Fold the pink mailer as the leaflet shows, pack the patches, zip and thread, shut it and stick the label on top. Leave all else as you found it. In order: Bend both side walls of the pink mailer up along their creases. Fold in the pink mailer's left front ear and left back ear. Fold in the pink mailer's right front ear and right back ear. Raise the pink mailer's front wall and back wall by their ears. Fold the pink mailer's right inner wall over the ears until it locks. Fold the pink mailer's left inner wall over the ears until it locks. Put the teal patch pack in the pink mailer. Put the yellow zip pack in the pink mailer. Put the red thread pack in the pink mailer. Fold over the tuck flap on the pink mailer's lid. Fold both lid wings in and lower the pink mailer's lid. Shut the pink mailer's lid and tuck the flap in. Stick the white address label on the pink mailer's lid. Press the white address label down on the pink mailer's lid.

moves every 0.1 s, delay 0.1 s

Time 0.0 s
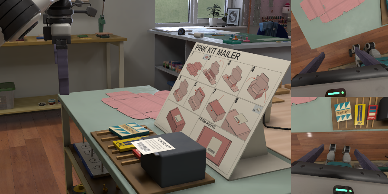C515 R442563495500600500522500402128e437510421 L418558583500600500522500402128e346510584

hold
R500497500 L500497500
R500491500e500491500 L500491500e500491500
R500483500e500482500 L500483500e500482500
R500477500e500478500 L500477500e500478500
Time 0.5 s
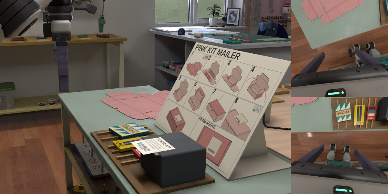C515 R442558495500600500522500402128e437506421 L418553583500600500522500402128e346506584

R500474500e499478501 L500474500e501477499
R500476500e499479501 L500476500e501478499
R500480500e500480500 L500480500e500480500
R500483500e501481500 L500483500e499481501
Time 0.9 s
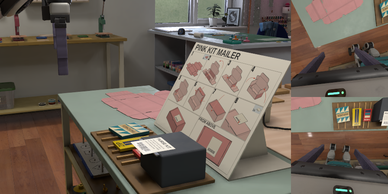C515 R442549495500600500522500402128e436498421 L418544583500600500522500402128e346498584

R500488500e502482499 L500488500e498483502
R500495500 L500495500
hold
hold
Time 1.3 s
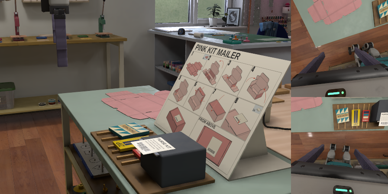C515 R442545495500600500522500402128e437491421 L418540583500600500522500402128e346492584

hold
hold
R504505488500510500500
R510512474500521500500
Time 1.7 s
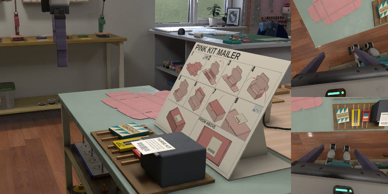C515 R442545494500600500520500402128e437492421 L418540583500600500522500402128e346492584

R514517462500530500500
R516520455500536500500e500499455
R517521452500539500500e497499453
R518520451500539500500e495502455
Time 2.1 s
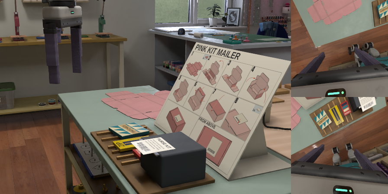C515 R449553477500600500472501404128e438492405 L418540583500600500522500402128e346492584

R518521452499538501500e493505458
R517521452499538501500e492506461
R517521453499539500500e491507461
R517520454500538500500e489509464
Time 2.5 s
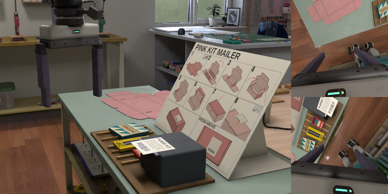C515 R458564452500600500418500443128e434494381 L418539583500600500522500402128e346492584

R514518460499532500500e490509471
R511513470499524500500e492507479
R506507484499513500500
hold
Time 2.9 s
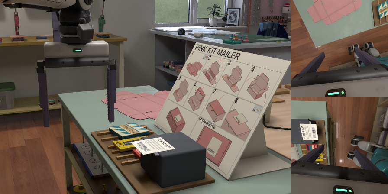C515 R462570439499600501403500477128e431497372 L418540583500600500522500402128e346492584

hold
R500499500
R500499500500500499500
R500500500
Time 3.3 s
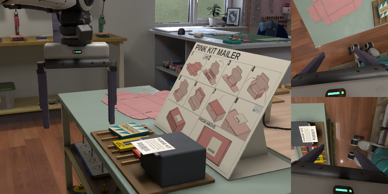C515 R462570439500600500403500478128e431498371 L418540583500600500522500402128e346492584

R500500500500500500500 L499502501498500499500
L498505501496501498500
L498508501495501496500e490509507
L498510500494502495500e487511507
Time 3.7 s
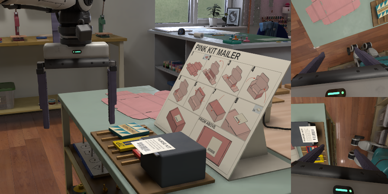C515 R463570439500600500403500478128e431497371 L418542584503600495521494402128e343495586

L498512499492503494500e486517510
L499515497490503493500e485522512
L501518494489504492500e485526513
L504519489487506491500e487531514
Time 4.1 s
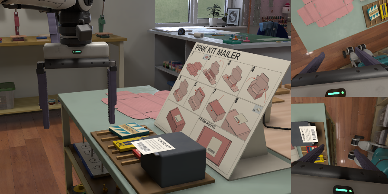C515 R462570439500600500403500478128e431497371 L417547583512598482516481403128e338501590

L507520482486508490500e489535515
L510520476485509488500e492540515
L513518469484511487500e497543514
L516515464484513487500e504544513
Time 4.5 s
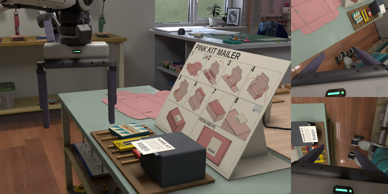C515 R462570439500600500403500478128e431497371 L421556574524588459498458409128e333517596

L518513462485513488500e511544512
L517513463487513490500e517544511
L517515467490512492500e523541508
Re500500500 L517516469493512494500e530536505
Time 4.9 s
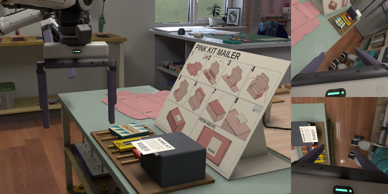C515 R462570439500600500403500478128e431497371 L428562557527572436472442423128e338537602

L517516467496514496500e536530503
L518514463499516496500e544524500
L517514459501516496500e546517497
L515512456503517496500e548510494
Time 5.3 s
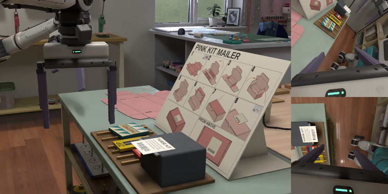C515 R462570439500600500403500478128e431497371 L436569541516567428452441435128e354551603

L513509455506518496500e551502491
L511509456508519495500e551494488
L508509459510519495500e547489486
L505508462512518495500e544483484
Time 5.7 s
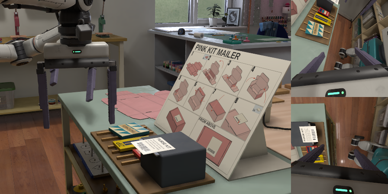C515 R462570439500600500403500478128e431497371 L442574521500574432431451447128e377553599

L504509467514517494500e543478480
L504509473516516494500e538475480
L503509478516515493500e531470479
L503509484516513493500e527471478
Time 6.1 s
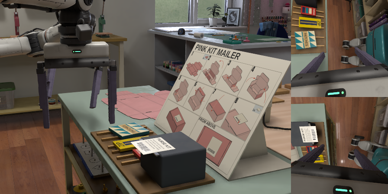C515 R462570439500600500403500478128e431498371 L444578507491589456413471460128e399540588

L503507489516512494500e523472478
L504506494516511494500e519470478
L505506498515509495500e514473480
L505504500514507495500e511476481
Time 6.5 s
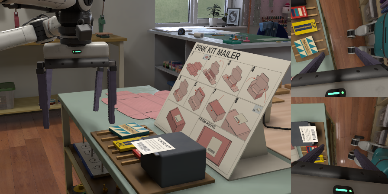C515 R462570439500600500403500478128e431497371 L445581503493597478406486470128e407530580

L505503501512506495500e508479483
L504502502510505496500e505482487
L504501503508503497500e504486489
L503501503506502498500e502489492
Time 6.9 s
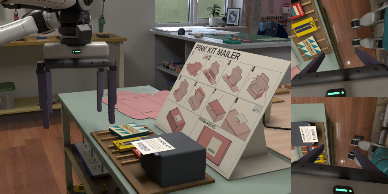C515 R462570439500600500403500478128e431497371 L447582504498600496403497476128e411520573

L502500502503501499500
hold
hold
hold
B500500503
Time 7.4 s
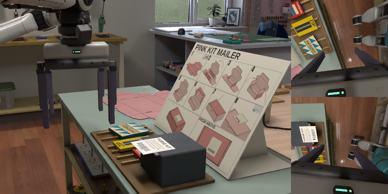C515 R462570439500600500403500478128e431497371 L448582505500600500403500478128e411517570

B500500509
B500500518
B500500526
R500500501 B500500533
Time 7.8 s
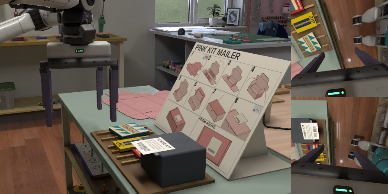C515 R464570444500600500404500473128e435497375 L446582509500600500404500473128e406518573

B500500540
L499500501 B500500547
R500500501 B500500553
B500500559
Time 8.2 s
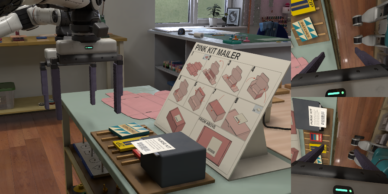C515 R465570461500600500409500459128e447497388 L438582522500600500409500459128e389518580

B500500564
B500500568
B500500572
B500500576
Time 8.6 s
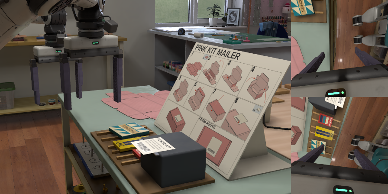C515 R464570481500600500418500443128e458497403 L426582537500600499418500443128e371518584

B500500578
R500500501 B500500579
B500500580
R500500500 B500500581
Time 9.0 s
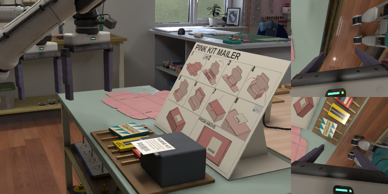C515 R457570507500600500434500425128e470497430 L406582552500600499434500425128e342518584

B500500580
B500500578
B500500576
B500500573
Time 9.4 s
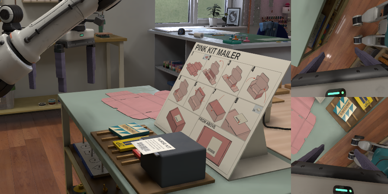C515 R443570531500600500454500411128e475497460 L383582562500600499454500411128e313518578

B500500570
B500500565
B500500560
B500500554
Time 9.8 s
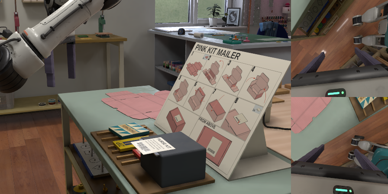C515 R427570549500600500474500403128e473497486 L362582566500600500474500403128e289518566

B500500548
R501500499 B500500541
B500500535
L501500500 B500500527
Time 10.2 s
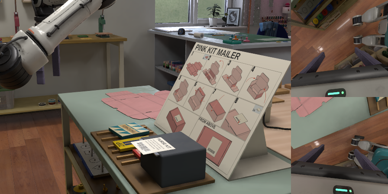C515 R414570558500600500488500401128e468497504 L347582566501600500488500401128e274518555

B500500519
B500500512
R501500500 B501500505
B507500500
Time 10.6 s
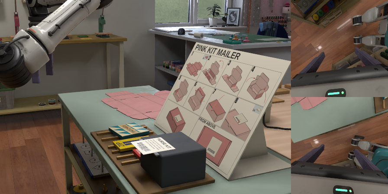C515 R409570561500600500494500400128e465498511 L342582566500600500494500400128e268518549

B517500499
B529500500
B539500500
B548500500
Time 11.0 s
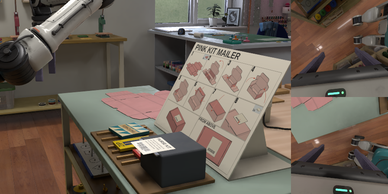C515 R410570570500600500493500400128e466498518 L343582575500600500494500400128e269518556

B555500500
B560500500
B563500500
B564500500
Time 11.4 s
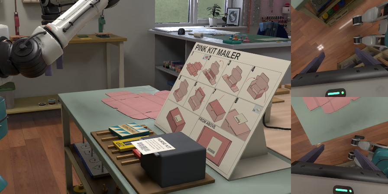C515 R412570595500600500493500400128e468498542 L344582600500600500494500400128e271518580

B563500500
B559500500
B554500500
B547500500
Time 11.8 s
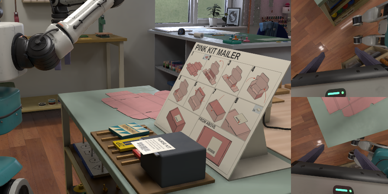C515 R414570626500600500493500400128e470498576 L346583630500600499494499400128e273518614

B539500500
B529500500
B517500500
B506500499
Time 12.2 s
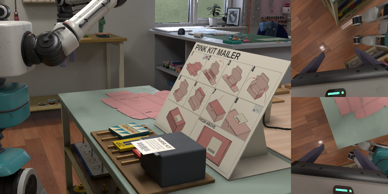C515 R415570640500600500493500400128e471498589 L347583644500600499494499400128e274518628

B500500495
B499500488
B500500479
L501500501 B501500470
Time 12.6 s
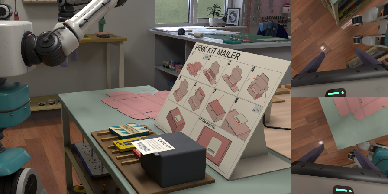C515 R417570638500600500491500400128e471498587 L350582644500600500491500400128e275518629

R501500499 L501500500 B501500462
B500500454
L501500500501501500500 B500500447
B500500441
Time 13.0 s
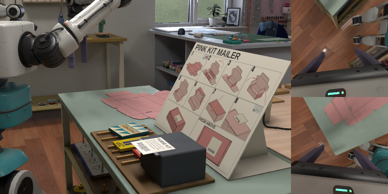C515 R431570628500600500476500403128e477498569 L366583644500600500476500403128e290518642

L501500500500500500500 B500500435
B500500430
B500500427
B500500424
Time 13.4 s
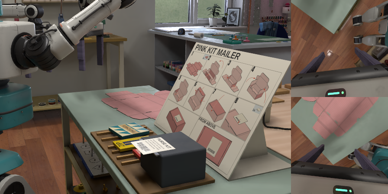C515 R448570611500600500456500410128e480498543 L387583641500600500455500410128e313518654

B500500422
B500500421
B500500421
B500500422
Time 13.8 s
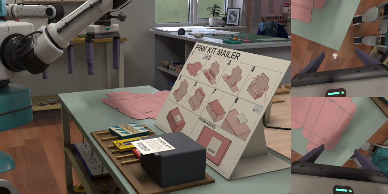C515 R461570587500600500435500424128e477498513 L410583631500600500435500424128e342518662

B500500424
B500500427
B500500431
B500500435
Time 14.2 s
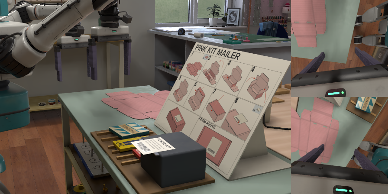C515 R468570565500600500421500438128e470498493 L427583619500600500421500439128e363518663

B500500441
B500500448
B500500455
B500500462
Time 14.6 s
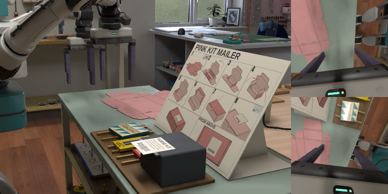C515 R471570544500600500411500455128e456498470 L441583604500600500411500455128e389518659

L499500501 B500500471
B500500480
R500500501 B500500488
hold
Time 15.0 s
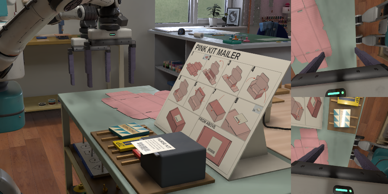C515 R470570537500600500408500461128e452498465 L444583599500600500408500461128e396518657

R500500501
hold
hold
hold
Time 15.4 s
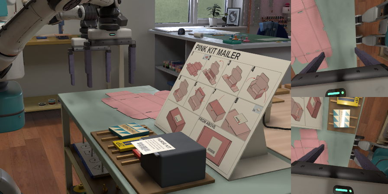C515 R470570537500600500408500461128e451498464 L444582599500600500408500461128e397518657

R502505503 L509502514500499500500
R504511507 L518505530500497500500
R508519513 L526508543500495500500
R510525517 L531508551500495500500
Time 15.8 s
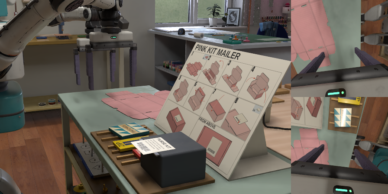C515 R472575540500600500408500461128e454499468 L452584610500600500410500457128e395521660

R511528518 L533508554500495500500e499508504
R511527517 L532509553501495500500e501506501
R508520513 L527507545501495499500e504506499
R505513509 L521506535501496499500
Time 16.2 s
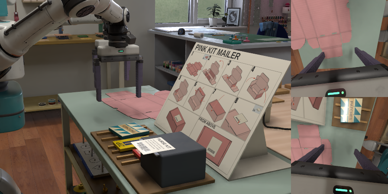C515 R477586547500600499408499461128e459502476 L465588633499600499413499451128e396525661

R503506505 L512503519
R501502501 L504501505
hold
hold
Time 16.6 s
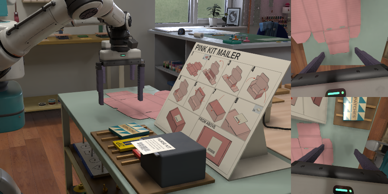C515 R477588548500600500408500461128e459503478 L468589638500600500414500449128e397526661

hold
hold
L501513499
L502526499
L502529500
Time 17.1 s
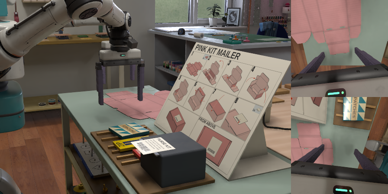C515 R477588548500600500408500461128e459503477 L468593637500600500414500449128e397528661

L502525499
L501519499
L500512500
L499506500
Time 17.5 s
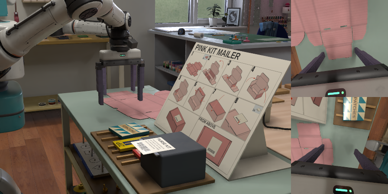C515 R477588548500600500408500461128e459503477 L469602637500600500414500449128e398532661

L500502500
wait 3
L500501500500500500480
hold
hold
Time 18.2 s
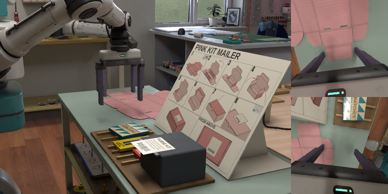C515 R477588548500600500408500461128e459503477 L469603637500600500414500449128e398533661

hold
hold
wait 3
R500502500 L495500501e495495503
R500504500 L489499501500501500500
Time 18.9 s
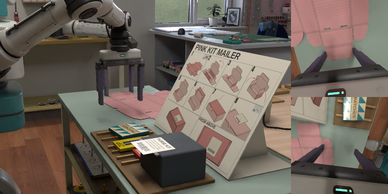C515 R477587548500600500408500461128e459503477 L469603637500600500414500449110e398533661

R500506499 L482499502500502500500
R500508499 L477499503500503500500
R500509499 L474499503500504500500
R500509499 L471499502500504500500
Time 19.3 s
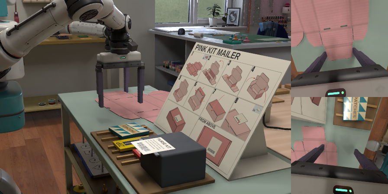C515 R477590548500600500408500461128e460504477 L462603638500600500412500452110e392531666

R501509499 L469500502500504500500
R501509500 L470500503500504501500
R500509500e501500502 L472500502500504501500
R500509499 L475500501500504500500
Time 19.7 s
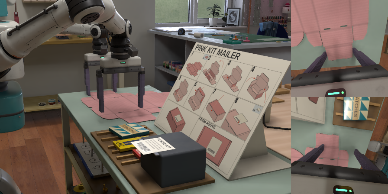C515 R478594548500600500408500461128e461506478 L448603639500600500410500457110e381532672

R500507500 L481500501
R500505500 L488500501500501501500
R500503499 L494500501500501501500
hold
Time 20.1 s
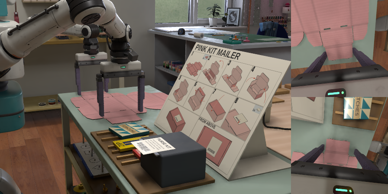C515 R478597548500600500408500461128e462506478 L439603640500600500408500461110e373532676

R500500500
hold
R501501500
R502507500
R503512501
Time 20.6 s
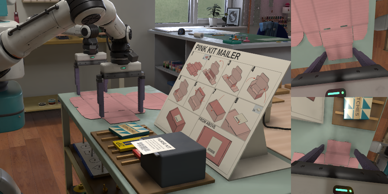C515 R478599547500600500408500461128e462507478 L439603640500600500408500461110e373532676

R503513501500499500500
R501510500
R500505500e502505499
R500502500e502505498
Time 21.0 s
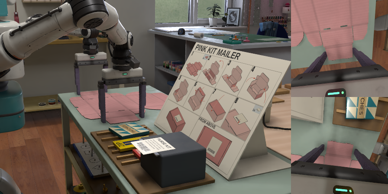C515 R479603548500600500408500460128e463509479 L439603640500600500408500461110e373532676

hold
R500501500500500500480
hold
hold
hold
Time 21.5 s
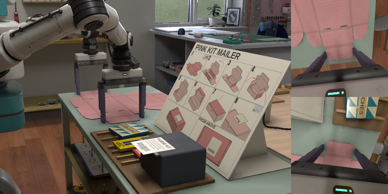C515 R479603548500600500408500460122e464510479 L439603640500600500408500461110e373532676

hold
hold
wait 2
R500494501495500498500 L501494499505500502500e509490495
R499486502489500496500 L501486497511499505500
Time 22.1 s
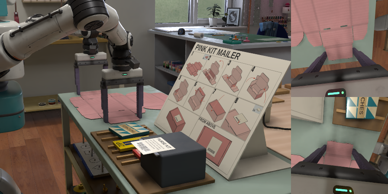C515 R479603548500600499408500460110e464510479 L439603640499600501408500461110e373532676

R498479506487500494500 L503479494513499506500
R495475510487501494500 L505476490513499505500
R493474515493500497500 L506476486
R492477518 L508477482
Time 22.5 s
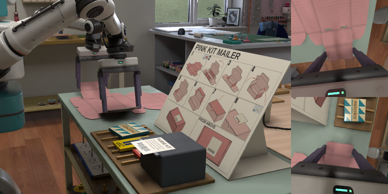C515 R478594549509597478408500461110e461503493 L440593638491597522408500461110e385524669

R491480522505500502500 L509481479496500498500
R490483524507500503500 L510484478493500497500
R491489522507500503500 L509490480493500497500
R493494517506500502500e498497501 L507494484494500498500
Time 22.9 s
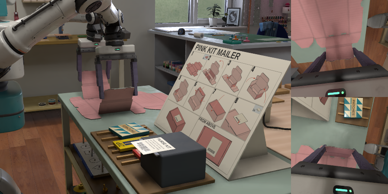C515 R474584558507598483408500461110e459500497 L444584629493598516408500461111e389520664

R496497511 L505497490496500498500
R498500504 L502500497
R501504497500500500500 L499504505501500500500
R504508490498500499500 L496508511503500501500
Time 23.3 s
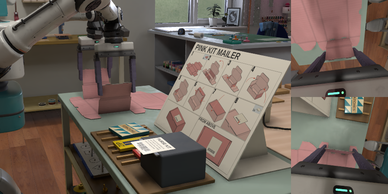C515 R474584560506599485408500461110e459499497 L444584628494599514408500461110e390520664

R507513485496500498500 L494513516505500502500e496501503
R508517483495500497500 L493518519506500502500e496502503
R507518485496500498500 L494519515504500502500
R505515490498500499518 L496516510502500501518
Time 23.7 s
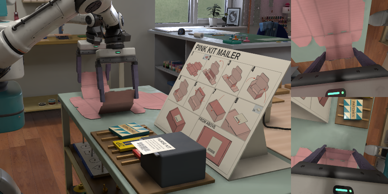C515 R477589552509597478408500461110e459500496 L441589635491597522408500461111e388521666

R502509496 L498510505
R500504500
R500502501500500500500
R500500500
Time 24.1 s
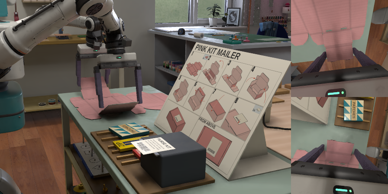C515 R477592551509597478408500461128e460501496 L441592636491597522408500461123e387522666

hold
R500501500501500500500 L500501500499500500500
R500506500506500503500 L500506500494500497500
R500512500512500505500 L500512500489500495500
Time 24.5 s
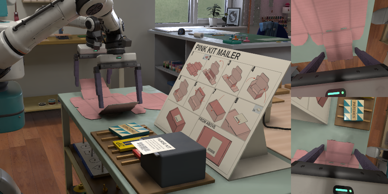C515 R477592551509597479408500461128e460501496 L441592636491598520408500461128e387522667

R500514500515500506500 L500514500486500494500
R500513500514500506500 L501513500486500494500
R500508501508500504500 L500508500492500496500
R500503501 L500503500
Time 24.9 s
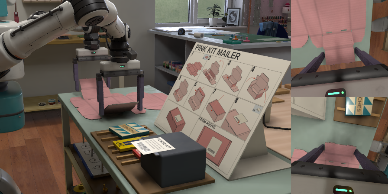C515 R477598551500600499408500461128e463507482 L441598636500600501408500460128e377529673

hold
hold
R495500510505500502500e500500498 L500502499
R490500523511500504500 L500504498500500501500
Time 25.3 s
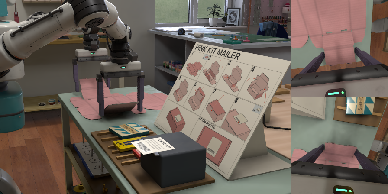C515 R477598552499600501408500461128e463508481 L441598636500600501408501461128e376529674

R485500534516500506500 L501506498501500501500
R482499542519500508500 L501507498502500501500
R481499545520500509500 L501507498502500501500
R482500543520500509500e507520497 L501507498502500501500
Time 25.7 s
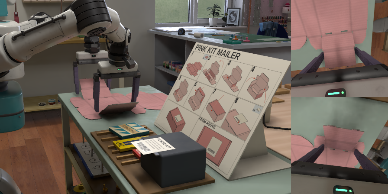C515 R469598571488595529408500460128e466515479 L441601635499600503408500461128e379530673

R486508531515500506500 L501506498
R492515518508500503500 L501505498501500500500
R496517509504500502500 L502503495
R499516503 L503502491
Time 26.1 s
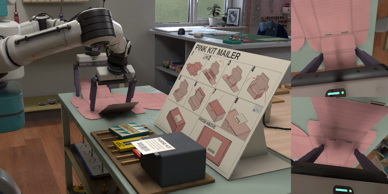C515 R465601581482588543408500461128e468521480 L442603634498600505408500461128e381530672

R500517500 L505502489
L507502486
R499517500 L507502485
L506501486
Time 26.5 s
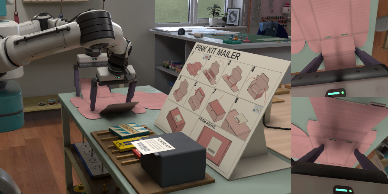C515 R465601580481588543408500460128e468522479 L442603633497600508408500461128e383530671

L506500487
L506498488
L506495488e500495499
L506493487
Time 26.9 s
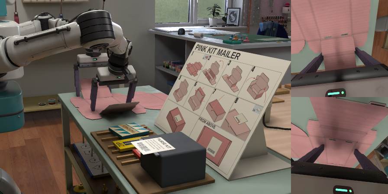C515 R465601580481588543408500460128e468522479 L442602632496600508408500461128e384529670

L507491486
L507490486
L508490484
L508491483
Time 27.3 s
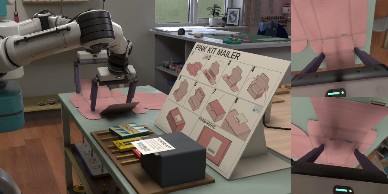C515 R465601580481589543408500460128e468522479 L442598632496600509408500461128e384528670

L509492482
L509493481
L509496480492500497500
L510499480490500496500
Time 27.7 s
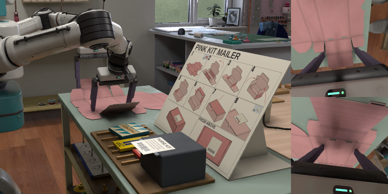C515 R465601580481588543408500460128e468522479 L444591627498600505408500460128e386525668

L510505479490500496500
L510509478491501497500
L509514479491501499500
L508517482492501501500
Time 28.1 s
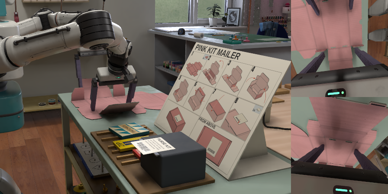C515 R465601580482588544408500461128e468522479 L448590618506600495408504460128e386526669

L506519483495500503500e510505495
L507519484
L507517485
L507515486501499502500
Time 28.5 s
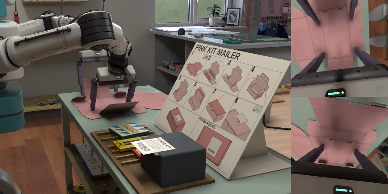C515 R465601581481587545408500461128e468522479 L452597610505599490408501461128e392529666

L504518492
L502521498500500501500
L501517500
hold
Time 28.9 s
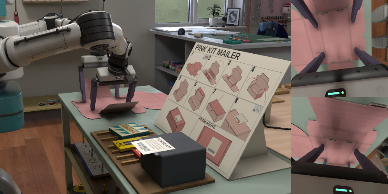C515 R465601581481587545408500461128e468522480 L453601607504599490408500461128e394531664

hold
R499509499497500499500
R500502498495500498500
R505496489490500496500
R512491476485501494500
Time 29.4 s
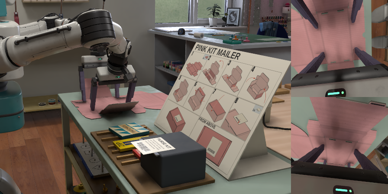C515 R465601580482590540408500461128e468519482 L453601607504599490408500461128e394531664

R519494463480501491500e491472508
R521501454477500490500e490472511
R522505452476500491500
R520507457479500492500
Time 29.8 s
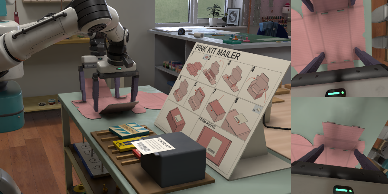C515 R471599566494599516408500461128e465510484 L453601607504599490408500461128e394530664

R512510475487500495500
R505512493 L500516501
R500510504
R498504509
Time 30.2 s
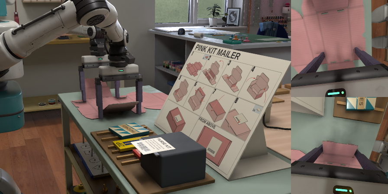C515 R476603554502600495408500461128e464508489 L453601607504599490408500461128e394530664

R496502512
R496502512
R496502513
R496501513
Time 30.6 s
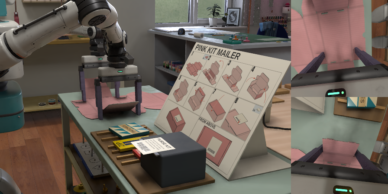C515 R476603555503600493408500461128e464508492 L453601607504599490408500461128e394530664

R496499513 L500517500
R496498512
R497495511
R497493511
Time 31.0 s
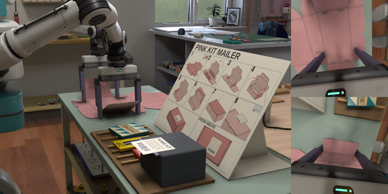C515 R475603556503600492408500461128e464508493 L453601608504599491408500461128e394530664

R496492512
R496492513
R495491515
R494490516
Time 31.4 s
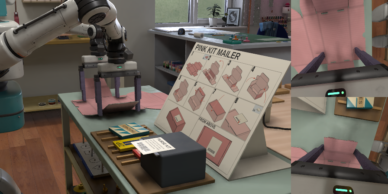C515 R475599557503600492408500461128e463506493 L453601608504600491408500461128e394530664

R494491517 L501517497
R494493518
R493495519507500503500
R493497520511500504500
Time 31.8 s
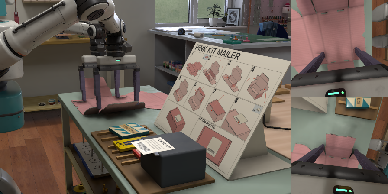C515 R474593560503600492408500461128e462504494 L453601608504600491408500461128e394530664

R492503522515500507500e504508485
R491507524517500508500
R493507522517500507500
R493506519516500507500
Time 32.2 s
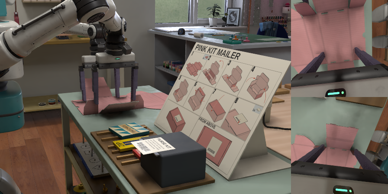C515 R470593569494599514408500461128e464509486 L453601608504599490408500461128e394531664

R495509517513500506500
R496514514509500504500
R496517512507500503500
R497519509505500503500
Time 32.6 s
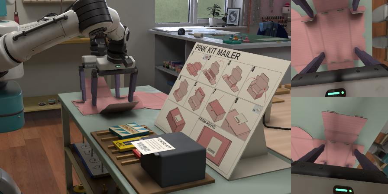C515 R467597576487594532408501461128e467516483 L453601608504599490408500461128e394531664

R499513504
R501506501
hold
hold
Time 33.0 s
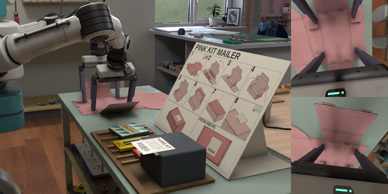C515 R466600578486593535408500461128e467518483 L453601608504599490408500461128e394531664

hold
R502492499 L500507502
R503481497498500500500 L499496506
R505471492493500497500 L496480515
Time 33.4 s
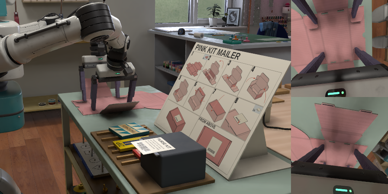C515 R467598577485593534408500461128e467516482 L453601608504599490408500461128e394530664

R504468486487499493460e489469514 L493466521499499499460
R500474484485492490460e488469519 L495465524499493500460
R494485484485482488460e489477519 L500473524499486503460
R487493485489472488500e492484512 L511485518501475506500e504488493
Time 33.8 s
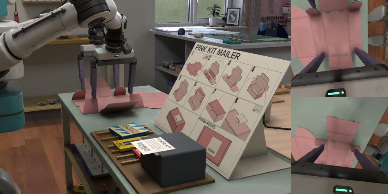C515 R467586571495599516412503453128e462504488 L451587617504599489411499454128e387525668

R481498488493464488460e494489504 L519495512503465509460e520488483
R478500489495461488460e495491501 L523499508505460510460e527491478
R477501489495462489460e495492499 L524500508505460510460e528494476
R477500490495462489473e495493498 L523500509505460510460e527497474
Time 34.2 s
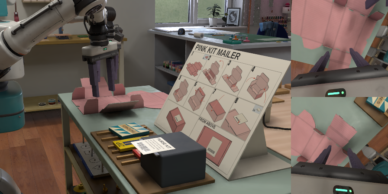C515 R460585566507600506445509417059e460501489 L458585622496600493442492419076e394522662

R477500490495461489500e495493498 L523500509505460510478e527500472
R477500489495461489500e495493497 L524500509505460509500e527503469
R478500490495463489500e495493497 L523500509505461509500e527506466
R482500492496469491500e496495497 L519500507504467508500e524508468
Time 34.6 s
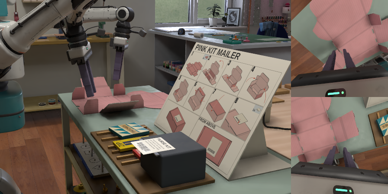C515 R448584561523597508511506401032e456496488 L470584627482598494509495401032e410523644

R487500494497477494500e497496497 L515500506503476505500e519508472
R493501496498488497500e499499498 L508500504502487502500
hold
hold
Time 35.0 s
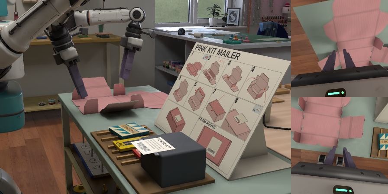C515 R444584559529595512539500408032e456495487 L475584628477597491539500408032e415525637

L501500501500500500500
hold
hold
R501508506501500499500 L500510502499501501500
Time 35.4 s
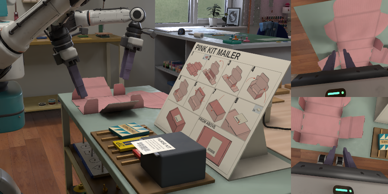C515 R444584559529595512539500408032e456495487 L475584629477597491539500408032e415525636

R503517511501501497500 L499519504499501503500
R507526510502501496500 L495527504498501505500
R509529507503500495500 L492530502498500505500
R507526504502500495500 L492526501498500504500
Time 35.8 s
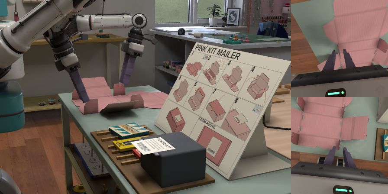C515 R446593563533593514538500407032e458498496 L473593630472595488538500407032e417532635

R505520504501500496500e503505516 L494520501499500503500
R503511502501500498500e500502509 L497511501
L499503500
L500499500500500500500
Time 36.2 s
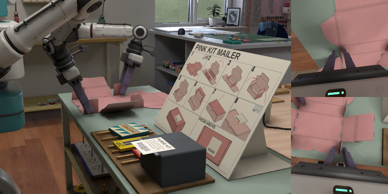C515 R448600564538591515538500407032e459500500 L471600630468594487538500407032e417535636

R500500500500500500468 L500500500500500500468
hold
R500500500 L500500500
hold
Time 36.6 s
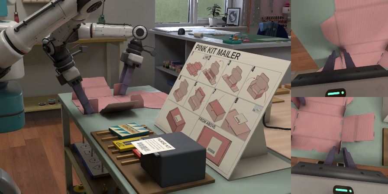C515 R448600564538591515538500407032e459500500 L471600630468594487538500407032e417535636

hold
hold
hold
hold
R501499500498500504500 L500499501502500495500
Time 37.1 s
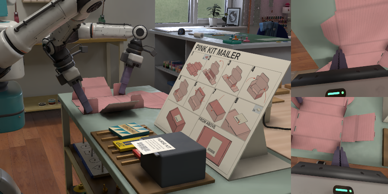C515 R448600564537591516538500408002e459500500 L471600630469594487538500407002e417535636

R502497500496500509500 L499497501504500490500e479480534
R502496500494501513500 L498496501506500486500
R502496500493501516500 L497495500507500483500
R503495500492501517500 L497495500508500481500
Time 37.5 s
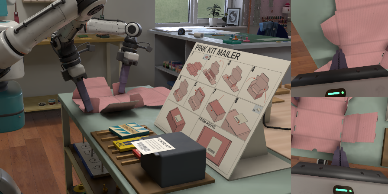C515 R448599564522597509539500408002e462504494 L471599630485599495538501408002e406526652

R503495501492501519500 L496495500508501480500
R504496501492501520500 L496495500508501479500
R504496501491501520500 L495495500509501479500
R504496501491501520500 L495496499509500479500
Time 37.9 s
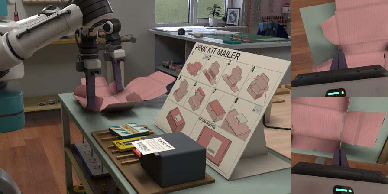C515 R450596565496600499539501408002e465510494 L469596630513599506538500408002e395521661

R505497501491501520500 L494496499509500478500e476491512
R505498501491500520500 L494497499509501478500e480494510
R505498501491500520500 L494498499509501479500
R505499502490500520500 L494499499509500479500
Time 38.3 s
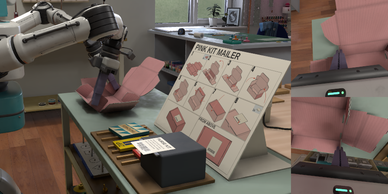C515 R452594566465593487538501408002e468520501 L467594628545587519538500408002e384517667

R505500502490500520500 L494499499510500479500
R505500501492500517500 L495500499509500481500
R504501501494500513500 L496500500507500485500
R502501500495500509500 L497500500504500490500e505508499
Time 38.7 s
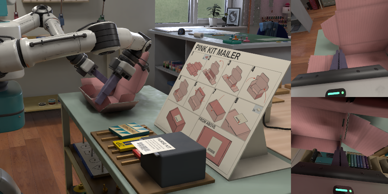C515 R455593567437574475538501407002e468534516 L463594627572563530538500408002e384524669

L499500500502500495500
R499502498500499498500
R497502498502499492500e502484487
R495503497504500486500
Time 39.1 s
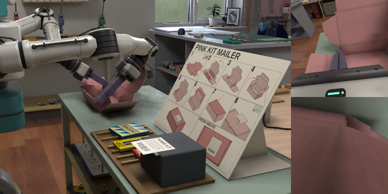C515 R455593567434571474538501407002e467535518 L463594627575558531538500407002e384524669

R494504497507500481500
R494504496508500478500
R494505496509500477500
R495505497508500480500
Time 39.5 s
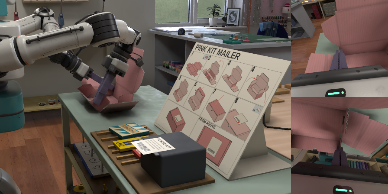C515 R452594566461591484538500408002e468519501 L463594627576558531538500407002e384524669

R496504498506500485500e494480486
R498503499503500491520e495486493
R499502499
hold
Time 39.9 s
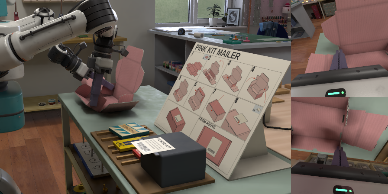C515 R451595565481598493539501408002e466513497 L463593627576558531538500407002e384524669

hold
R500500501500500500500
hold
R503493501501502498500
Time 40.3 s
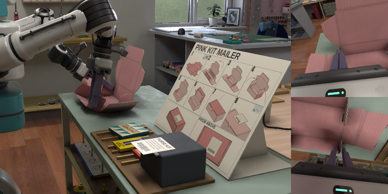C515 R451596565480598492538500408022e466513497 L463593627576558531538500408002e384524669

R507481502502505496500
R510473503502513495540
R513472504502524495540
R513478504502529496540
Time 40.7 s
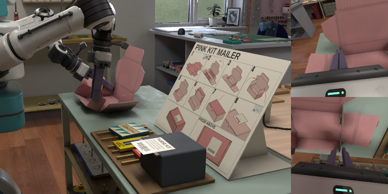C515 R454587566486599497524501403022e464507493 L463593627576557531538500408002e384524669

R509489503501527498540e494488493
R506497503501525499540e495491496
R506499503500525499540e496493497
R506499502500525500540e496493497
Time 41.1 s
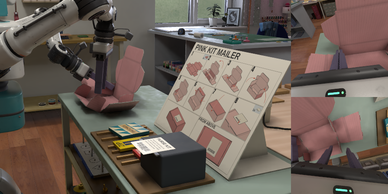C515 R458582568490599504482502402076e461503490 L463594627576558531538500408002e384524669

R506499502500525500540e495492497
R506499502500525499522
R506499502500525499500
R507499503500530499500
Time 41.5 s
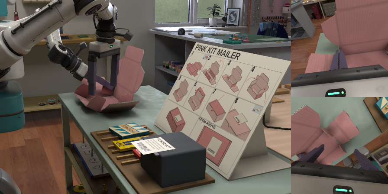C515 R461582568493599508446502416128e459500490 L463594627576558531538500408002e384524669

R509500504501538499500e491487501
R509502504501536500500e491488502
R507504504502526501500
R505504503502515501500
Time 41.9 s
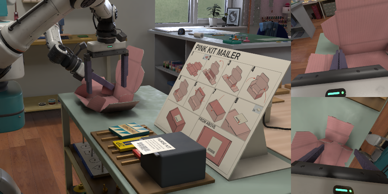C515 R464582570498599511414503449128e456496490 L463593627576557531538500408002e384524669

R502502501501506500500
hold
hold
R502507500499499500497
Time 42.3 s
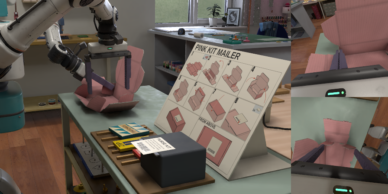C515 R465583571499599513408504462128e456496490 L463593627576558531538500408002e384524669

R503513501499498501500
R502515501
R501515500
R500512500
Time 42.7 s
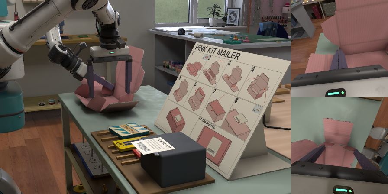C515 R466588571497599512408502460126e458498492 L463593627576558531538500408002e384524669

R501513500500500500490
R503513501499500501500
R505513501499500501490
R507512502499501501500
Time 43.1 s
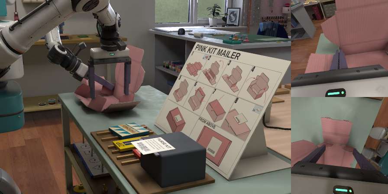C515 R466588571495599512408501460108e459500492 L463593627576556532539500408002e385524669

R508513502499501501490
R509512501 L501501499500501501500
R508513500499500498491
R508513501
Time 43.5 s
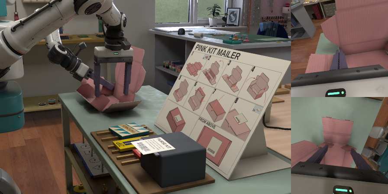C515 R468587572492599511408497460090e460501494 L463593627576557531538500408002e384524669

R507514501500500498491
R509514501501500496500
R507514500 L501500499500501500520
R507514500500500496500
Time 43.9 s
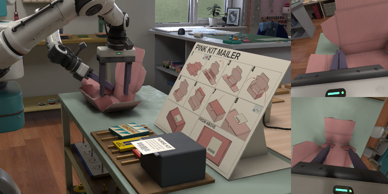C515 R469588573492599511408497460080e460502494 L463594627576558531539500408002e384524669

L502500499501501500500
hold
hold
hold
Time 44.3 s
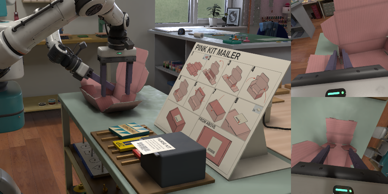C515 R471588574494599512408499460080e460502495 L463593627576558531538500407022e384524669

R501515497499500498485 L501499501500500501500
R499516496 L497490500498499506500
R497517496499500499472 L492480500495500512540
R497518496 L487474500495507519540
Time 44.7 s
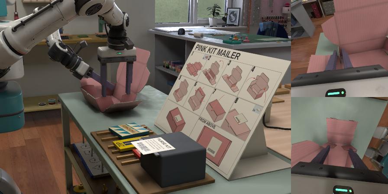C515 R471588574494599512408500461072e460501494 L462591627573561531538501408022e383522669

R499516496499499499493 L484473501495515522540
R498517495 L486480501495519519540
R499516496 L489490502497521515540
R498516496 L490494503498522513540
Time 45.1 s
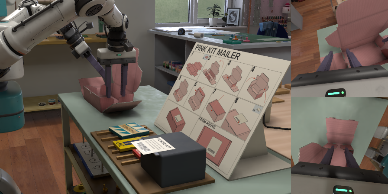C515 R471589574495599513408500461044e460502494 L455580627557581513520502402062e367514673

L490494503498523511540
L491496503498523509540e488505504
L491498504499523507540
L492498503499524506526
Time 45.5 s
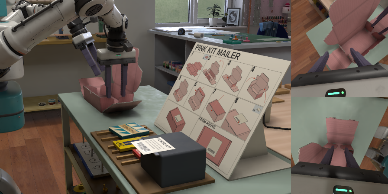C515 R471589574495599513408501461044e460502494 L451578629544590493485499401102e359517675

L492499503498525505500
L493503504495532499500
L494508504492538493500
L495512504490538488500e486525507
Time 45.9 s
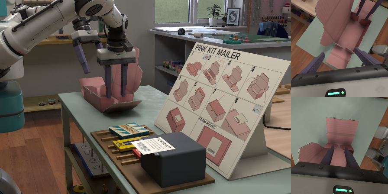C515 R471589574495599514408501461044e460502494 L447577630533590473446494416128e356523678

Re500500505 L497516502488535485500e490524505
L500527498487526485500e495525504
L503536493486516487500
L504535492488508491500
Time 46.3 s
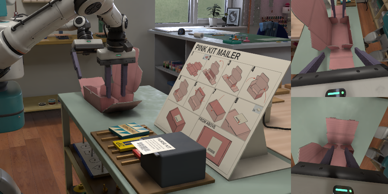C515 R471589574496599513408501461044e460501494 L445587630528574439410498456128e352537680

L504528493492502495500
L503515496496500497500
L502505499
hold
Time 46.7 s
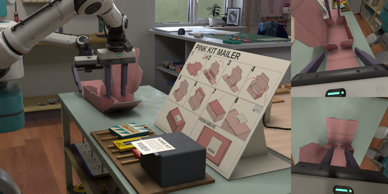C515 R471589574496599513408501461044e460501494 L446596627531564429408501460128e352542681

hold
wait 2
L501502501
hold
L502501500
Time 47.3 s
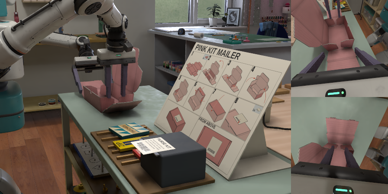C515 R471589574496599513408501461044e460501494 L447596628531564430408501460128e352542681

hold
hold
L501504498500499501500
L502507495500498500500
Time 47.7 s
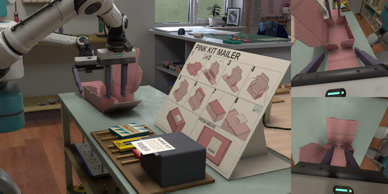C515 R471589574496599513408501461044e460501494 L447597627531564430408500460128e352542681

L503509491500498500500
L504508488500498500500
L507505486
L508501486
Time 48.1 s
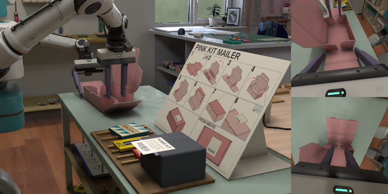C515 R471589574496599513408501461044e460501494 L448600623533564431410500457128e354543680

L507500488e508495498
L505500490e505496500
hold
L502500494500500500490
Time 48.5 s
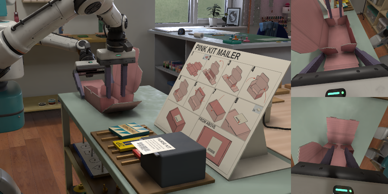C515 R471589573496599513408501460044e460500494 L450600619533565431410500457128e356541680

L502500496500501500489
L501500496499501500500
hold
hold
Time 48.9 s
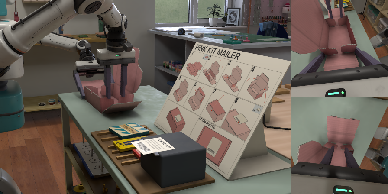C515 R471589573496599513408501460043e460500494 L450600619534565432410501456127e356541680

L501500500
hold
hold
R502505495
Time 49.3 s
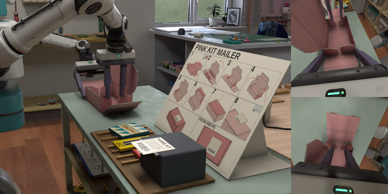C515 R470590574494599513408500460043e460501495 L450600618534564431410501456122e356541680

R502496494498500499500
R504486491500494498500
R504478490503486497500
R505481487504481497500
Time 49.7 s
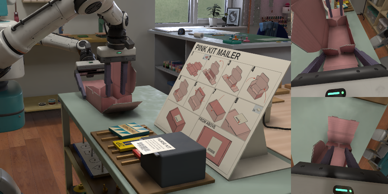C515 R471585571495599513411501454045e460500492 L451600618533564431410500457120e356542680

R506488485505478498500
R507493483506477498500
R508493483506477497500
R507494484505477497500
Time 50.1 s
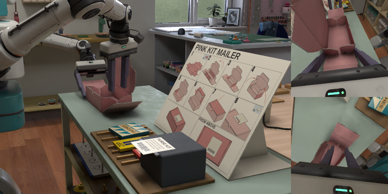C515 R474580564493598520432510428045e460503480 L451600618533564431410500457120e356542680

R507496483505478497500
R508497483506478497500e498512477
R509497482506478497500e497511479
R509499482506477496500
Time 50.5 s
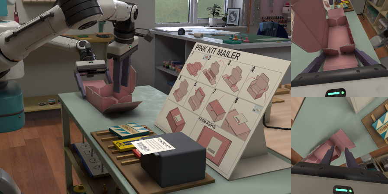C515 R478578556490596526465521409045e460510467 L451600618533564431410500457120e356542680

R510502481507477495500
R510503480507477495500
R511504479507476494500
R514509474509471493500
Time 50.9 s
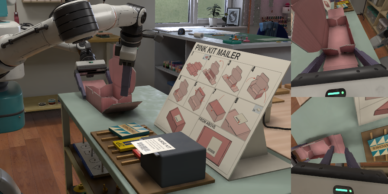C515 R482579547487594533502533406045e459518457 L451600618533564431410500457120e356542680

R516514470511467492500e493521476
R511522478508476494500e495518483
R505526490504488496500e499514492
R502518497501495498500
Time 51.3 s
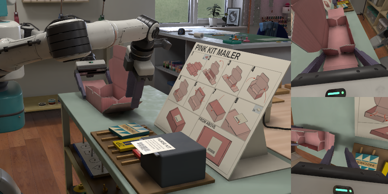C515 R487586538482591539535542417045e457525450 L451600618533564431410500457120e356542680

hold
hold
hold
hold
R501513502
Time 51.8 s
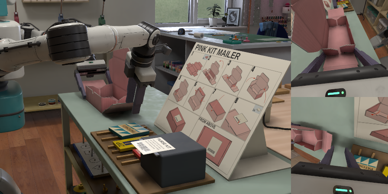C515 R487589537483591538538542418045e457527449 L451600618533564431410500457120e356542680

R500524506
R494513516
R489495527
R486483531
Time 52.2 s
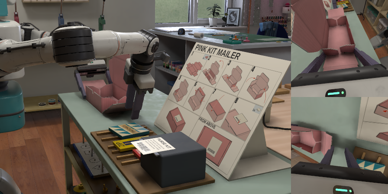C515 R486594542482591538538542418045e459528451 L451600618533564431410500457120e356542680

R486478531e507485520
R486479531e506482522
R485483533
R484490535
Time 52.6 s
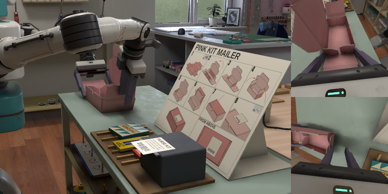C515 R479585556483591538538542417045e462522460 L451600618533564431410500457120e356542680

R484497535
R485505531
R487511527500499500500
R490514521496499498500
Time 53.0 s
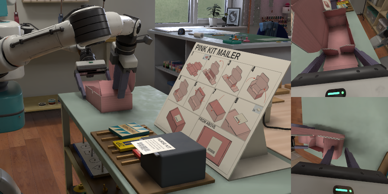C515 R472586572483591537538541417045e466519474 L450600618533564431410500457120e356542680

R494517514490500495500e502487533
R497517508484500492500e499481543
R499517501479500491500e496482549
R503517494478500490500e494486547
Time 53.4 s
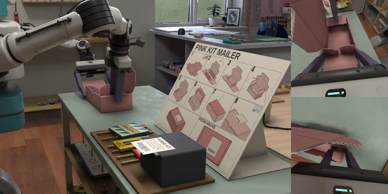C515 R470592576491598520541522412045e466514486 L450600618533564431410501457120e356542680

R505517490480500490500e493490540
R505516491486500493500e495496528
R504515493491500496463
R503510495
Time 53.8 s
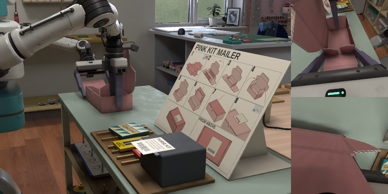C515 R472599573503600493542492410045e464510505 L451600618533564431410501457120e356542680

R501504497
hold
hold
hold
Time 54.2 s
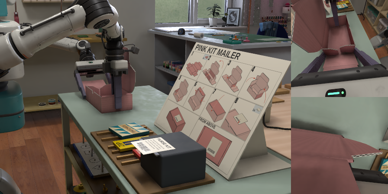C515 R472599572503600494542493409011e464511504 L450600618534564431410501457120e356542680

hold
R500502500502499501497
R499502501506499502500
hold
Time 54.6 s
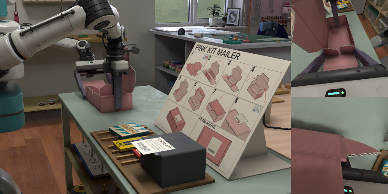C515 R472600572501600498542498409009e465511502 L450600618534564431410501457120e356542680

R500501500500500500500
R500501501
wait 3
R500504501
R500508501
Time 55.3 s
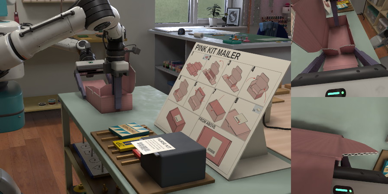C515 R472600572500600500541500409009e465512500 L450600618533564431410501457120e356542680

R500513501
R500517500
R500521500
R500522500
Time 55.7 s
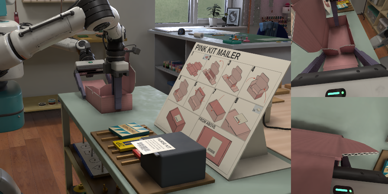C515 R472600572501600500541500409010e465512500 L450600618534564431410501456120e356542680

R500519500500499501500
R500515500
R500512500
R500509500
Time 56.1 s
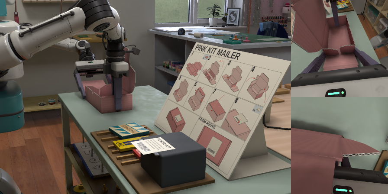C515 R472600572501600500542499409009e465512500 L450600618534564431410501456120e356542680

R500508500
hold
hold
L501500499500501501508
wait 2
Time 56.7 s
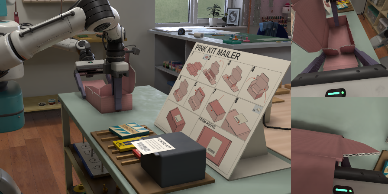C515 R472600572501600500542500409009e465512500 L450600618534565431410501456120e356542680

hold
hold
hold
L498499506
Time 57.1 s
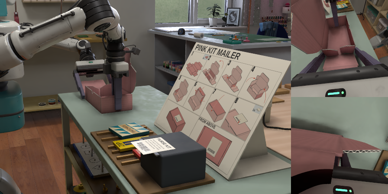C515 R472600572501600500542500409009e465512500 L450600618533565431410500457128e356542680

L495496516
L490493529501500500500
L484492541504500502500e479495501
L479492549506501503500e480492500
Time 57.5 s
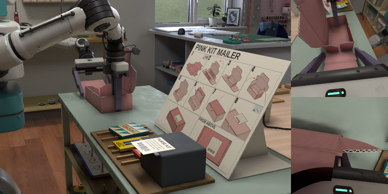C515 R472600572501600500542500409009e465512500 L448598625533565431410500457128e352542681

L477493553508501504500
L478494550507496508460
L482495541504488514460
L488498528501480519460
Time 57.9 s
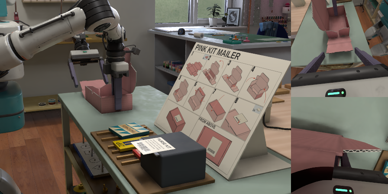C515 R472600572501600500542500409009e465512500 L437594649529575440412496453128e343539681

L494500516498474522500
L497502510496470523460
L498503507495469523460e503494500
L499503504495471521460e504494500
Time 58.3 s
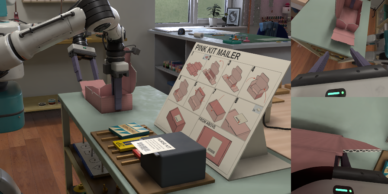C515 R472600572501600500542500409009e465512500 L434593656526581447438472426088e342538680

L500504502496475517460e504496500
L501505499496478514460e503498500
L502504499496480513480e504498500
L501505498495480513500e504498500
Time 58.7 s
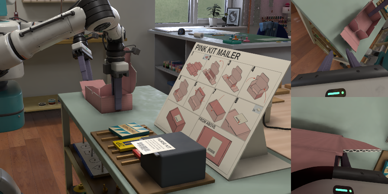C515 R472600572501600500542500409009e465512500 L433595656523584451481455413046e343536680

L502505498495480512500e503499500
L503506497496481511500e503499500
L503506496496481511500e503499500
L505501489498484510500e507496500
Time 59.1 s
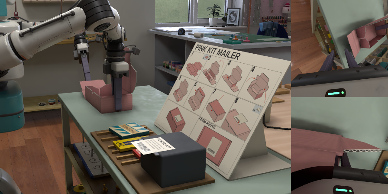C515 R472600572501600500542500409009e465512500 L434597655522585453521448417044e345535680

L511493478501490507500e512491499
L515485471503496504500e517487498
L514478470504499503500e519485497
L514476470504500502500e520483496
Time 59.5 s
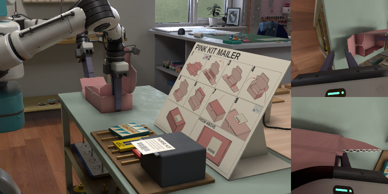C515 R472600572501600500542500409009e465512500 L439593645520588457537453420044e352530680

L515478469504500502500e523481494
L517484467
L517491464
L517499465
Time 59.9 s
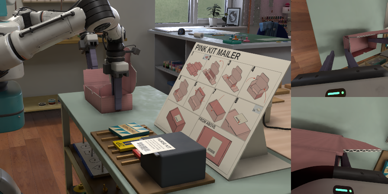C515 R472600572501600500542500409009e465512500 L445584631518591462538458418044e363523677

L515508469
L513514475502500501500
L510516481506500502500e524490489
L506518488512500505500e530484483
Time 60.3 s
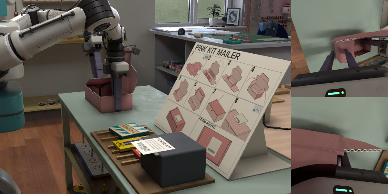C515 R472600572501600500542500409009e465512500 L451587618516592465539461416044e373520673

L503518495518501509500e537480475
L500518502522500511500
L498517508523500510500
L496517511518500508500
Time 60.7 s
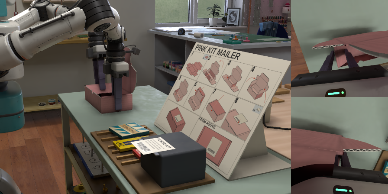C515 R472600572501600500542500409009e465512500 L451594617504600492542491410044e389512661

L497517510512500506500
L498514508507500504463
hold
hold
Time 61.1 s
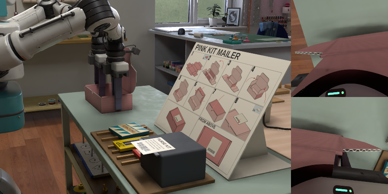C515 R472600572501600500542500409009e465512500 L450600619497600508541509409045e394511656

hold
hold
hold
hold
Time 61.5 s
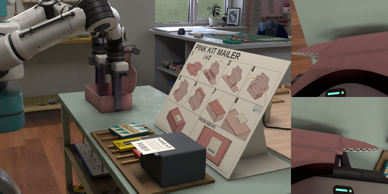C515 R472600572501600500542499409009e465512500 L450599620497600507542508409012e394511657

hold
L500503501500500500500
L500503500496500498500
L500503500496500498500
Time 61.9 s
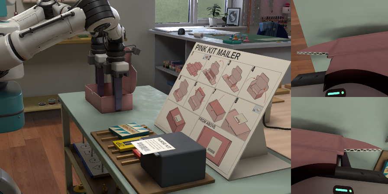C515 R472600572501600500542499409009e465512500 L450599620499600503542503409009e391513660

hold
hold
L500506501
L500509501
L500514501
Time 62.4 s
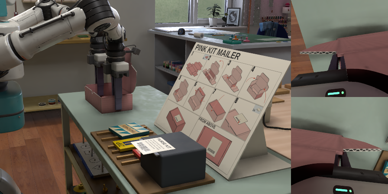C515 R472600572501600500542500409009e465513500 L450599619500600500542500409009e391513660

L500519501
R499508500 L500523501e504506500
L500524501e504506500
L500521501e502506501
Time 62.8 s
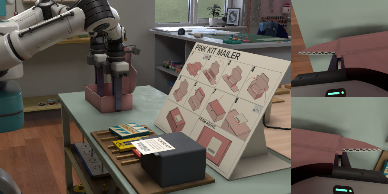C515 R472600572501600500542500409009e466513500 L450600619500600501542501409010e391513660

L500517501
L500513501
L500511501
L500510501
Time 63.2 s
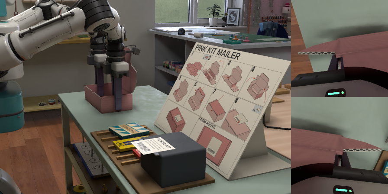C515 R472600572501600500542500409009e465513500 L450600619500600501542501409009e391513660

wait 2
R500503500500500501521 L501505500499500501521
R500499500 L501500500
hold
R500496500 L500497500499500500500
R499483500e496489498 L500485500
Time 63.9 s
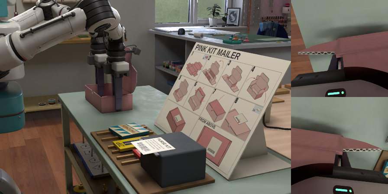C515 R472600572500600500542500409010e465513500 L451600619500600501541501409009e391513660

R500468499500500500540 L500471501500500500508
R500456496500502500540 L500457502
R502452489500506500540 L498449505e488480496
R506467471500518500538 L496448516e483482500
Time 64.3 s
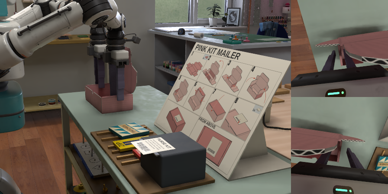C515 R472587571500600500541500409071e463506498 L451588620500600500541500409034e388509660

R509487452500530500500 L495452527e481488504
R511498442500537500500 L495455532500501500500e481492506
R512501439500539500500 L495457532500504499500e482494506
R512502438499539501500 L500466524498518494500e483500509
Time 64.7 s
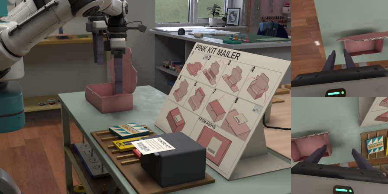C515 R477578549501600501494501400109e457501473 L448563632501600500540499408034e378502662

R512502438499539501500 L506478514496532490500e484507512
R512502439499539500500e487522448 L508487507497533490500e488510511
R512502440499538500500e488531450 L508493501497529491500e493510509
R512506445499534501500e486528459 L509497498497528491500e495511509
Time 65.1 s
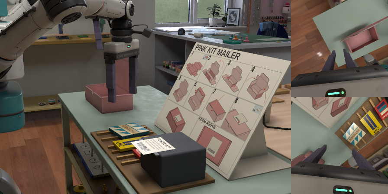C515 R482578522500600501438501422109e451510450 L450553638513599491498492400034e372505667

R509509455499528500500e488527469 L510498498497530490500e496513509
R506512473499517500500e494520482 L511499497496534489500e498515508
R503514489499507500500 L511499496495536488500e500516507
R501510498 L512499495495538487500e503517506
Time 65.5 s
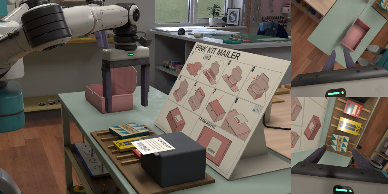C515 R485583506500600501415500448109e447519440 L455552636521595477449490414034e372512670

L512499495495538487500e509515503
L510499496496532489500
L507500496498524491500
L504500498499514495500
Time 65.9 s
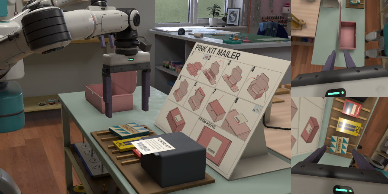C515 R485584506500600500414500448109e447519441 L460552634521589459413498451034e376517671

hold
L500500500
hold
hold
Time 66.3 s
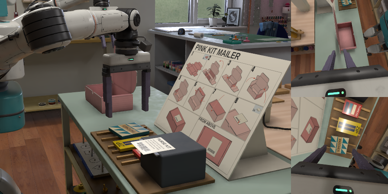C515 R485584506500600500414500448109e447519441 L460552634519588457409500459034e377518670

hold
hold
L499500500
hold
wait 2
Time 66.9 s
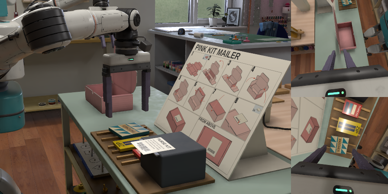C515 R485584506500600500414500448109e447519441 L460552634520588457409500458034e376518671

R501511500
R502523500
R501527499
R501525500e504513499
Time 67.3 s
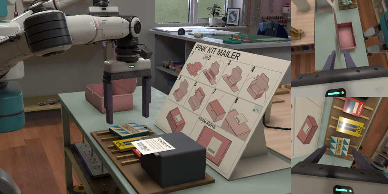C515 R486591506500600500414500448109e448521441 L460552634520588457409500458034e376518671

R500519500
R500513500
R500507500
hold
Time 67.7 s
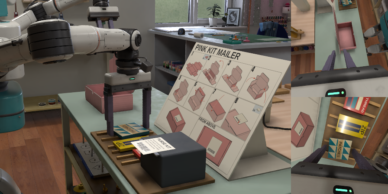C515 R486598506500600500415500448109e449525440 L460552634520588457409500458034e376518671

hold
R500500500500500500476
hold
hold
hold
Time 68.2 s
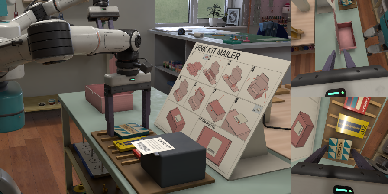C515 R486599506500600500414500448089e449525440 L460552634520588457409500458034e376518671

hold
hold
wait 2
R500489500
R500478502
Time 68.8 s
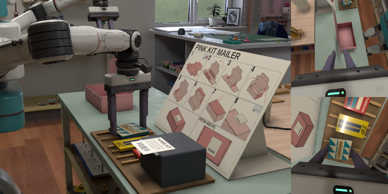C515 R486598506500600500414500448088e449525440 L460552634520588457409500458034e376518671

R497471513
R493469525
R489472539499497500500
R487478551500492500500e517474538
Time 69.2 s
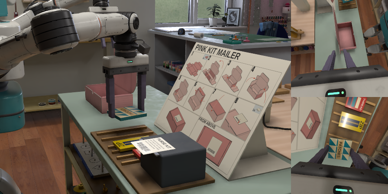C515 R483584516500600500415500447088e453517448 L460552634520588457409500458034e376518671

R484487559500482500500e518476546
R483493563501472500500e518483551
R482498565501466501500e518490555
R483500567501462501500e515494557
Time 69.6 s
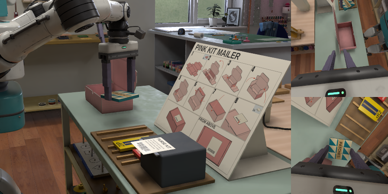C515 R476580540500600499436499423088e459510464 L460552634520588457409500458034e376518671

R482501567501461500500
R482501566501461500500
R483500566501461500500
R484500566501462500500e496506562
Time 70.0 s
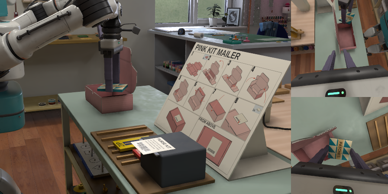C515 R467580574499600499498499400088e464510499 L460552634520588458409500458034e376518671

R485503561502465499500e492508557
R487507552502470499500e490510548
R493511531501481500500e494510529
R499513511
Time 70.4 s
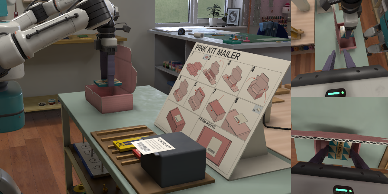C515 R461583595500600499541499409088e460514521 L460552634520588457409500458034e376518671

R502508501501499499500
hold
R501500500500500500500
hold
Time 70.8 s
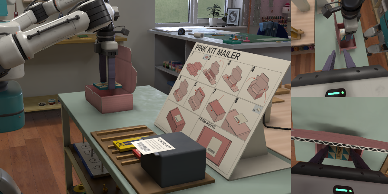C515 R461585596500600500542500409088e461515521 L460552634520588457409500458034e376518671

R500501500
R501506499
R501512498
R501520498
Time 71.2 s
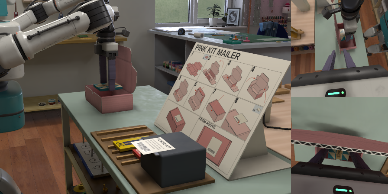C515 R461587596500600500542500409088e461515521 L460552634520588457409500458034e376518671

R501527499
R500529500
R500525500
R500517500
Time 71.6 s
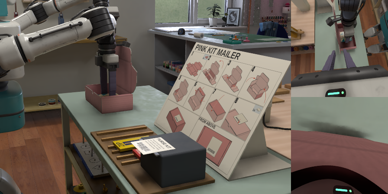C515 R462600595500600500542500409088e463522521 L460552634520588457409500458034e376518671

R500509500500500500516
hold
hold
hold
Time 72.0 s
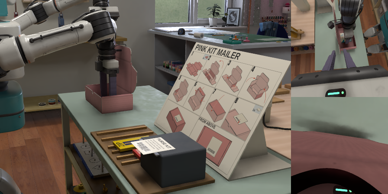C515 R462602595500600500542500409103e464523521 L460552634520588457409500458034e376518671

hold
hold
R500485500
R500468500
R501455498
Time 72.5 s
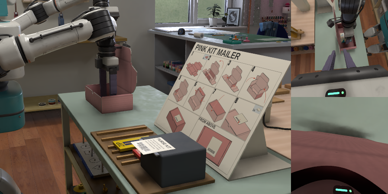C515 R462597595500600500542500409104e463522521 L460552634520588457409500458034e376518671

R502452492500503500515
R507466475500510500500e500478474
R511485457500517500500
R514495446500522500500
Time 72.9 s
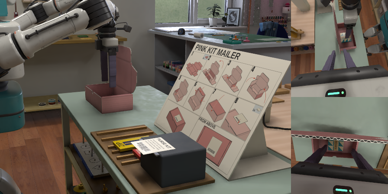C515 R464581587500600500532500405112e462512515 L460552634520588457409500458034e376518671

R515499442500523500500
R515500441499523501500
R515500441499523501500e497498445
R515501441499524500500e493500446
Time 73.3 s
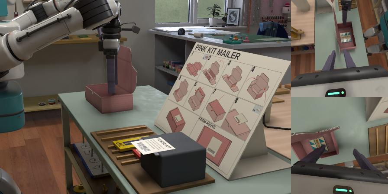C515 R470580562500600501497501400119e465510490 L460552634520588457409500458034e376518671

R515500442499523500500e490504447
R515500442499523501500e487507449
R515500441499523501500e484510450
R515500441499523500500e481512453
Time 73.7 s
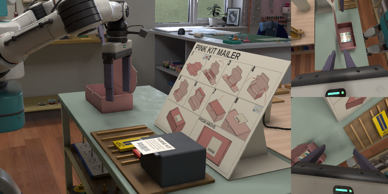C515 R478580532500600501457500410119e458513459 L460552634520588457409500458034e376518671

R515499442499523500500
R515499442499523500500
R515500441499523500500
R516500441499523500500
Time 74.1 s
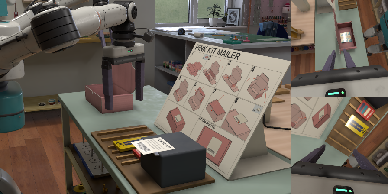C515 R484579506500600501428501430119e448522440 L460552634520588457409500458034e376518671

R516500443499523500500
R514504450499520500500
R511508460498516500500
R506511476498509500500
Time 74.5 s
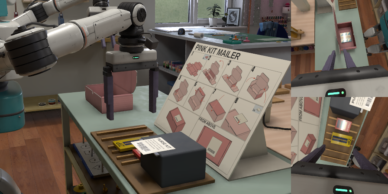C515 R490581484500600501410500455119e440530430 L460552634520588457409500458034e376518671

R503512491
R501508498
hold
hold
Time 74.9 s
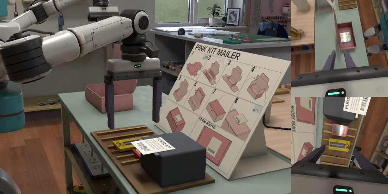C515 R491585482500600500409500458119e439532429 L460552634520588457409500458034e376518671

hold
R501511500500500500506e498498499
R501522499
R501525499
R501524499
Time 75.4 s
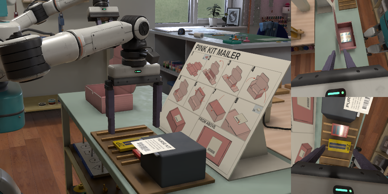C515 R491591482500600500409500458125e438533429 L460552634520588457409500458034e376518671

R500519500
R500513500
R500506500
hold
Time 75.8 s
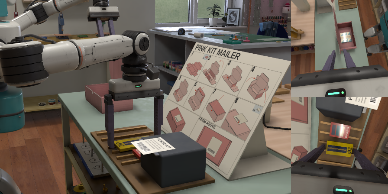C515 R491598481500600500409499458125e438534429 L460552634520588457409500458034e376518671

R500500500
R500500500500500500477
hold
hold
hold
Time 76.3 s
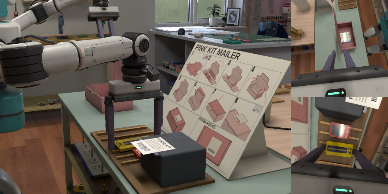C515 R491599481500600500409500458108e438534429 L460552634520588457409500458034e376518671

hold
hold
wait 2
R500488500
R499476503
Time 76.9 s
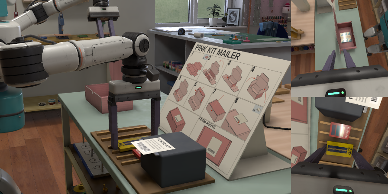C515 R491597481500600500409500458106e438534429 L460552634520588457409500458034e376518671

R496471516
R492470531
R489474545500499500500
R486480555500496500500e522472527
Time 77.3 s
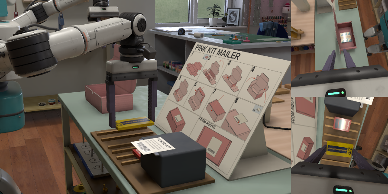C515 R489585491500600499409500457106e442530432 L460552634520588457409500458034e376518671

R484487563500486500500e524470534
R483492567501477500500e525473541
R482497569501470501500e526479547
R482500571501466501500e525483552
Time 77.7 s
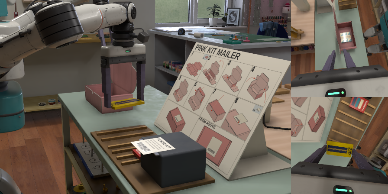C515 R480580523500600499428499431106e456515453 L460552634520588458409500458034e376518671

R482501571501465500500e522487557
R482500571501465500500e518491560
R482500572502464500500e514494563
R483501571502464500500e509498565
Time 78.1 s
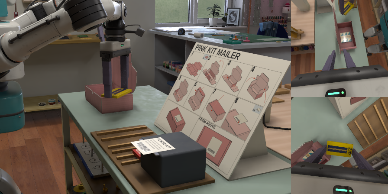C515 R473580551500600499467499406106e462510474 L460552634520588458409500458034e377518671

R483501571501465500500e504502567
R483501571501465500500e498506568
R484503568501466500500e493509564
R486506559501470500500e490512556
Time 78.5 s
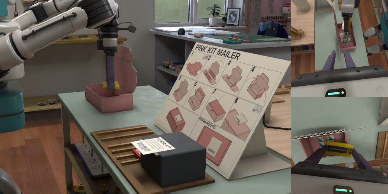C515 R464581586500600499526499403106e463512511 L460552634520588457409500458034e376518671

R492510537502482500500e493511533
R498513514502493499500
R502509502
hold
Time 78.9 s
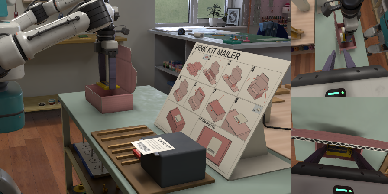C515 R461585595500600500542500409106e461515520 L460552634520588457409500458034e376518671

hold
R501500500
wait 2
R501508500
R501518500
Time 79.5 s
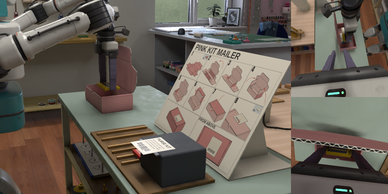C515 R462585595501600500542500409106e462516520 L460552634520588457409500458034e377518671

R500527500
R499531500
R500523500
R500513500500500500516
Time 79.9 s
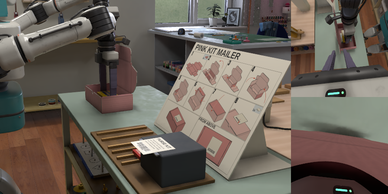C515 R462597595500600500542500409106e463522521 L460552634520588457409500458034e377518671

R500505500
hold
R500500500
hold
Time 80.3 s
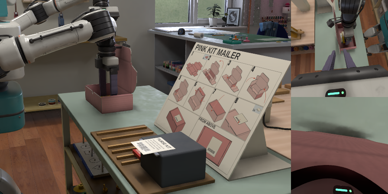C515 R462599595500600500542500409122e463522521 L460552634520588457409500458034e377518671

hold
R500484500
R500468499500500500479
R502458495500502500500
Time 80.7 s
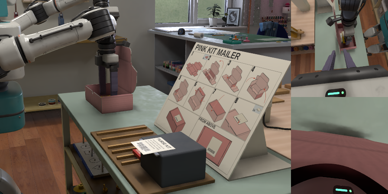C515 R462594595500600500542500409122e463521521 L460552634520588457409500458034e376518671

R504457487500505501500
R510472468500511500500e503481469
R514490451500517500500e508487452
R516498443500520501500e508493444
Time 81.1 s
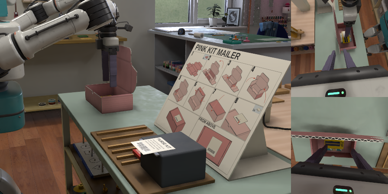C515 R466580582501600501526500404101e464512506 L460552634520588457409500458034e376518671

R517499441499521501500
R517500441499521500500
R518500441499521500500
R518500441499521500500
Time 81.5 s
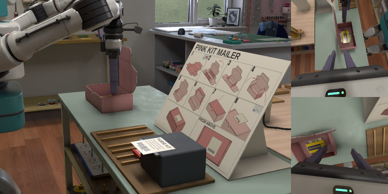C515 R473580556500600501494501400101e465512481 L460552634520588457409500458034e376518671

R517500441499520500500e488504447
R517500442499520501500e485506450
R517500442499521501500e483509453
R517500441499521500500
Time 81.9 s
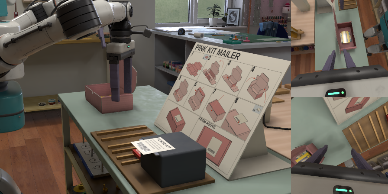C515 R481580529500600501463500407101e458515458 L460552634520588457409500458034e376518671

R517499442499520500500
R517499442499520500500
R518500442499521500500
R518500441499521500500
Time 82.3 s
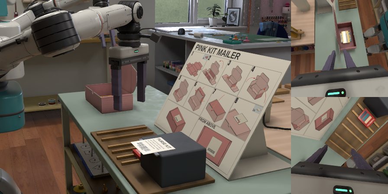C515 R489579503500600501435501424101e449523440 L460552634520588457409500458034e376518671

R517499441499520500500
R517499442499520500500e481513480
R518500443499520500500e483511484
R516504449499518500500e488510489
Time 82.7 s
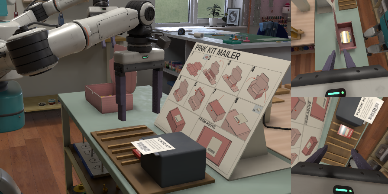C515 R496579477499600501415500448101e440530431 L460552634520588457409500458034e376518671

R513508459498515499500
R508511476498508499500
R503512492499503500500
R501508499
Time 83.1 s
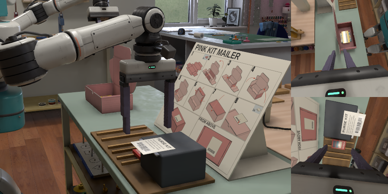C515 R500583466500600500408500460101e437533428 L460552634520588457409500458034e376518671

hold
hold
R501511501500500500492
R502522501
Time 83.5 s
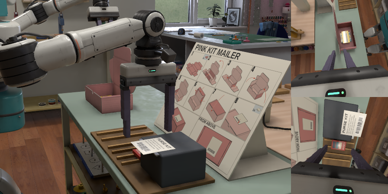C515 R500586466500600500408500461101e437534428 L460552634520588457409500458034e376518671

R502526500
R502524500
R501519501500501499500
R500513500
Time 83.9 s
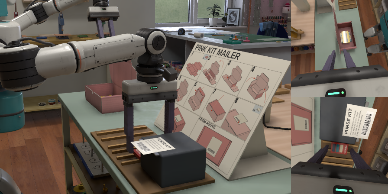C515 R501596466499600500408499461093e437536428 L460552634520588457409500458034e376518671

R500506500
R500502500
hold
R500500500500500500476
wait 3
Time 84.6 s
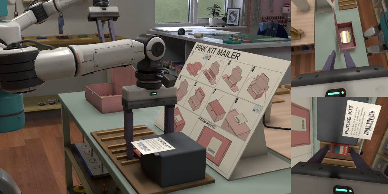C515 R501599466500600500408500462093e437537427 L460552634520588457409500458034e376518671

hold
hold
hold
hold
R500489500
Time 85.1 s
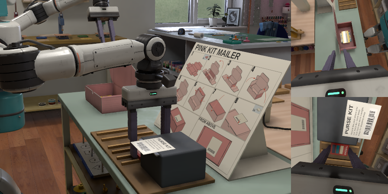C515 R501599466500600500408500462072e437537427 L460552634520588457409500458034e376518671

R499478502
R496473512
R493472524
R489476539e512484511
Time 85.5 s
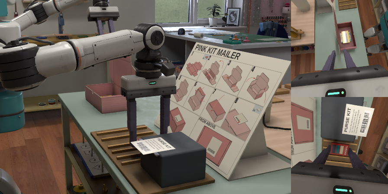C515 R500589470500600500408500462072e439534429 L460552634520588457409500458034e376518671

R485481550500499501500e515480515
R483485555500495500500e517480518
R483489558501489500500e519480522
R482494561501481501500e521480527
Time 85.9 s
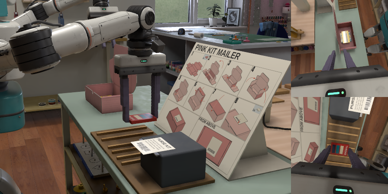C515 R493581492501600499410500457072e446525437 L460552634520588457409500458034e376518671

R481498563501475501500e523482532
R480500564501472500500e523482537
R481500565501471500500e523483542
R481500565501471501500e522486547
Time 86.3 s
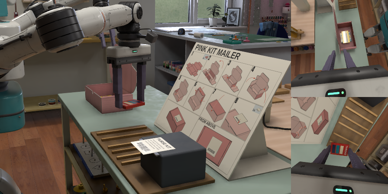C515 R485580516500600499429499430072e454518449 L460552634520588457409500458034e376518671

R481500565501471501500e519488550
R481500565501471500500e516490553
R481500565502471500500e513494556
R481500565502471500500e509497558
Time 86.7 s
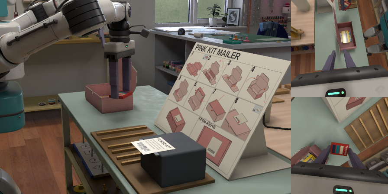C515 R476580549500600499472499404072e464511479 L460552634520588457409500458034e377518671

R482500565501471500500e505499560
R482500565501472500500e500501562
R482501564501472500500
R483503559501474500500
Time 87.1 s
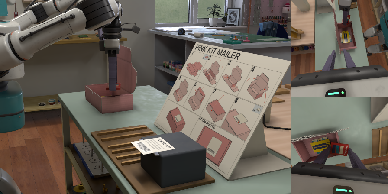C515 R468580574500600499510499400072e465511500 L460552634520588458409500458034e376518671

R486506550501478499500
R493511530501486499500
R499512511
R502508501
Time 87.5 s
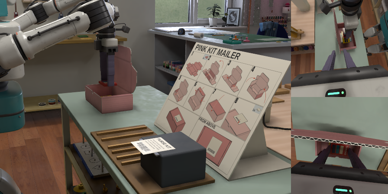C515 R461584595500600499542499409072e461516521 L460552634520588457409500458034e376518671

R501503499501500500500
hold
hold
R500507500
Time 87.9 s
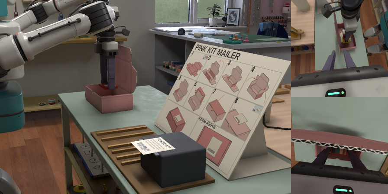C515 R462585595500600500542500409072e462517520 L460552634520588457409500458034e376518671

R500515499
R500522499
R500525500
R500520500
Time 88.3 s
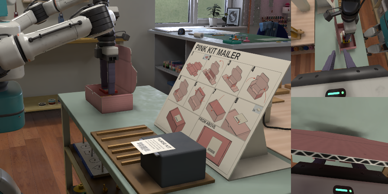C515 R461593595500600500542500409072e463521520 L460552634520588457409500458034e376518671

R501511500500500500516
R500505500
hold
hold
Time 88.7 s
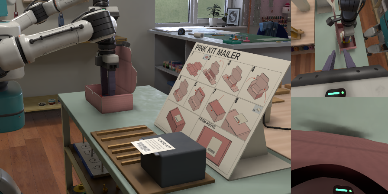C515 R462597595500600500542500409072e464522521 L460552634520588457409500458034e376518671

hold
hold
hold
hold
R500483500
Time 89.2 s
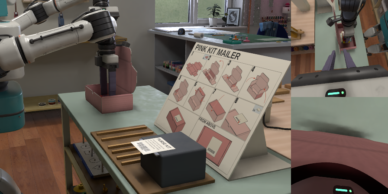C515 R461597595500600500542500409088e464522521 L460552634520588457409500458034e376518671

R500464499e494480498
R499449497
R497442495
R496448492
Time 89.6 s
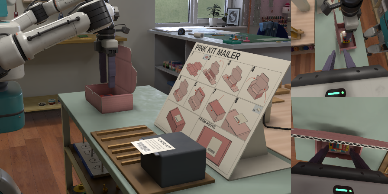C515 R461580594500600500542500409088e462515520 L460552634520588457409500458034e376518671

R495461491
R497479494
hold
R500500500
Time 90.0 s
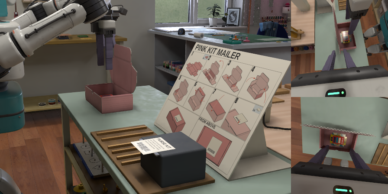C515 R460565591500600500542500409088e459508517 L460552634520588457409500458034e377518671

hold
R500498500501500500460 L500502499
R501484501503500501460 L504512493
R501468502506500503460 L507524486
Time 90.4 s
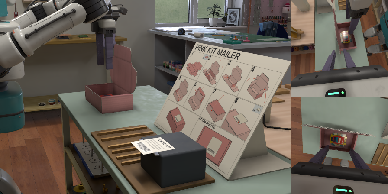C515 R460562592500600502542502409088e459507516 L461554633520588457409500458034e377519671

R501461505517500508500e506495473 L508531483e504508501
R503460509528500513460e516506454 L508534483
R507463513534500516460e521523450 L508534482
R511469518535500517460e520534457 L508534484
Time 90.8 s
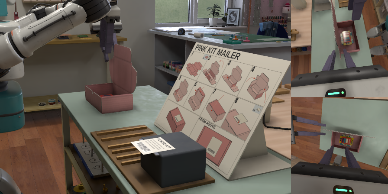C515 R461547595486594532539535415048e462507505 L464567626520588457409500458034e378521671

R516481524528500513460e514532476 L506529487
R520491526519500509464e508525495 L505521490500500500466
R513497517510500505500 L502511495
R504500506
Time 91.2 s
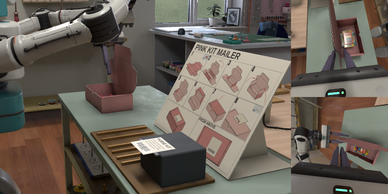C515 R468540604471572563530570435007e468519495 L466578621519588457409500459034e381526671

hold
hold
hold
hold
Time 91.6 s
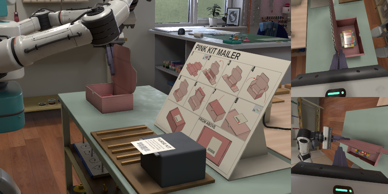C515 R468540605470571564529571436000e469521495 L466578620519588457409500458002e382526671

hold
R501500502
R508502514
R514505526
R512514529
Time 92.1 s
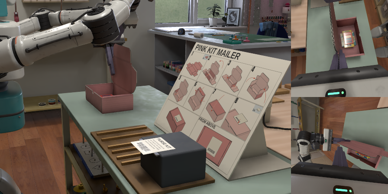C515 R471541611470571564529570435000e468521502 L466578620519588458409500458002e382526671

R505520525
R493515511
R483509498
R480508491
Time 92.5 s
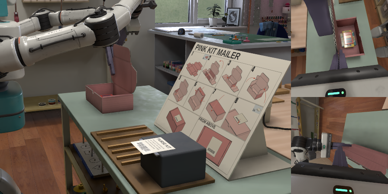C515 R470547617470571564529570435000e468523507 L466578621519588457409500459002e382526671

R480512491
R482519491497499499500
R486524491494499498500
R488525490492500497500
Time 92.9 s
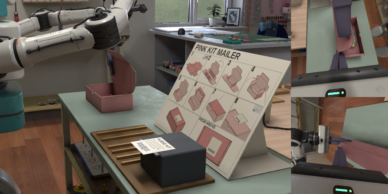C515 R462551613472572563530569435000e469525500 L466578620520588458409501459002e381526671

R490524490491500497500
R494523491491499497500
R500522495491499497500e498495510
R505522497492499498500e498497510
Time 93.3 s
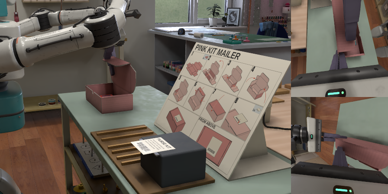C515 R460561610476581554534559427000e469523501 L466578620520588458409501459002e381526671

R508518501
R507512501497500500500
R502507498
R494503492
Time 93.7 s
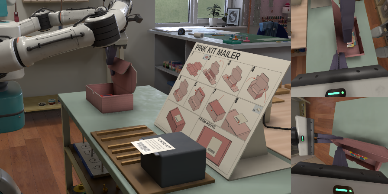C515 R462565611477583551535556425000e469524503 L466578620520588458409500458002e382526671

R488501485
R484498477
R483492471
R493480464
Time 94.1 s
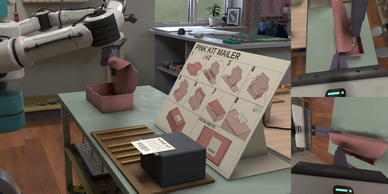C515 R455564601477583551535556425000e469522493 L466578621520588457409500458002e381526671

R505471460
R509473464
R507480473e495493479
R504489486
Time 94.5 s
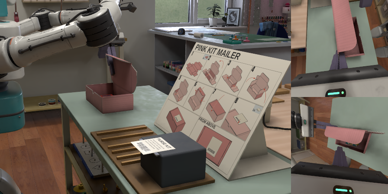C515 R457554587477583551535556425000e468520482 L466578620519588457409500458002e382526671

hold
hold
hold
L500500500500500500528
hold
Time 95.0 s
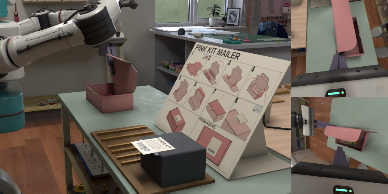C515 R458552585477583551535556425000e467519480 L466578621519588457409500458002e382526671

hold
hold
hold
hold
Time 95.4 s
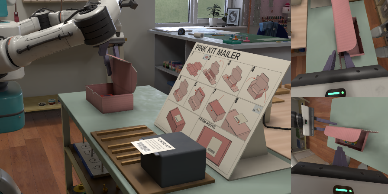C515 R458552585477583551535556425000e467519480 L466578621519588457409500458030e382526671

R500500500500500500540 L500499500
R504499499500499500540 L499493503
R510498497501498500540 L497484507
R518498495501496501540 L495474512
R524497493501495501540 L494466515
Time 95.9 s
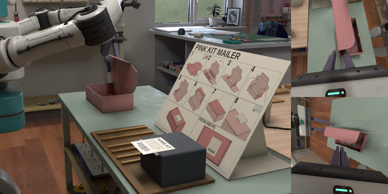C515 R461551584475583551536556426017e467520480 L465573623519588457409500458030e381525671

R528496492501494500540 L493463517
R530496492500494500540 L494465516499498501540e496486498
R530496492500494500531 L497477511496488508540e502486495
R530496492501494500500 L501489505492477516540e508491493
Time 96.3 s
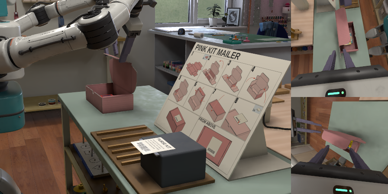C515 R474549581470582549542557430097e469522482 L463558630520588457411498455030e378520671

R529499492501494501500 L504497501490472519540e510497494
R527503493501495501500 L505501500490471519540e509498495
R522510496501497500500 L505502499490470520540e508498495
R517517497502499500500 L504501499489469521500e507499496
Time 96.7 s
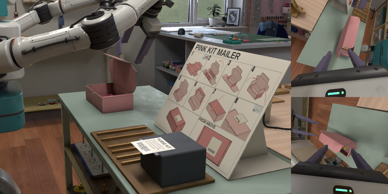C515 R487551577464580548548560435098e470524489 L465556630513585450449463423070e383517667

R512520498502500501500 L504502499489468521500e505501498
R509520500 L505503499489469521500e502503499
R502516504 L505504498490472519500e502501499
R497512506 L504506496492476516500
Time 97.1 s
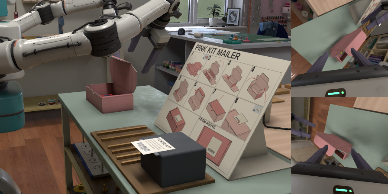C515 R491558577463579549547561437098e470528488 L466557630512581443497442418098e384518667

R495510506 L503509492495486509500
R496509506 L503513490
R497507504 L503512491
R498504503 L502508494
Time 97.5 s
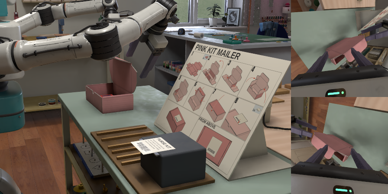C515 R489563580464579549547561437098e471530488 L468562626513579440517438423098e385520667

R499502502 L500504497
R499501501
hold
hold
R497505503 L500505496
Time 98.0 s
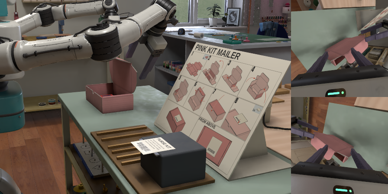C515 R488563581464579549547561437098e471531489 L468564625513579440517438423098e385520667

R494511506 L501511492
R494512506 L501513492
R496510505500501500500 L501511493500498500500
R495509503500509500500 L499509493500491500500
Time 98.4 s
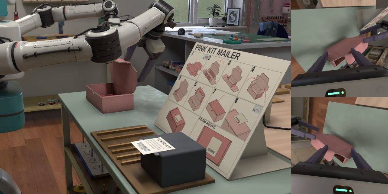C515 R486567582464579550547562437098e471533488 L468566623514578439517438424098e384522668

R493508502500517500500 L497509493501484501500e476494510
R492508501499520500500 L495508492502480502500e473491509
R492508501498520500494 L495508492502480502494e474492507
R491508501497519501500e494491480 L495508492502481502500e479491504
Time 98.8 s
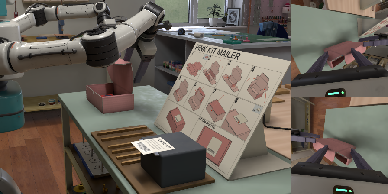C515 R485567582477577559530563429098e469533474 L466567622530577444534436431097e371520673

R492507501497517501480 L495508492502483503481
R494506502497511501500 L497506493502489503500
R497504504497504501468 L499508496502496504481
R499501506 L501507496
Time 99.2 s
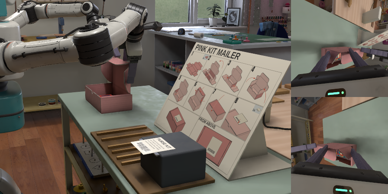C515 R482567581488577562516563424098e468530470 L465565620541577451547436439079e366518674

R501501505497501500470 L501508497502500504493
R502505501 L503506497
R502506501 L503506497
R501505503 L503505496
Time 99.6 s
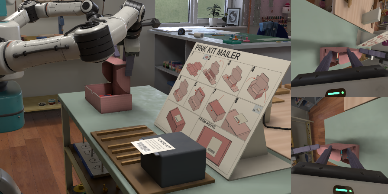C515 R481564584489577563515564424063e468529472 L466564618540577451548436440062e368516673

R500504503 L503505495502501502500
R499504503 L502505494502501502497
L501505494501501502496
hold
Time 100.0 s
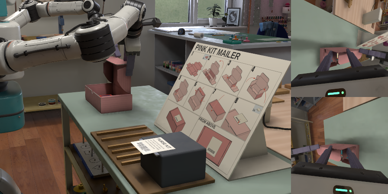C515 R482564584489578562514563423062e468528473 L467564618540578452549437439058e369516673

hold
hold
R501501500500500500500 L501501500500500500500
L501501500500500500503
hold
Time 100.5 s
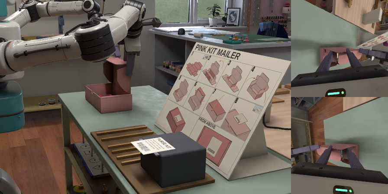C515 R482564584489577562514563424062e468529472 L467564618540578451549437440058e368516673

L500501500
hold
hold
R494502499499500500500 L496502496500501500500
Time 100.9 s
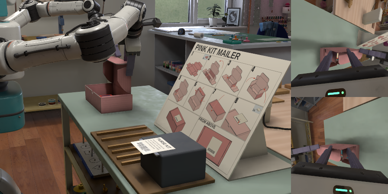C515 R482564584489578562514563424062e468528472 L467564618540578452549438439061e369516673

R488504497498499500500 L491504492500503501500
R482506496 L485506488500503501497
R478508495498498501500 L482509486500503501509
R475511494498498501500 L480511485500504502500
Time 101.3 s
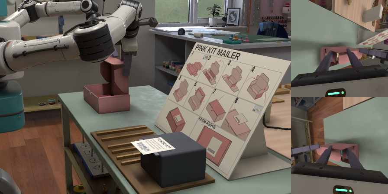C515 R477564582489578561515562423061e467528469 L462564616539578451547437438061e365517674

R476514495498497501500 L480514485501504503500
R478517495497496501500 L481517487502504503500
R485516498 L488515490502503503500e499497499
hold
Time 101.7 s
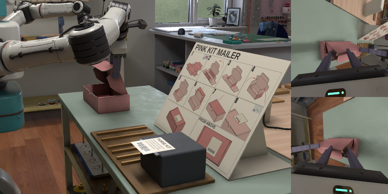C515 R469567578487579560518562423060e466529465 L454566612536578450544438435060e361518676

hold
hold
R500500500500500500500 L500500500500500500500
hold
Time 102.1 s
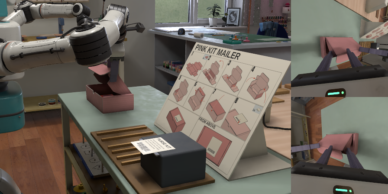C515 R467569578486580559519561423060e466530465 L453569611534580450545440434060e362517675

hold
hold
hold
R491510496494495499500 L490510496505506503500
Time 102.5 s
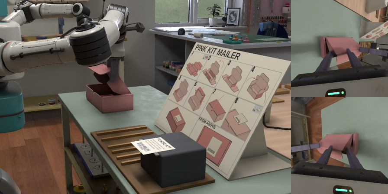C515 R467569578486579559519561423060e466530465 L453569611534580450545440434060e361517675

R482518492488490497500 L481518493510511506500
R484518492487490496500 L483518494511510507500
R490513495489492497500 L489513496509507506500
R495508497494496498500 L494508498506504503500
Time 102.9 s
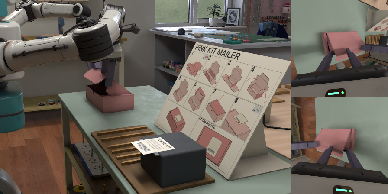C515 R461575575484588544531547417060e468527472 L447575609521588458540453422060e367514672

R498503499498499499500
hold
hold
hold
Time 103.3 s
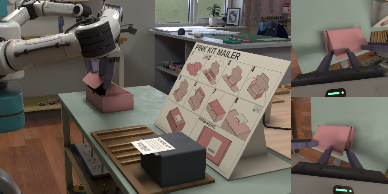C515 R461576575484590541533544416060e468527473 L446576608519590460539456419060e368513672

L500493503501500501500
L503486506504500502500
L516486502516500507500e538482477
L529492496527500513500e570481456
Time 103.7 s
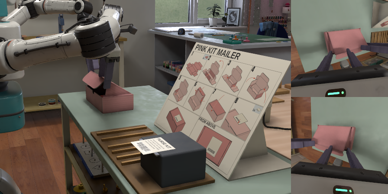C515 R460575575484590541533544416060e468527473 L448571610514594470541467415060e374509668

L533504493525500512500e569492453
L529515496517500508500
L519519500510500504500
L511518500505500502500
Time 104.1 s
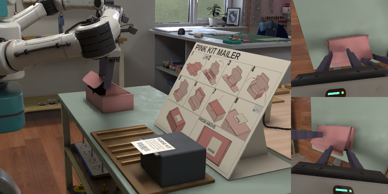C515 R461576575484590541533544417060e468527473 L461576608500600498543498410060e398508651

L504513500
R500499500 L499508499
R500491496 L498503499
R498481493500500500460
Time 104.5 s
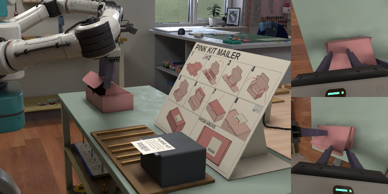C515 R460574574484590541533544416060e468526473 L461579608500600500543500410060e399509650

R486475497503499498460
R473475504506498497460
R467488513511496494500e496494492
R467504520516495492460
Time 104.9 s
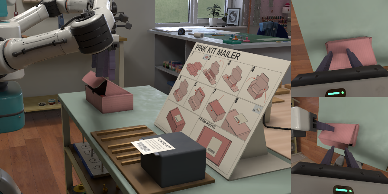C515 R453565575487587547537548420032e466523471 L461579608500600500543500410060e399509650

R471514521516495492479
R476518519513496494500
R486522516508497497500
R497525512
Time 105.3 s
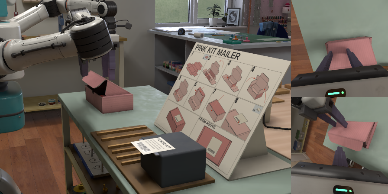C515 R441572583492577563548558434000e466526468 L461579608500600500543500410060e399509650

R506522509
R511516508
R513512509e502503506
R514510509
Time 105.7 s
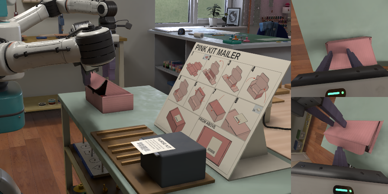C515 R443580587492576564548559436000e468531471 L461579608500600500543500410060e399509650

R513507508
R510505507
R506503504 L498504498
L497507498
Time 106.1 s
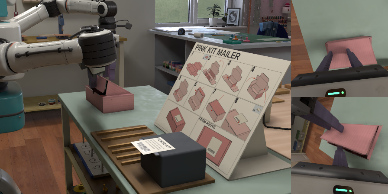C515 R448583590491577564548559435000e469532474 L461580608500600500543500410060e399509650

L496510497
L496511497
L497509498
hold
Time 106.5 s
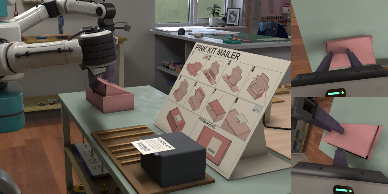C515 R448584591491577564548559435000e469533474 L460582607500600500544500410060e399510651

hold
hold
R495497493 L498507499
R489494485500500499500 L497511499
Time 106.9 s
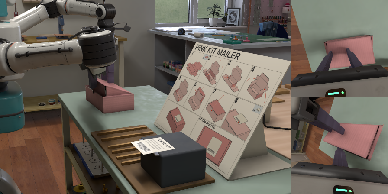C515 R447583589491577564548559435000e469533473 L460583607500600500544500410060e399510651

R489490475497498496500 L497514499
R493487466493495492500 L498514499
R507483459488490487500 L499513500
R519479455483486483500 L500511500
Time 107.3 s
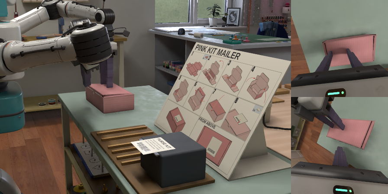C515 R444578578495581558557550435000e467529467 L459587607500600500543500410060e399512652

R523477453480485482500e490473494 L500508500e500500500
R524478454480486482500e490474496 L500505500
R521482461483488484500e492481497 L500500501
R516486471487490488500e494487498 L499493502498501500460
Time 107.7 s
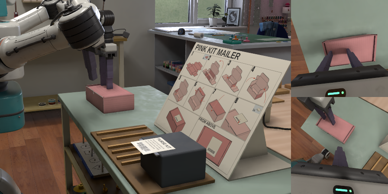C515 R454569558510593534579514440000e462519462 L459588607500600500543500410060e399512652

R508492484492495493500 L494481508492500496460
R502497495 L489471516484500492460
L485469523478500490460
L483470525475500489470
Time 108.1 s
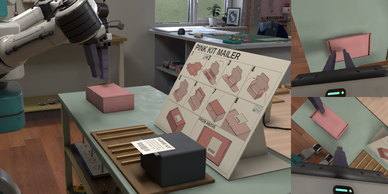C515 R457566552516595527584501445000e460515461 L456579612508598483542481411021e390512661

L485474521478500490500
L489480517484500492500
L495490509491500496500
L499497502
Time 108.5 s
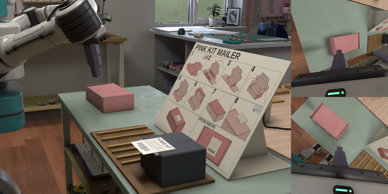C515 R457566552516595526583501445000e460515462 L450568620522586455537449422000e365523676

hold
hold
hold
hold
R503500485504509502540
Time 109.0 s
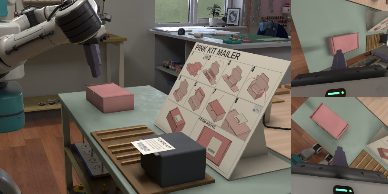C515 R457566552516595526583501445000e460515462 L450568620522586455537450422000e366523676

R507500469508520503540
R511499454511529504540
R513499446513534505540
R513500442513537506536
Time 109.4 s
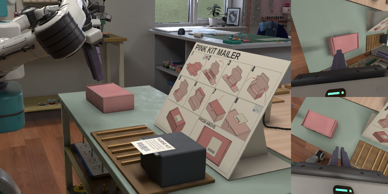C515 R462565533523591534554517418032e448526439 L450568620522586454537450422000e366523676

R513500441513538506500
R513500442513538506500
R513499442513538506500
R514499441513538506500e448537479
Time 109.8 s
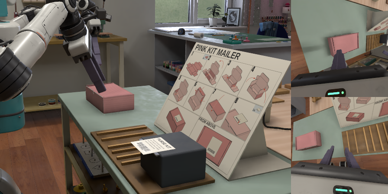C515 R467565507535586536499539408046e423543420 L450568620522586454537450422000e366523676

R514499441514538506500e453535487 Le500495499
R514500442514538506500e459530494
R514500441513537505500
R514501441512534504500
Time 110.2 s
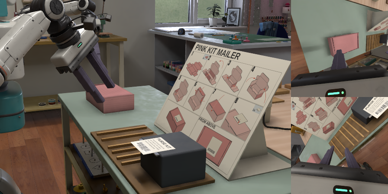C515 R474565481548582531447555435046e403557416 L450568620522586455537450422000e365522676

R514504442512530503500e468519502
R513509443510523499500e467523506
R513513444508515495500e464527509
R513517445507508491500e465531514
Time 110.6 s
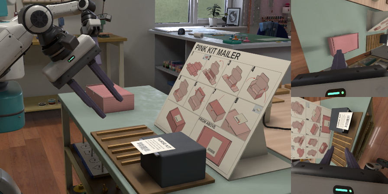C515 R479568459557578526430562465046e392564417 L450568620522586455537450422000e365522676

R512519447506503489500e469531516
R510518455504501489500e479524515
R508514467502500492500e488517511
R504507483500500495500e496509506
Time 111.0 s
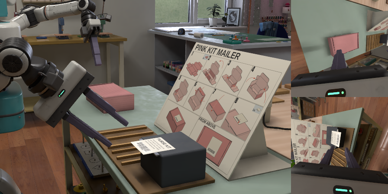C515 R484576436569565530440576475046e378578425 L450568620522586455537450422000e365522676

R501502495
hold
hold
hold
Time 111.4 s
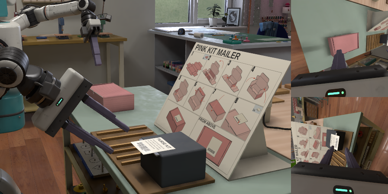C515 R484577434571564530441577475046e378579425 L450568620522586455537450422000e365522676

hold
R505503508
R511507515
R516507518
R518506517
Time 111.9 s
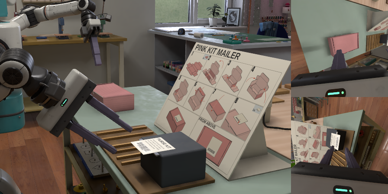C515 R487579439571564529441576475046e379578425 L450568620522586455537450422000e365522676

R517504512e513499497
R514501507
R508500503
hold
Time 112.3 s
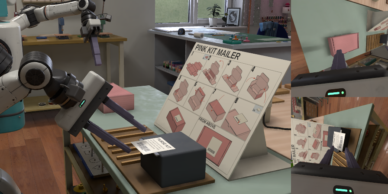C515 R494580443571564529441576475046e383578423 L450568620522586455537450422000e365522676

hold
R500500500500500500460
R500500500500500500460
R500500500500500500460
R500500500500500500464
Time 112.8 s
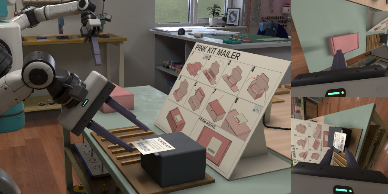C515 R494580444571564530441576475036e384577423 L450568620522586455537450422000e365522676

hold
hold
R503502501501500501500
R500498500506500502500
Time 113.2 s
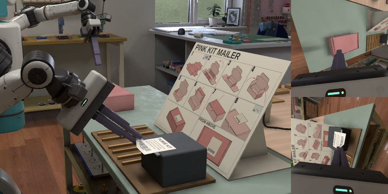C515 R494580444570565530441576475003e384577423 L450568620522586455537450422000e365522676

R499497499510500504500
R500497499510500504500
R500497499509501504500
R499497499507501503500
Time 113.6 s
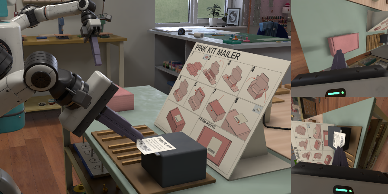C515 R495580444567564538437576483000e386576422 L450568620522586455537450422000e365522676

R499496499505501502500
R499496499504501501500
R499496499504501501500
R499495499503501501500e504501500
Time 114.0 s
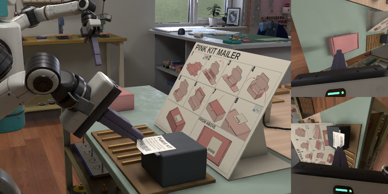C515 R495579443564563543434574491000e387575422 L450568620522586455537450422000e365522676

R499495498503501501500e504501500
R499494498504501501500e503500500
R499494498504501501500
R499493498503501500500
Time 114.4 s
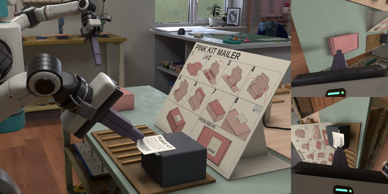C515 R495579443562562547431573495000e389575422 L450568620522586455537450422000e365522676

R499493498502501499500
R499492498502501499500
R499491498502501499500
R499490498
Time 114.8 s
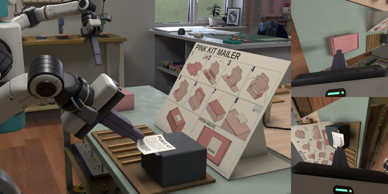C515 R495579443561562550430571498000e390575421 L450568620522586455537450422000e365522676

hold
R499491499
hold
hold
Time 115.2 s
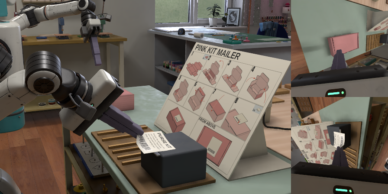C515 R495576443562560550431572499000e390574421 L450568620522586455537450422000e365522676

hold
R498492503495500502500
R498484507490499503500
R497478515486497504500 L500500501
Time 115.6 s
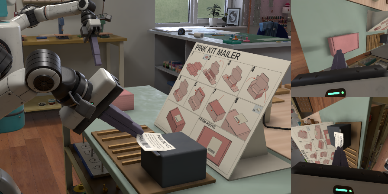C515 R495573443561564547429571495000e392571420 L450568620522586455537450422000e365522676

R496477524485497505500e523476492
R495484544487498506500e526477494
R494492562490499506500e528475496
R493495570492499507500e535471498
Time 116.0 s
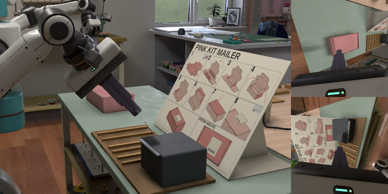C515 R493566455555576536425563480000e400563417 L450568620522586455537450422000e365522676

R492496571493499507500e544466502
R493497572494499507500
R493497572494499506500
R492496572494499506500
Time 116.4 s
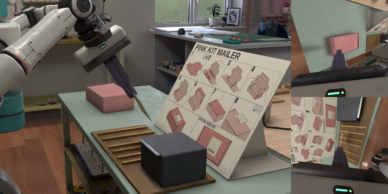C515 R490564486546585526420552472000e420547419 L450568620522586455537450422000e365522676

R492497571495499505500
R491498571496499504500e551455547
R489499571497499503500e544457554
R487499571498499501500e538464559
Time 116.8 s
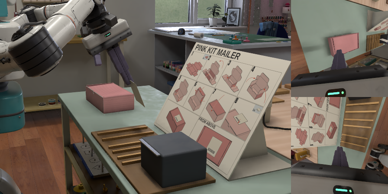C515 R486563518539590518416543466000e446526436 L450568620522587455537450422000e365522676

R486501571499498500500e531471562
R485502570501498499500e523476563
R484503570502498498500e517480564
R483504570503498497500e511483566
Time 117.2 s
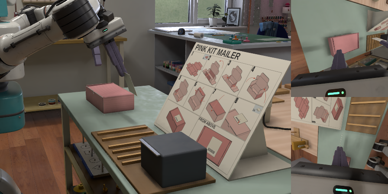C515 R478564553539591516417542463000e462510472 L450568620522586455537450422000e365522676

R482504570503499497500
R483504570503499497500
R484504568503498496500
R486503558503498497500
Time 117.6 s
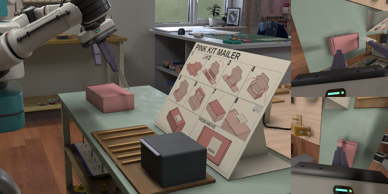C515 R470566584542589519420546462000e462506503 L450568620522586455537450422000e365522676

R490502545503499498500
R495500525502499498500
R500499508
hold
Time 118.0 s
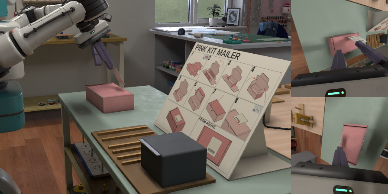C515 R465567600545587521422550462000e459506514 L450568620522586455537450422000e365522676

hold
hold
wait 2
R501500500
hold
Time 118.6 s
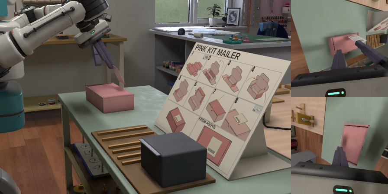C515 R466567600545587522422550462000e459506514 L450568620522586455537450422000e365522676

hold
hold
R500506499 L501505497499500500500
R499514499 L503512493498500499500
R496519498499500502500 L506520490497500499500
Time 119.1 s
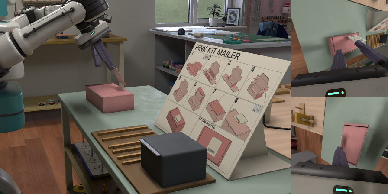C515 R466570600545587522422550462000e460507514 L450571619522586453537448423000e366523676

R491519497499500503500e502505501 L507525488496500498500
R488518495498500505500e501504501 L507526487496500498500
R487516494496500507500 L506524489497500498500
R489515494496500509500 L504519493498500499500
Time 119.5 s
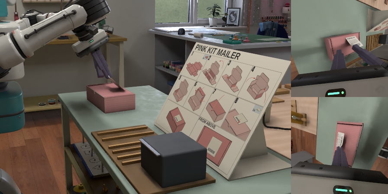C515 R462577598540590519419544461000e460509514 L453581614524583449536444425000e367528677

R491515496496500509500 L501514498
R494515497496500508500 L500511500
R495513498496500507500 L500510501
R497510498497500506500 L500508500
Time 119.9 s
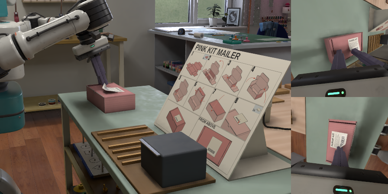C515 R458584596528595513414531459000e462513516 L454587613525582448535442426000e368531677

R499507499498500504500 L500508500
R500505500 L500508500
hold
hold
R500502500
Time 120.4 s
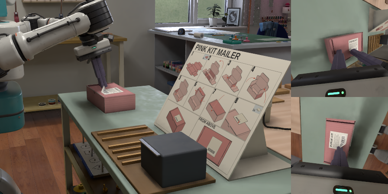C515 R458585596524596511413527458000e463515516 L454587613525581448535442426000e368531677

R500500501500500501514
R501499501
hold
hold
R500498500
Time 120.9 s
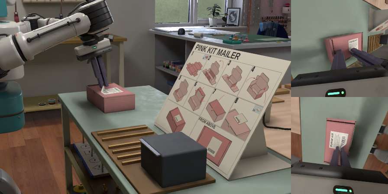C515 R458585596523597511413526458014e463516516 L454587613525581448535442426000e368532677

R498492500
R498486500
R507491503
R516499507
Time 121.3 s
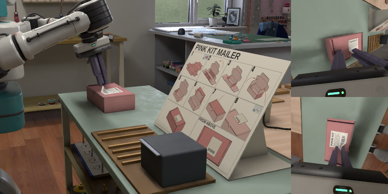C515 R457582596523597512413526458014e462514516 L454587613525581448535442426000e368532677

R522505511
R525508513
R522508511
R517508508
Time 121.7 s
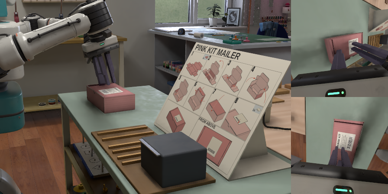C515 R467583601523597511413525458014e462517519 L454587613525581448535442427000e368532677

R509511504
R503514501
R503509497
R505505492
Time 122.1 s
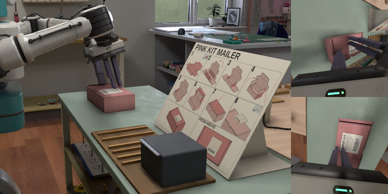C515 R470587602523597511413526458014e463519520 L454587613525581448535442426000e368531677

R509505483
R513506475
R516506472
R515506472
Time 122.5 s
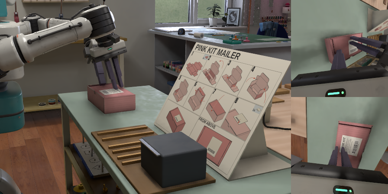C515 R473587596523596513413526458014e466519511 L455587612526581447534441427000e368532677

R514506474
R511505477 L497509504
R504500486
R495496495
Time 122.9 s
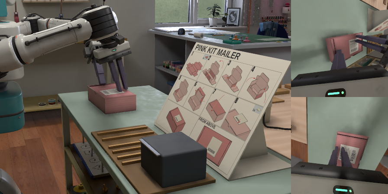C515 R477587587523597512413526458014e467519504 L454587612526581447534441427000e368532677

R486496499
R483500497
R490502497
R497501499
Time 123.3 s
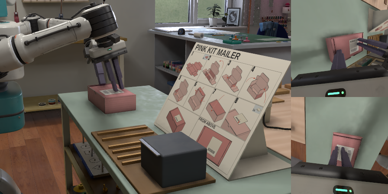C515 R471586586523597511413526458014e467518504 L454587613526581447535441427000e368532677

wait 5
R500501501
hold
R501501501
R501501501e499496501
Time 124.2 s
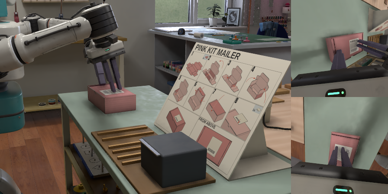C515 R471586585523597511413526458014e467518504 L454587613526581447535441427000e368532677

hold
R500503500
R500509500
R500509503
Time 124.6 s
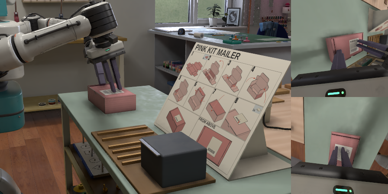C515 R471587586523597511413526458014e467517504 L454587613526581447535441427000e368531677

R498506507
R495506513
R491506521
R486506528
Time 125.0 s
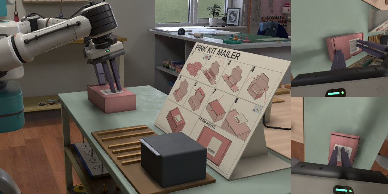C515 R470587588524597510413526458014e466517509 L454587614526582448535442426000e367531677

R486506530
R487506529
R489506526
R490503517
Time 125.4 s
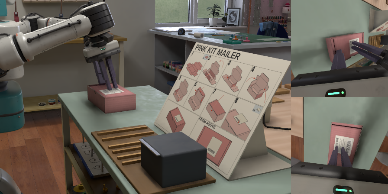C515 R466587597524597509413526458014e463517517 L454587614526582449535443426000e367531677

R492498505
R492496494
R489498489
R489504492
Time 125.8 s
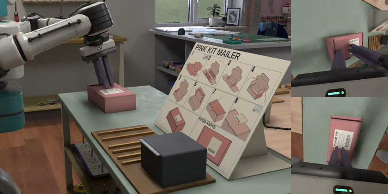C515 R462586599524597511413526458014e463517519 L454587613526582448535442426000e368531677

R494509497 L499508499500500501500
R500509498
R503506494
R507505487
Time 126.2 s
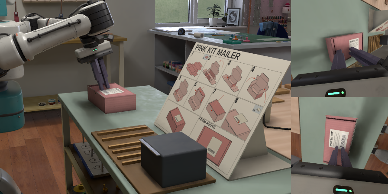C515 R458587597523596512413526458014e464517516 L454587613526581448535442427000e368531677

R511505480 L498508501
R514506474
R514506472
R513506473
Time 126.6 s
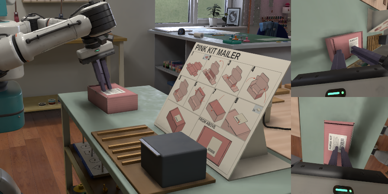C515 R462587591523596513413527459014e466517509 L454587612526580447534441427000e368531677

R513506476
R510506482
R506505490
hold
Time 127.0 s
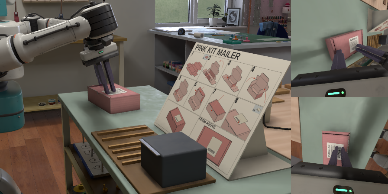C515 R466587582523596513413526459014e468518500 L454587612526580447534441427000e368532677

hold
hold
R502500498 L499503503
R502493498498500500540 L499497503
R500484499499500500540 L499488501
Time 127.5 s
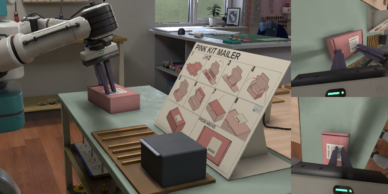C515 R466587581523597512413526458014e467517500 L454587613526581447535442427000e368531677

R499476495500500499540e495486495 L498479500501500500540
R501470480500500499540e495484479 L490471508500500500540e489489501
R502467465499500500540e495486465 L480466518500500500540e478490503
R502466459500500500530 L475464523500500500540e472493504
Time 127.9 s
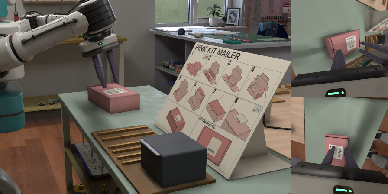C515 R466578577524597512413526458050e466512496 L452578614525582448535442427000e366528677

R502467459 L473465523500500501540
R503473466 L478471520500501501540
R502481476499500501500 L484479515500501500536
R501490487 L491490508
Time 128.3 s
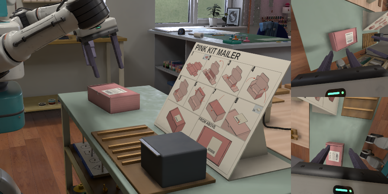C515 R467563560524596512413527458080e463509478 L441563624525582448535442426065e354526679

L498497503
hold
hold
hold
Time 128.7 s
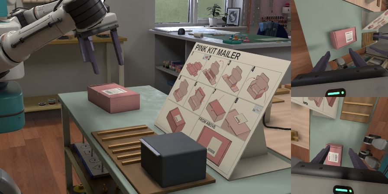C515 R467561557523597512413526458080e462508475 L439561626525582448535442426080e352526679

hold
hold
hold
hold
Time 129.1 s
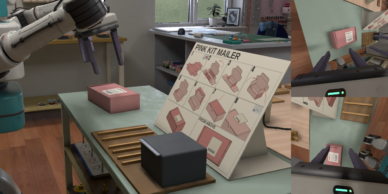C515 R467561557523597511413526458080e462508476 L439561626525582448535442426080e352526679

hold
hold
hold
hold
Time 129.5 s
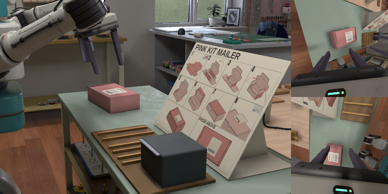C515 R467561557523597511413526458080e462508476 L439561626525582448535442426080e352526679

done
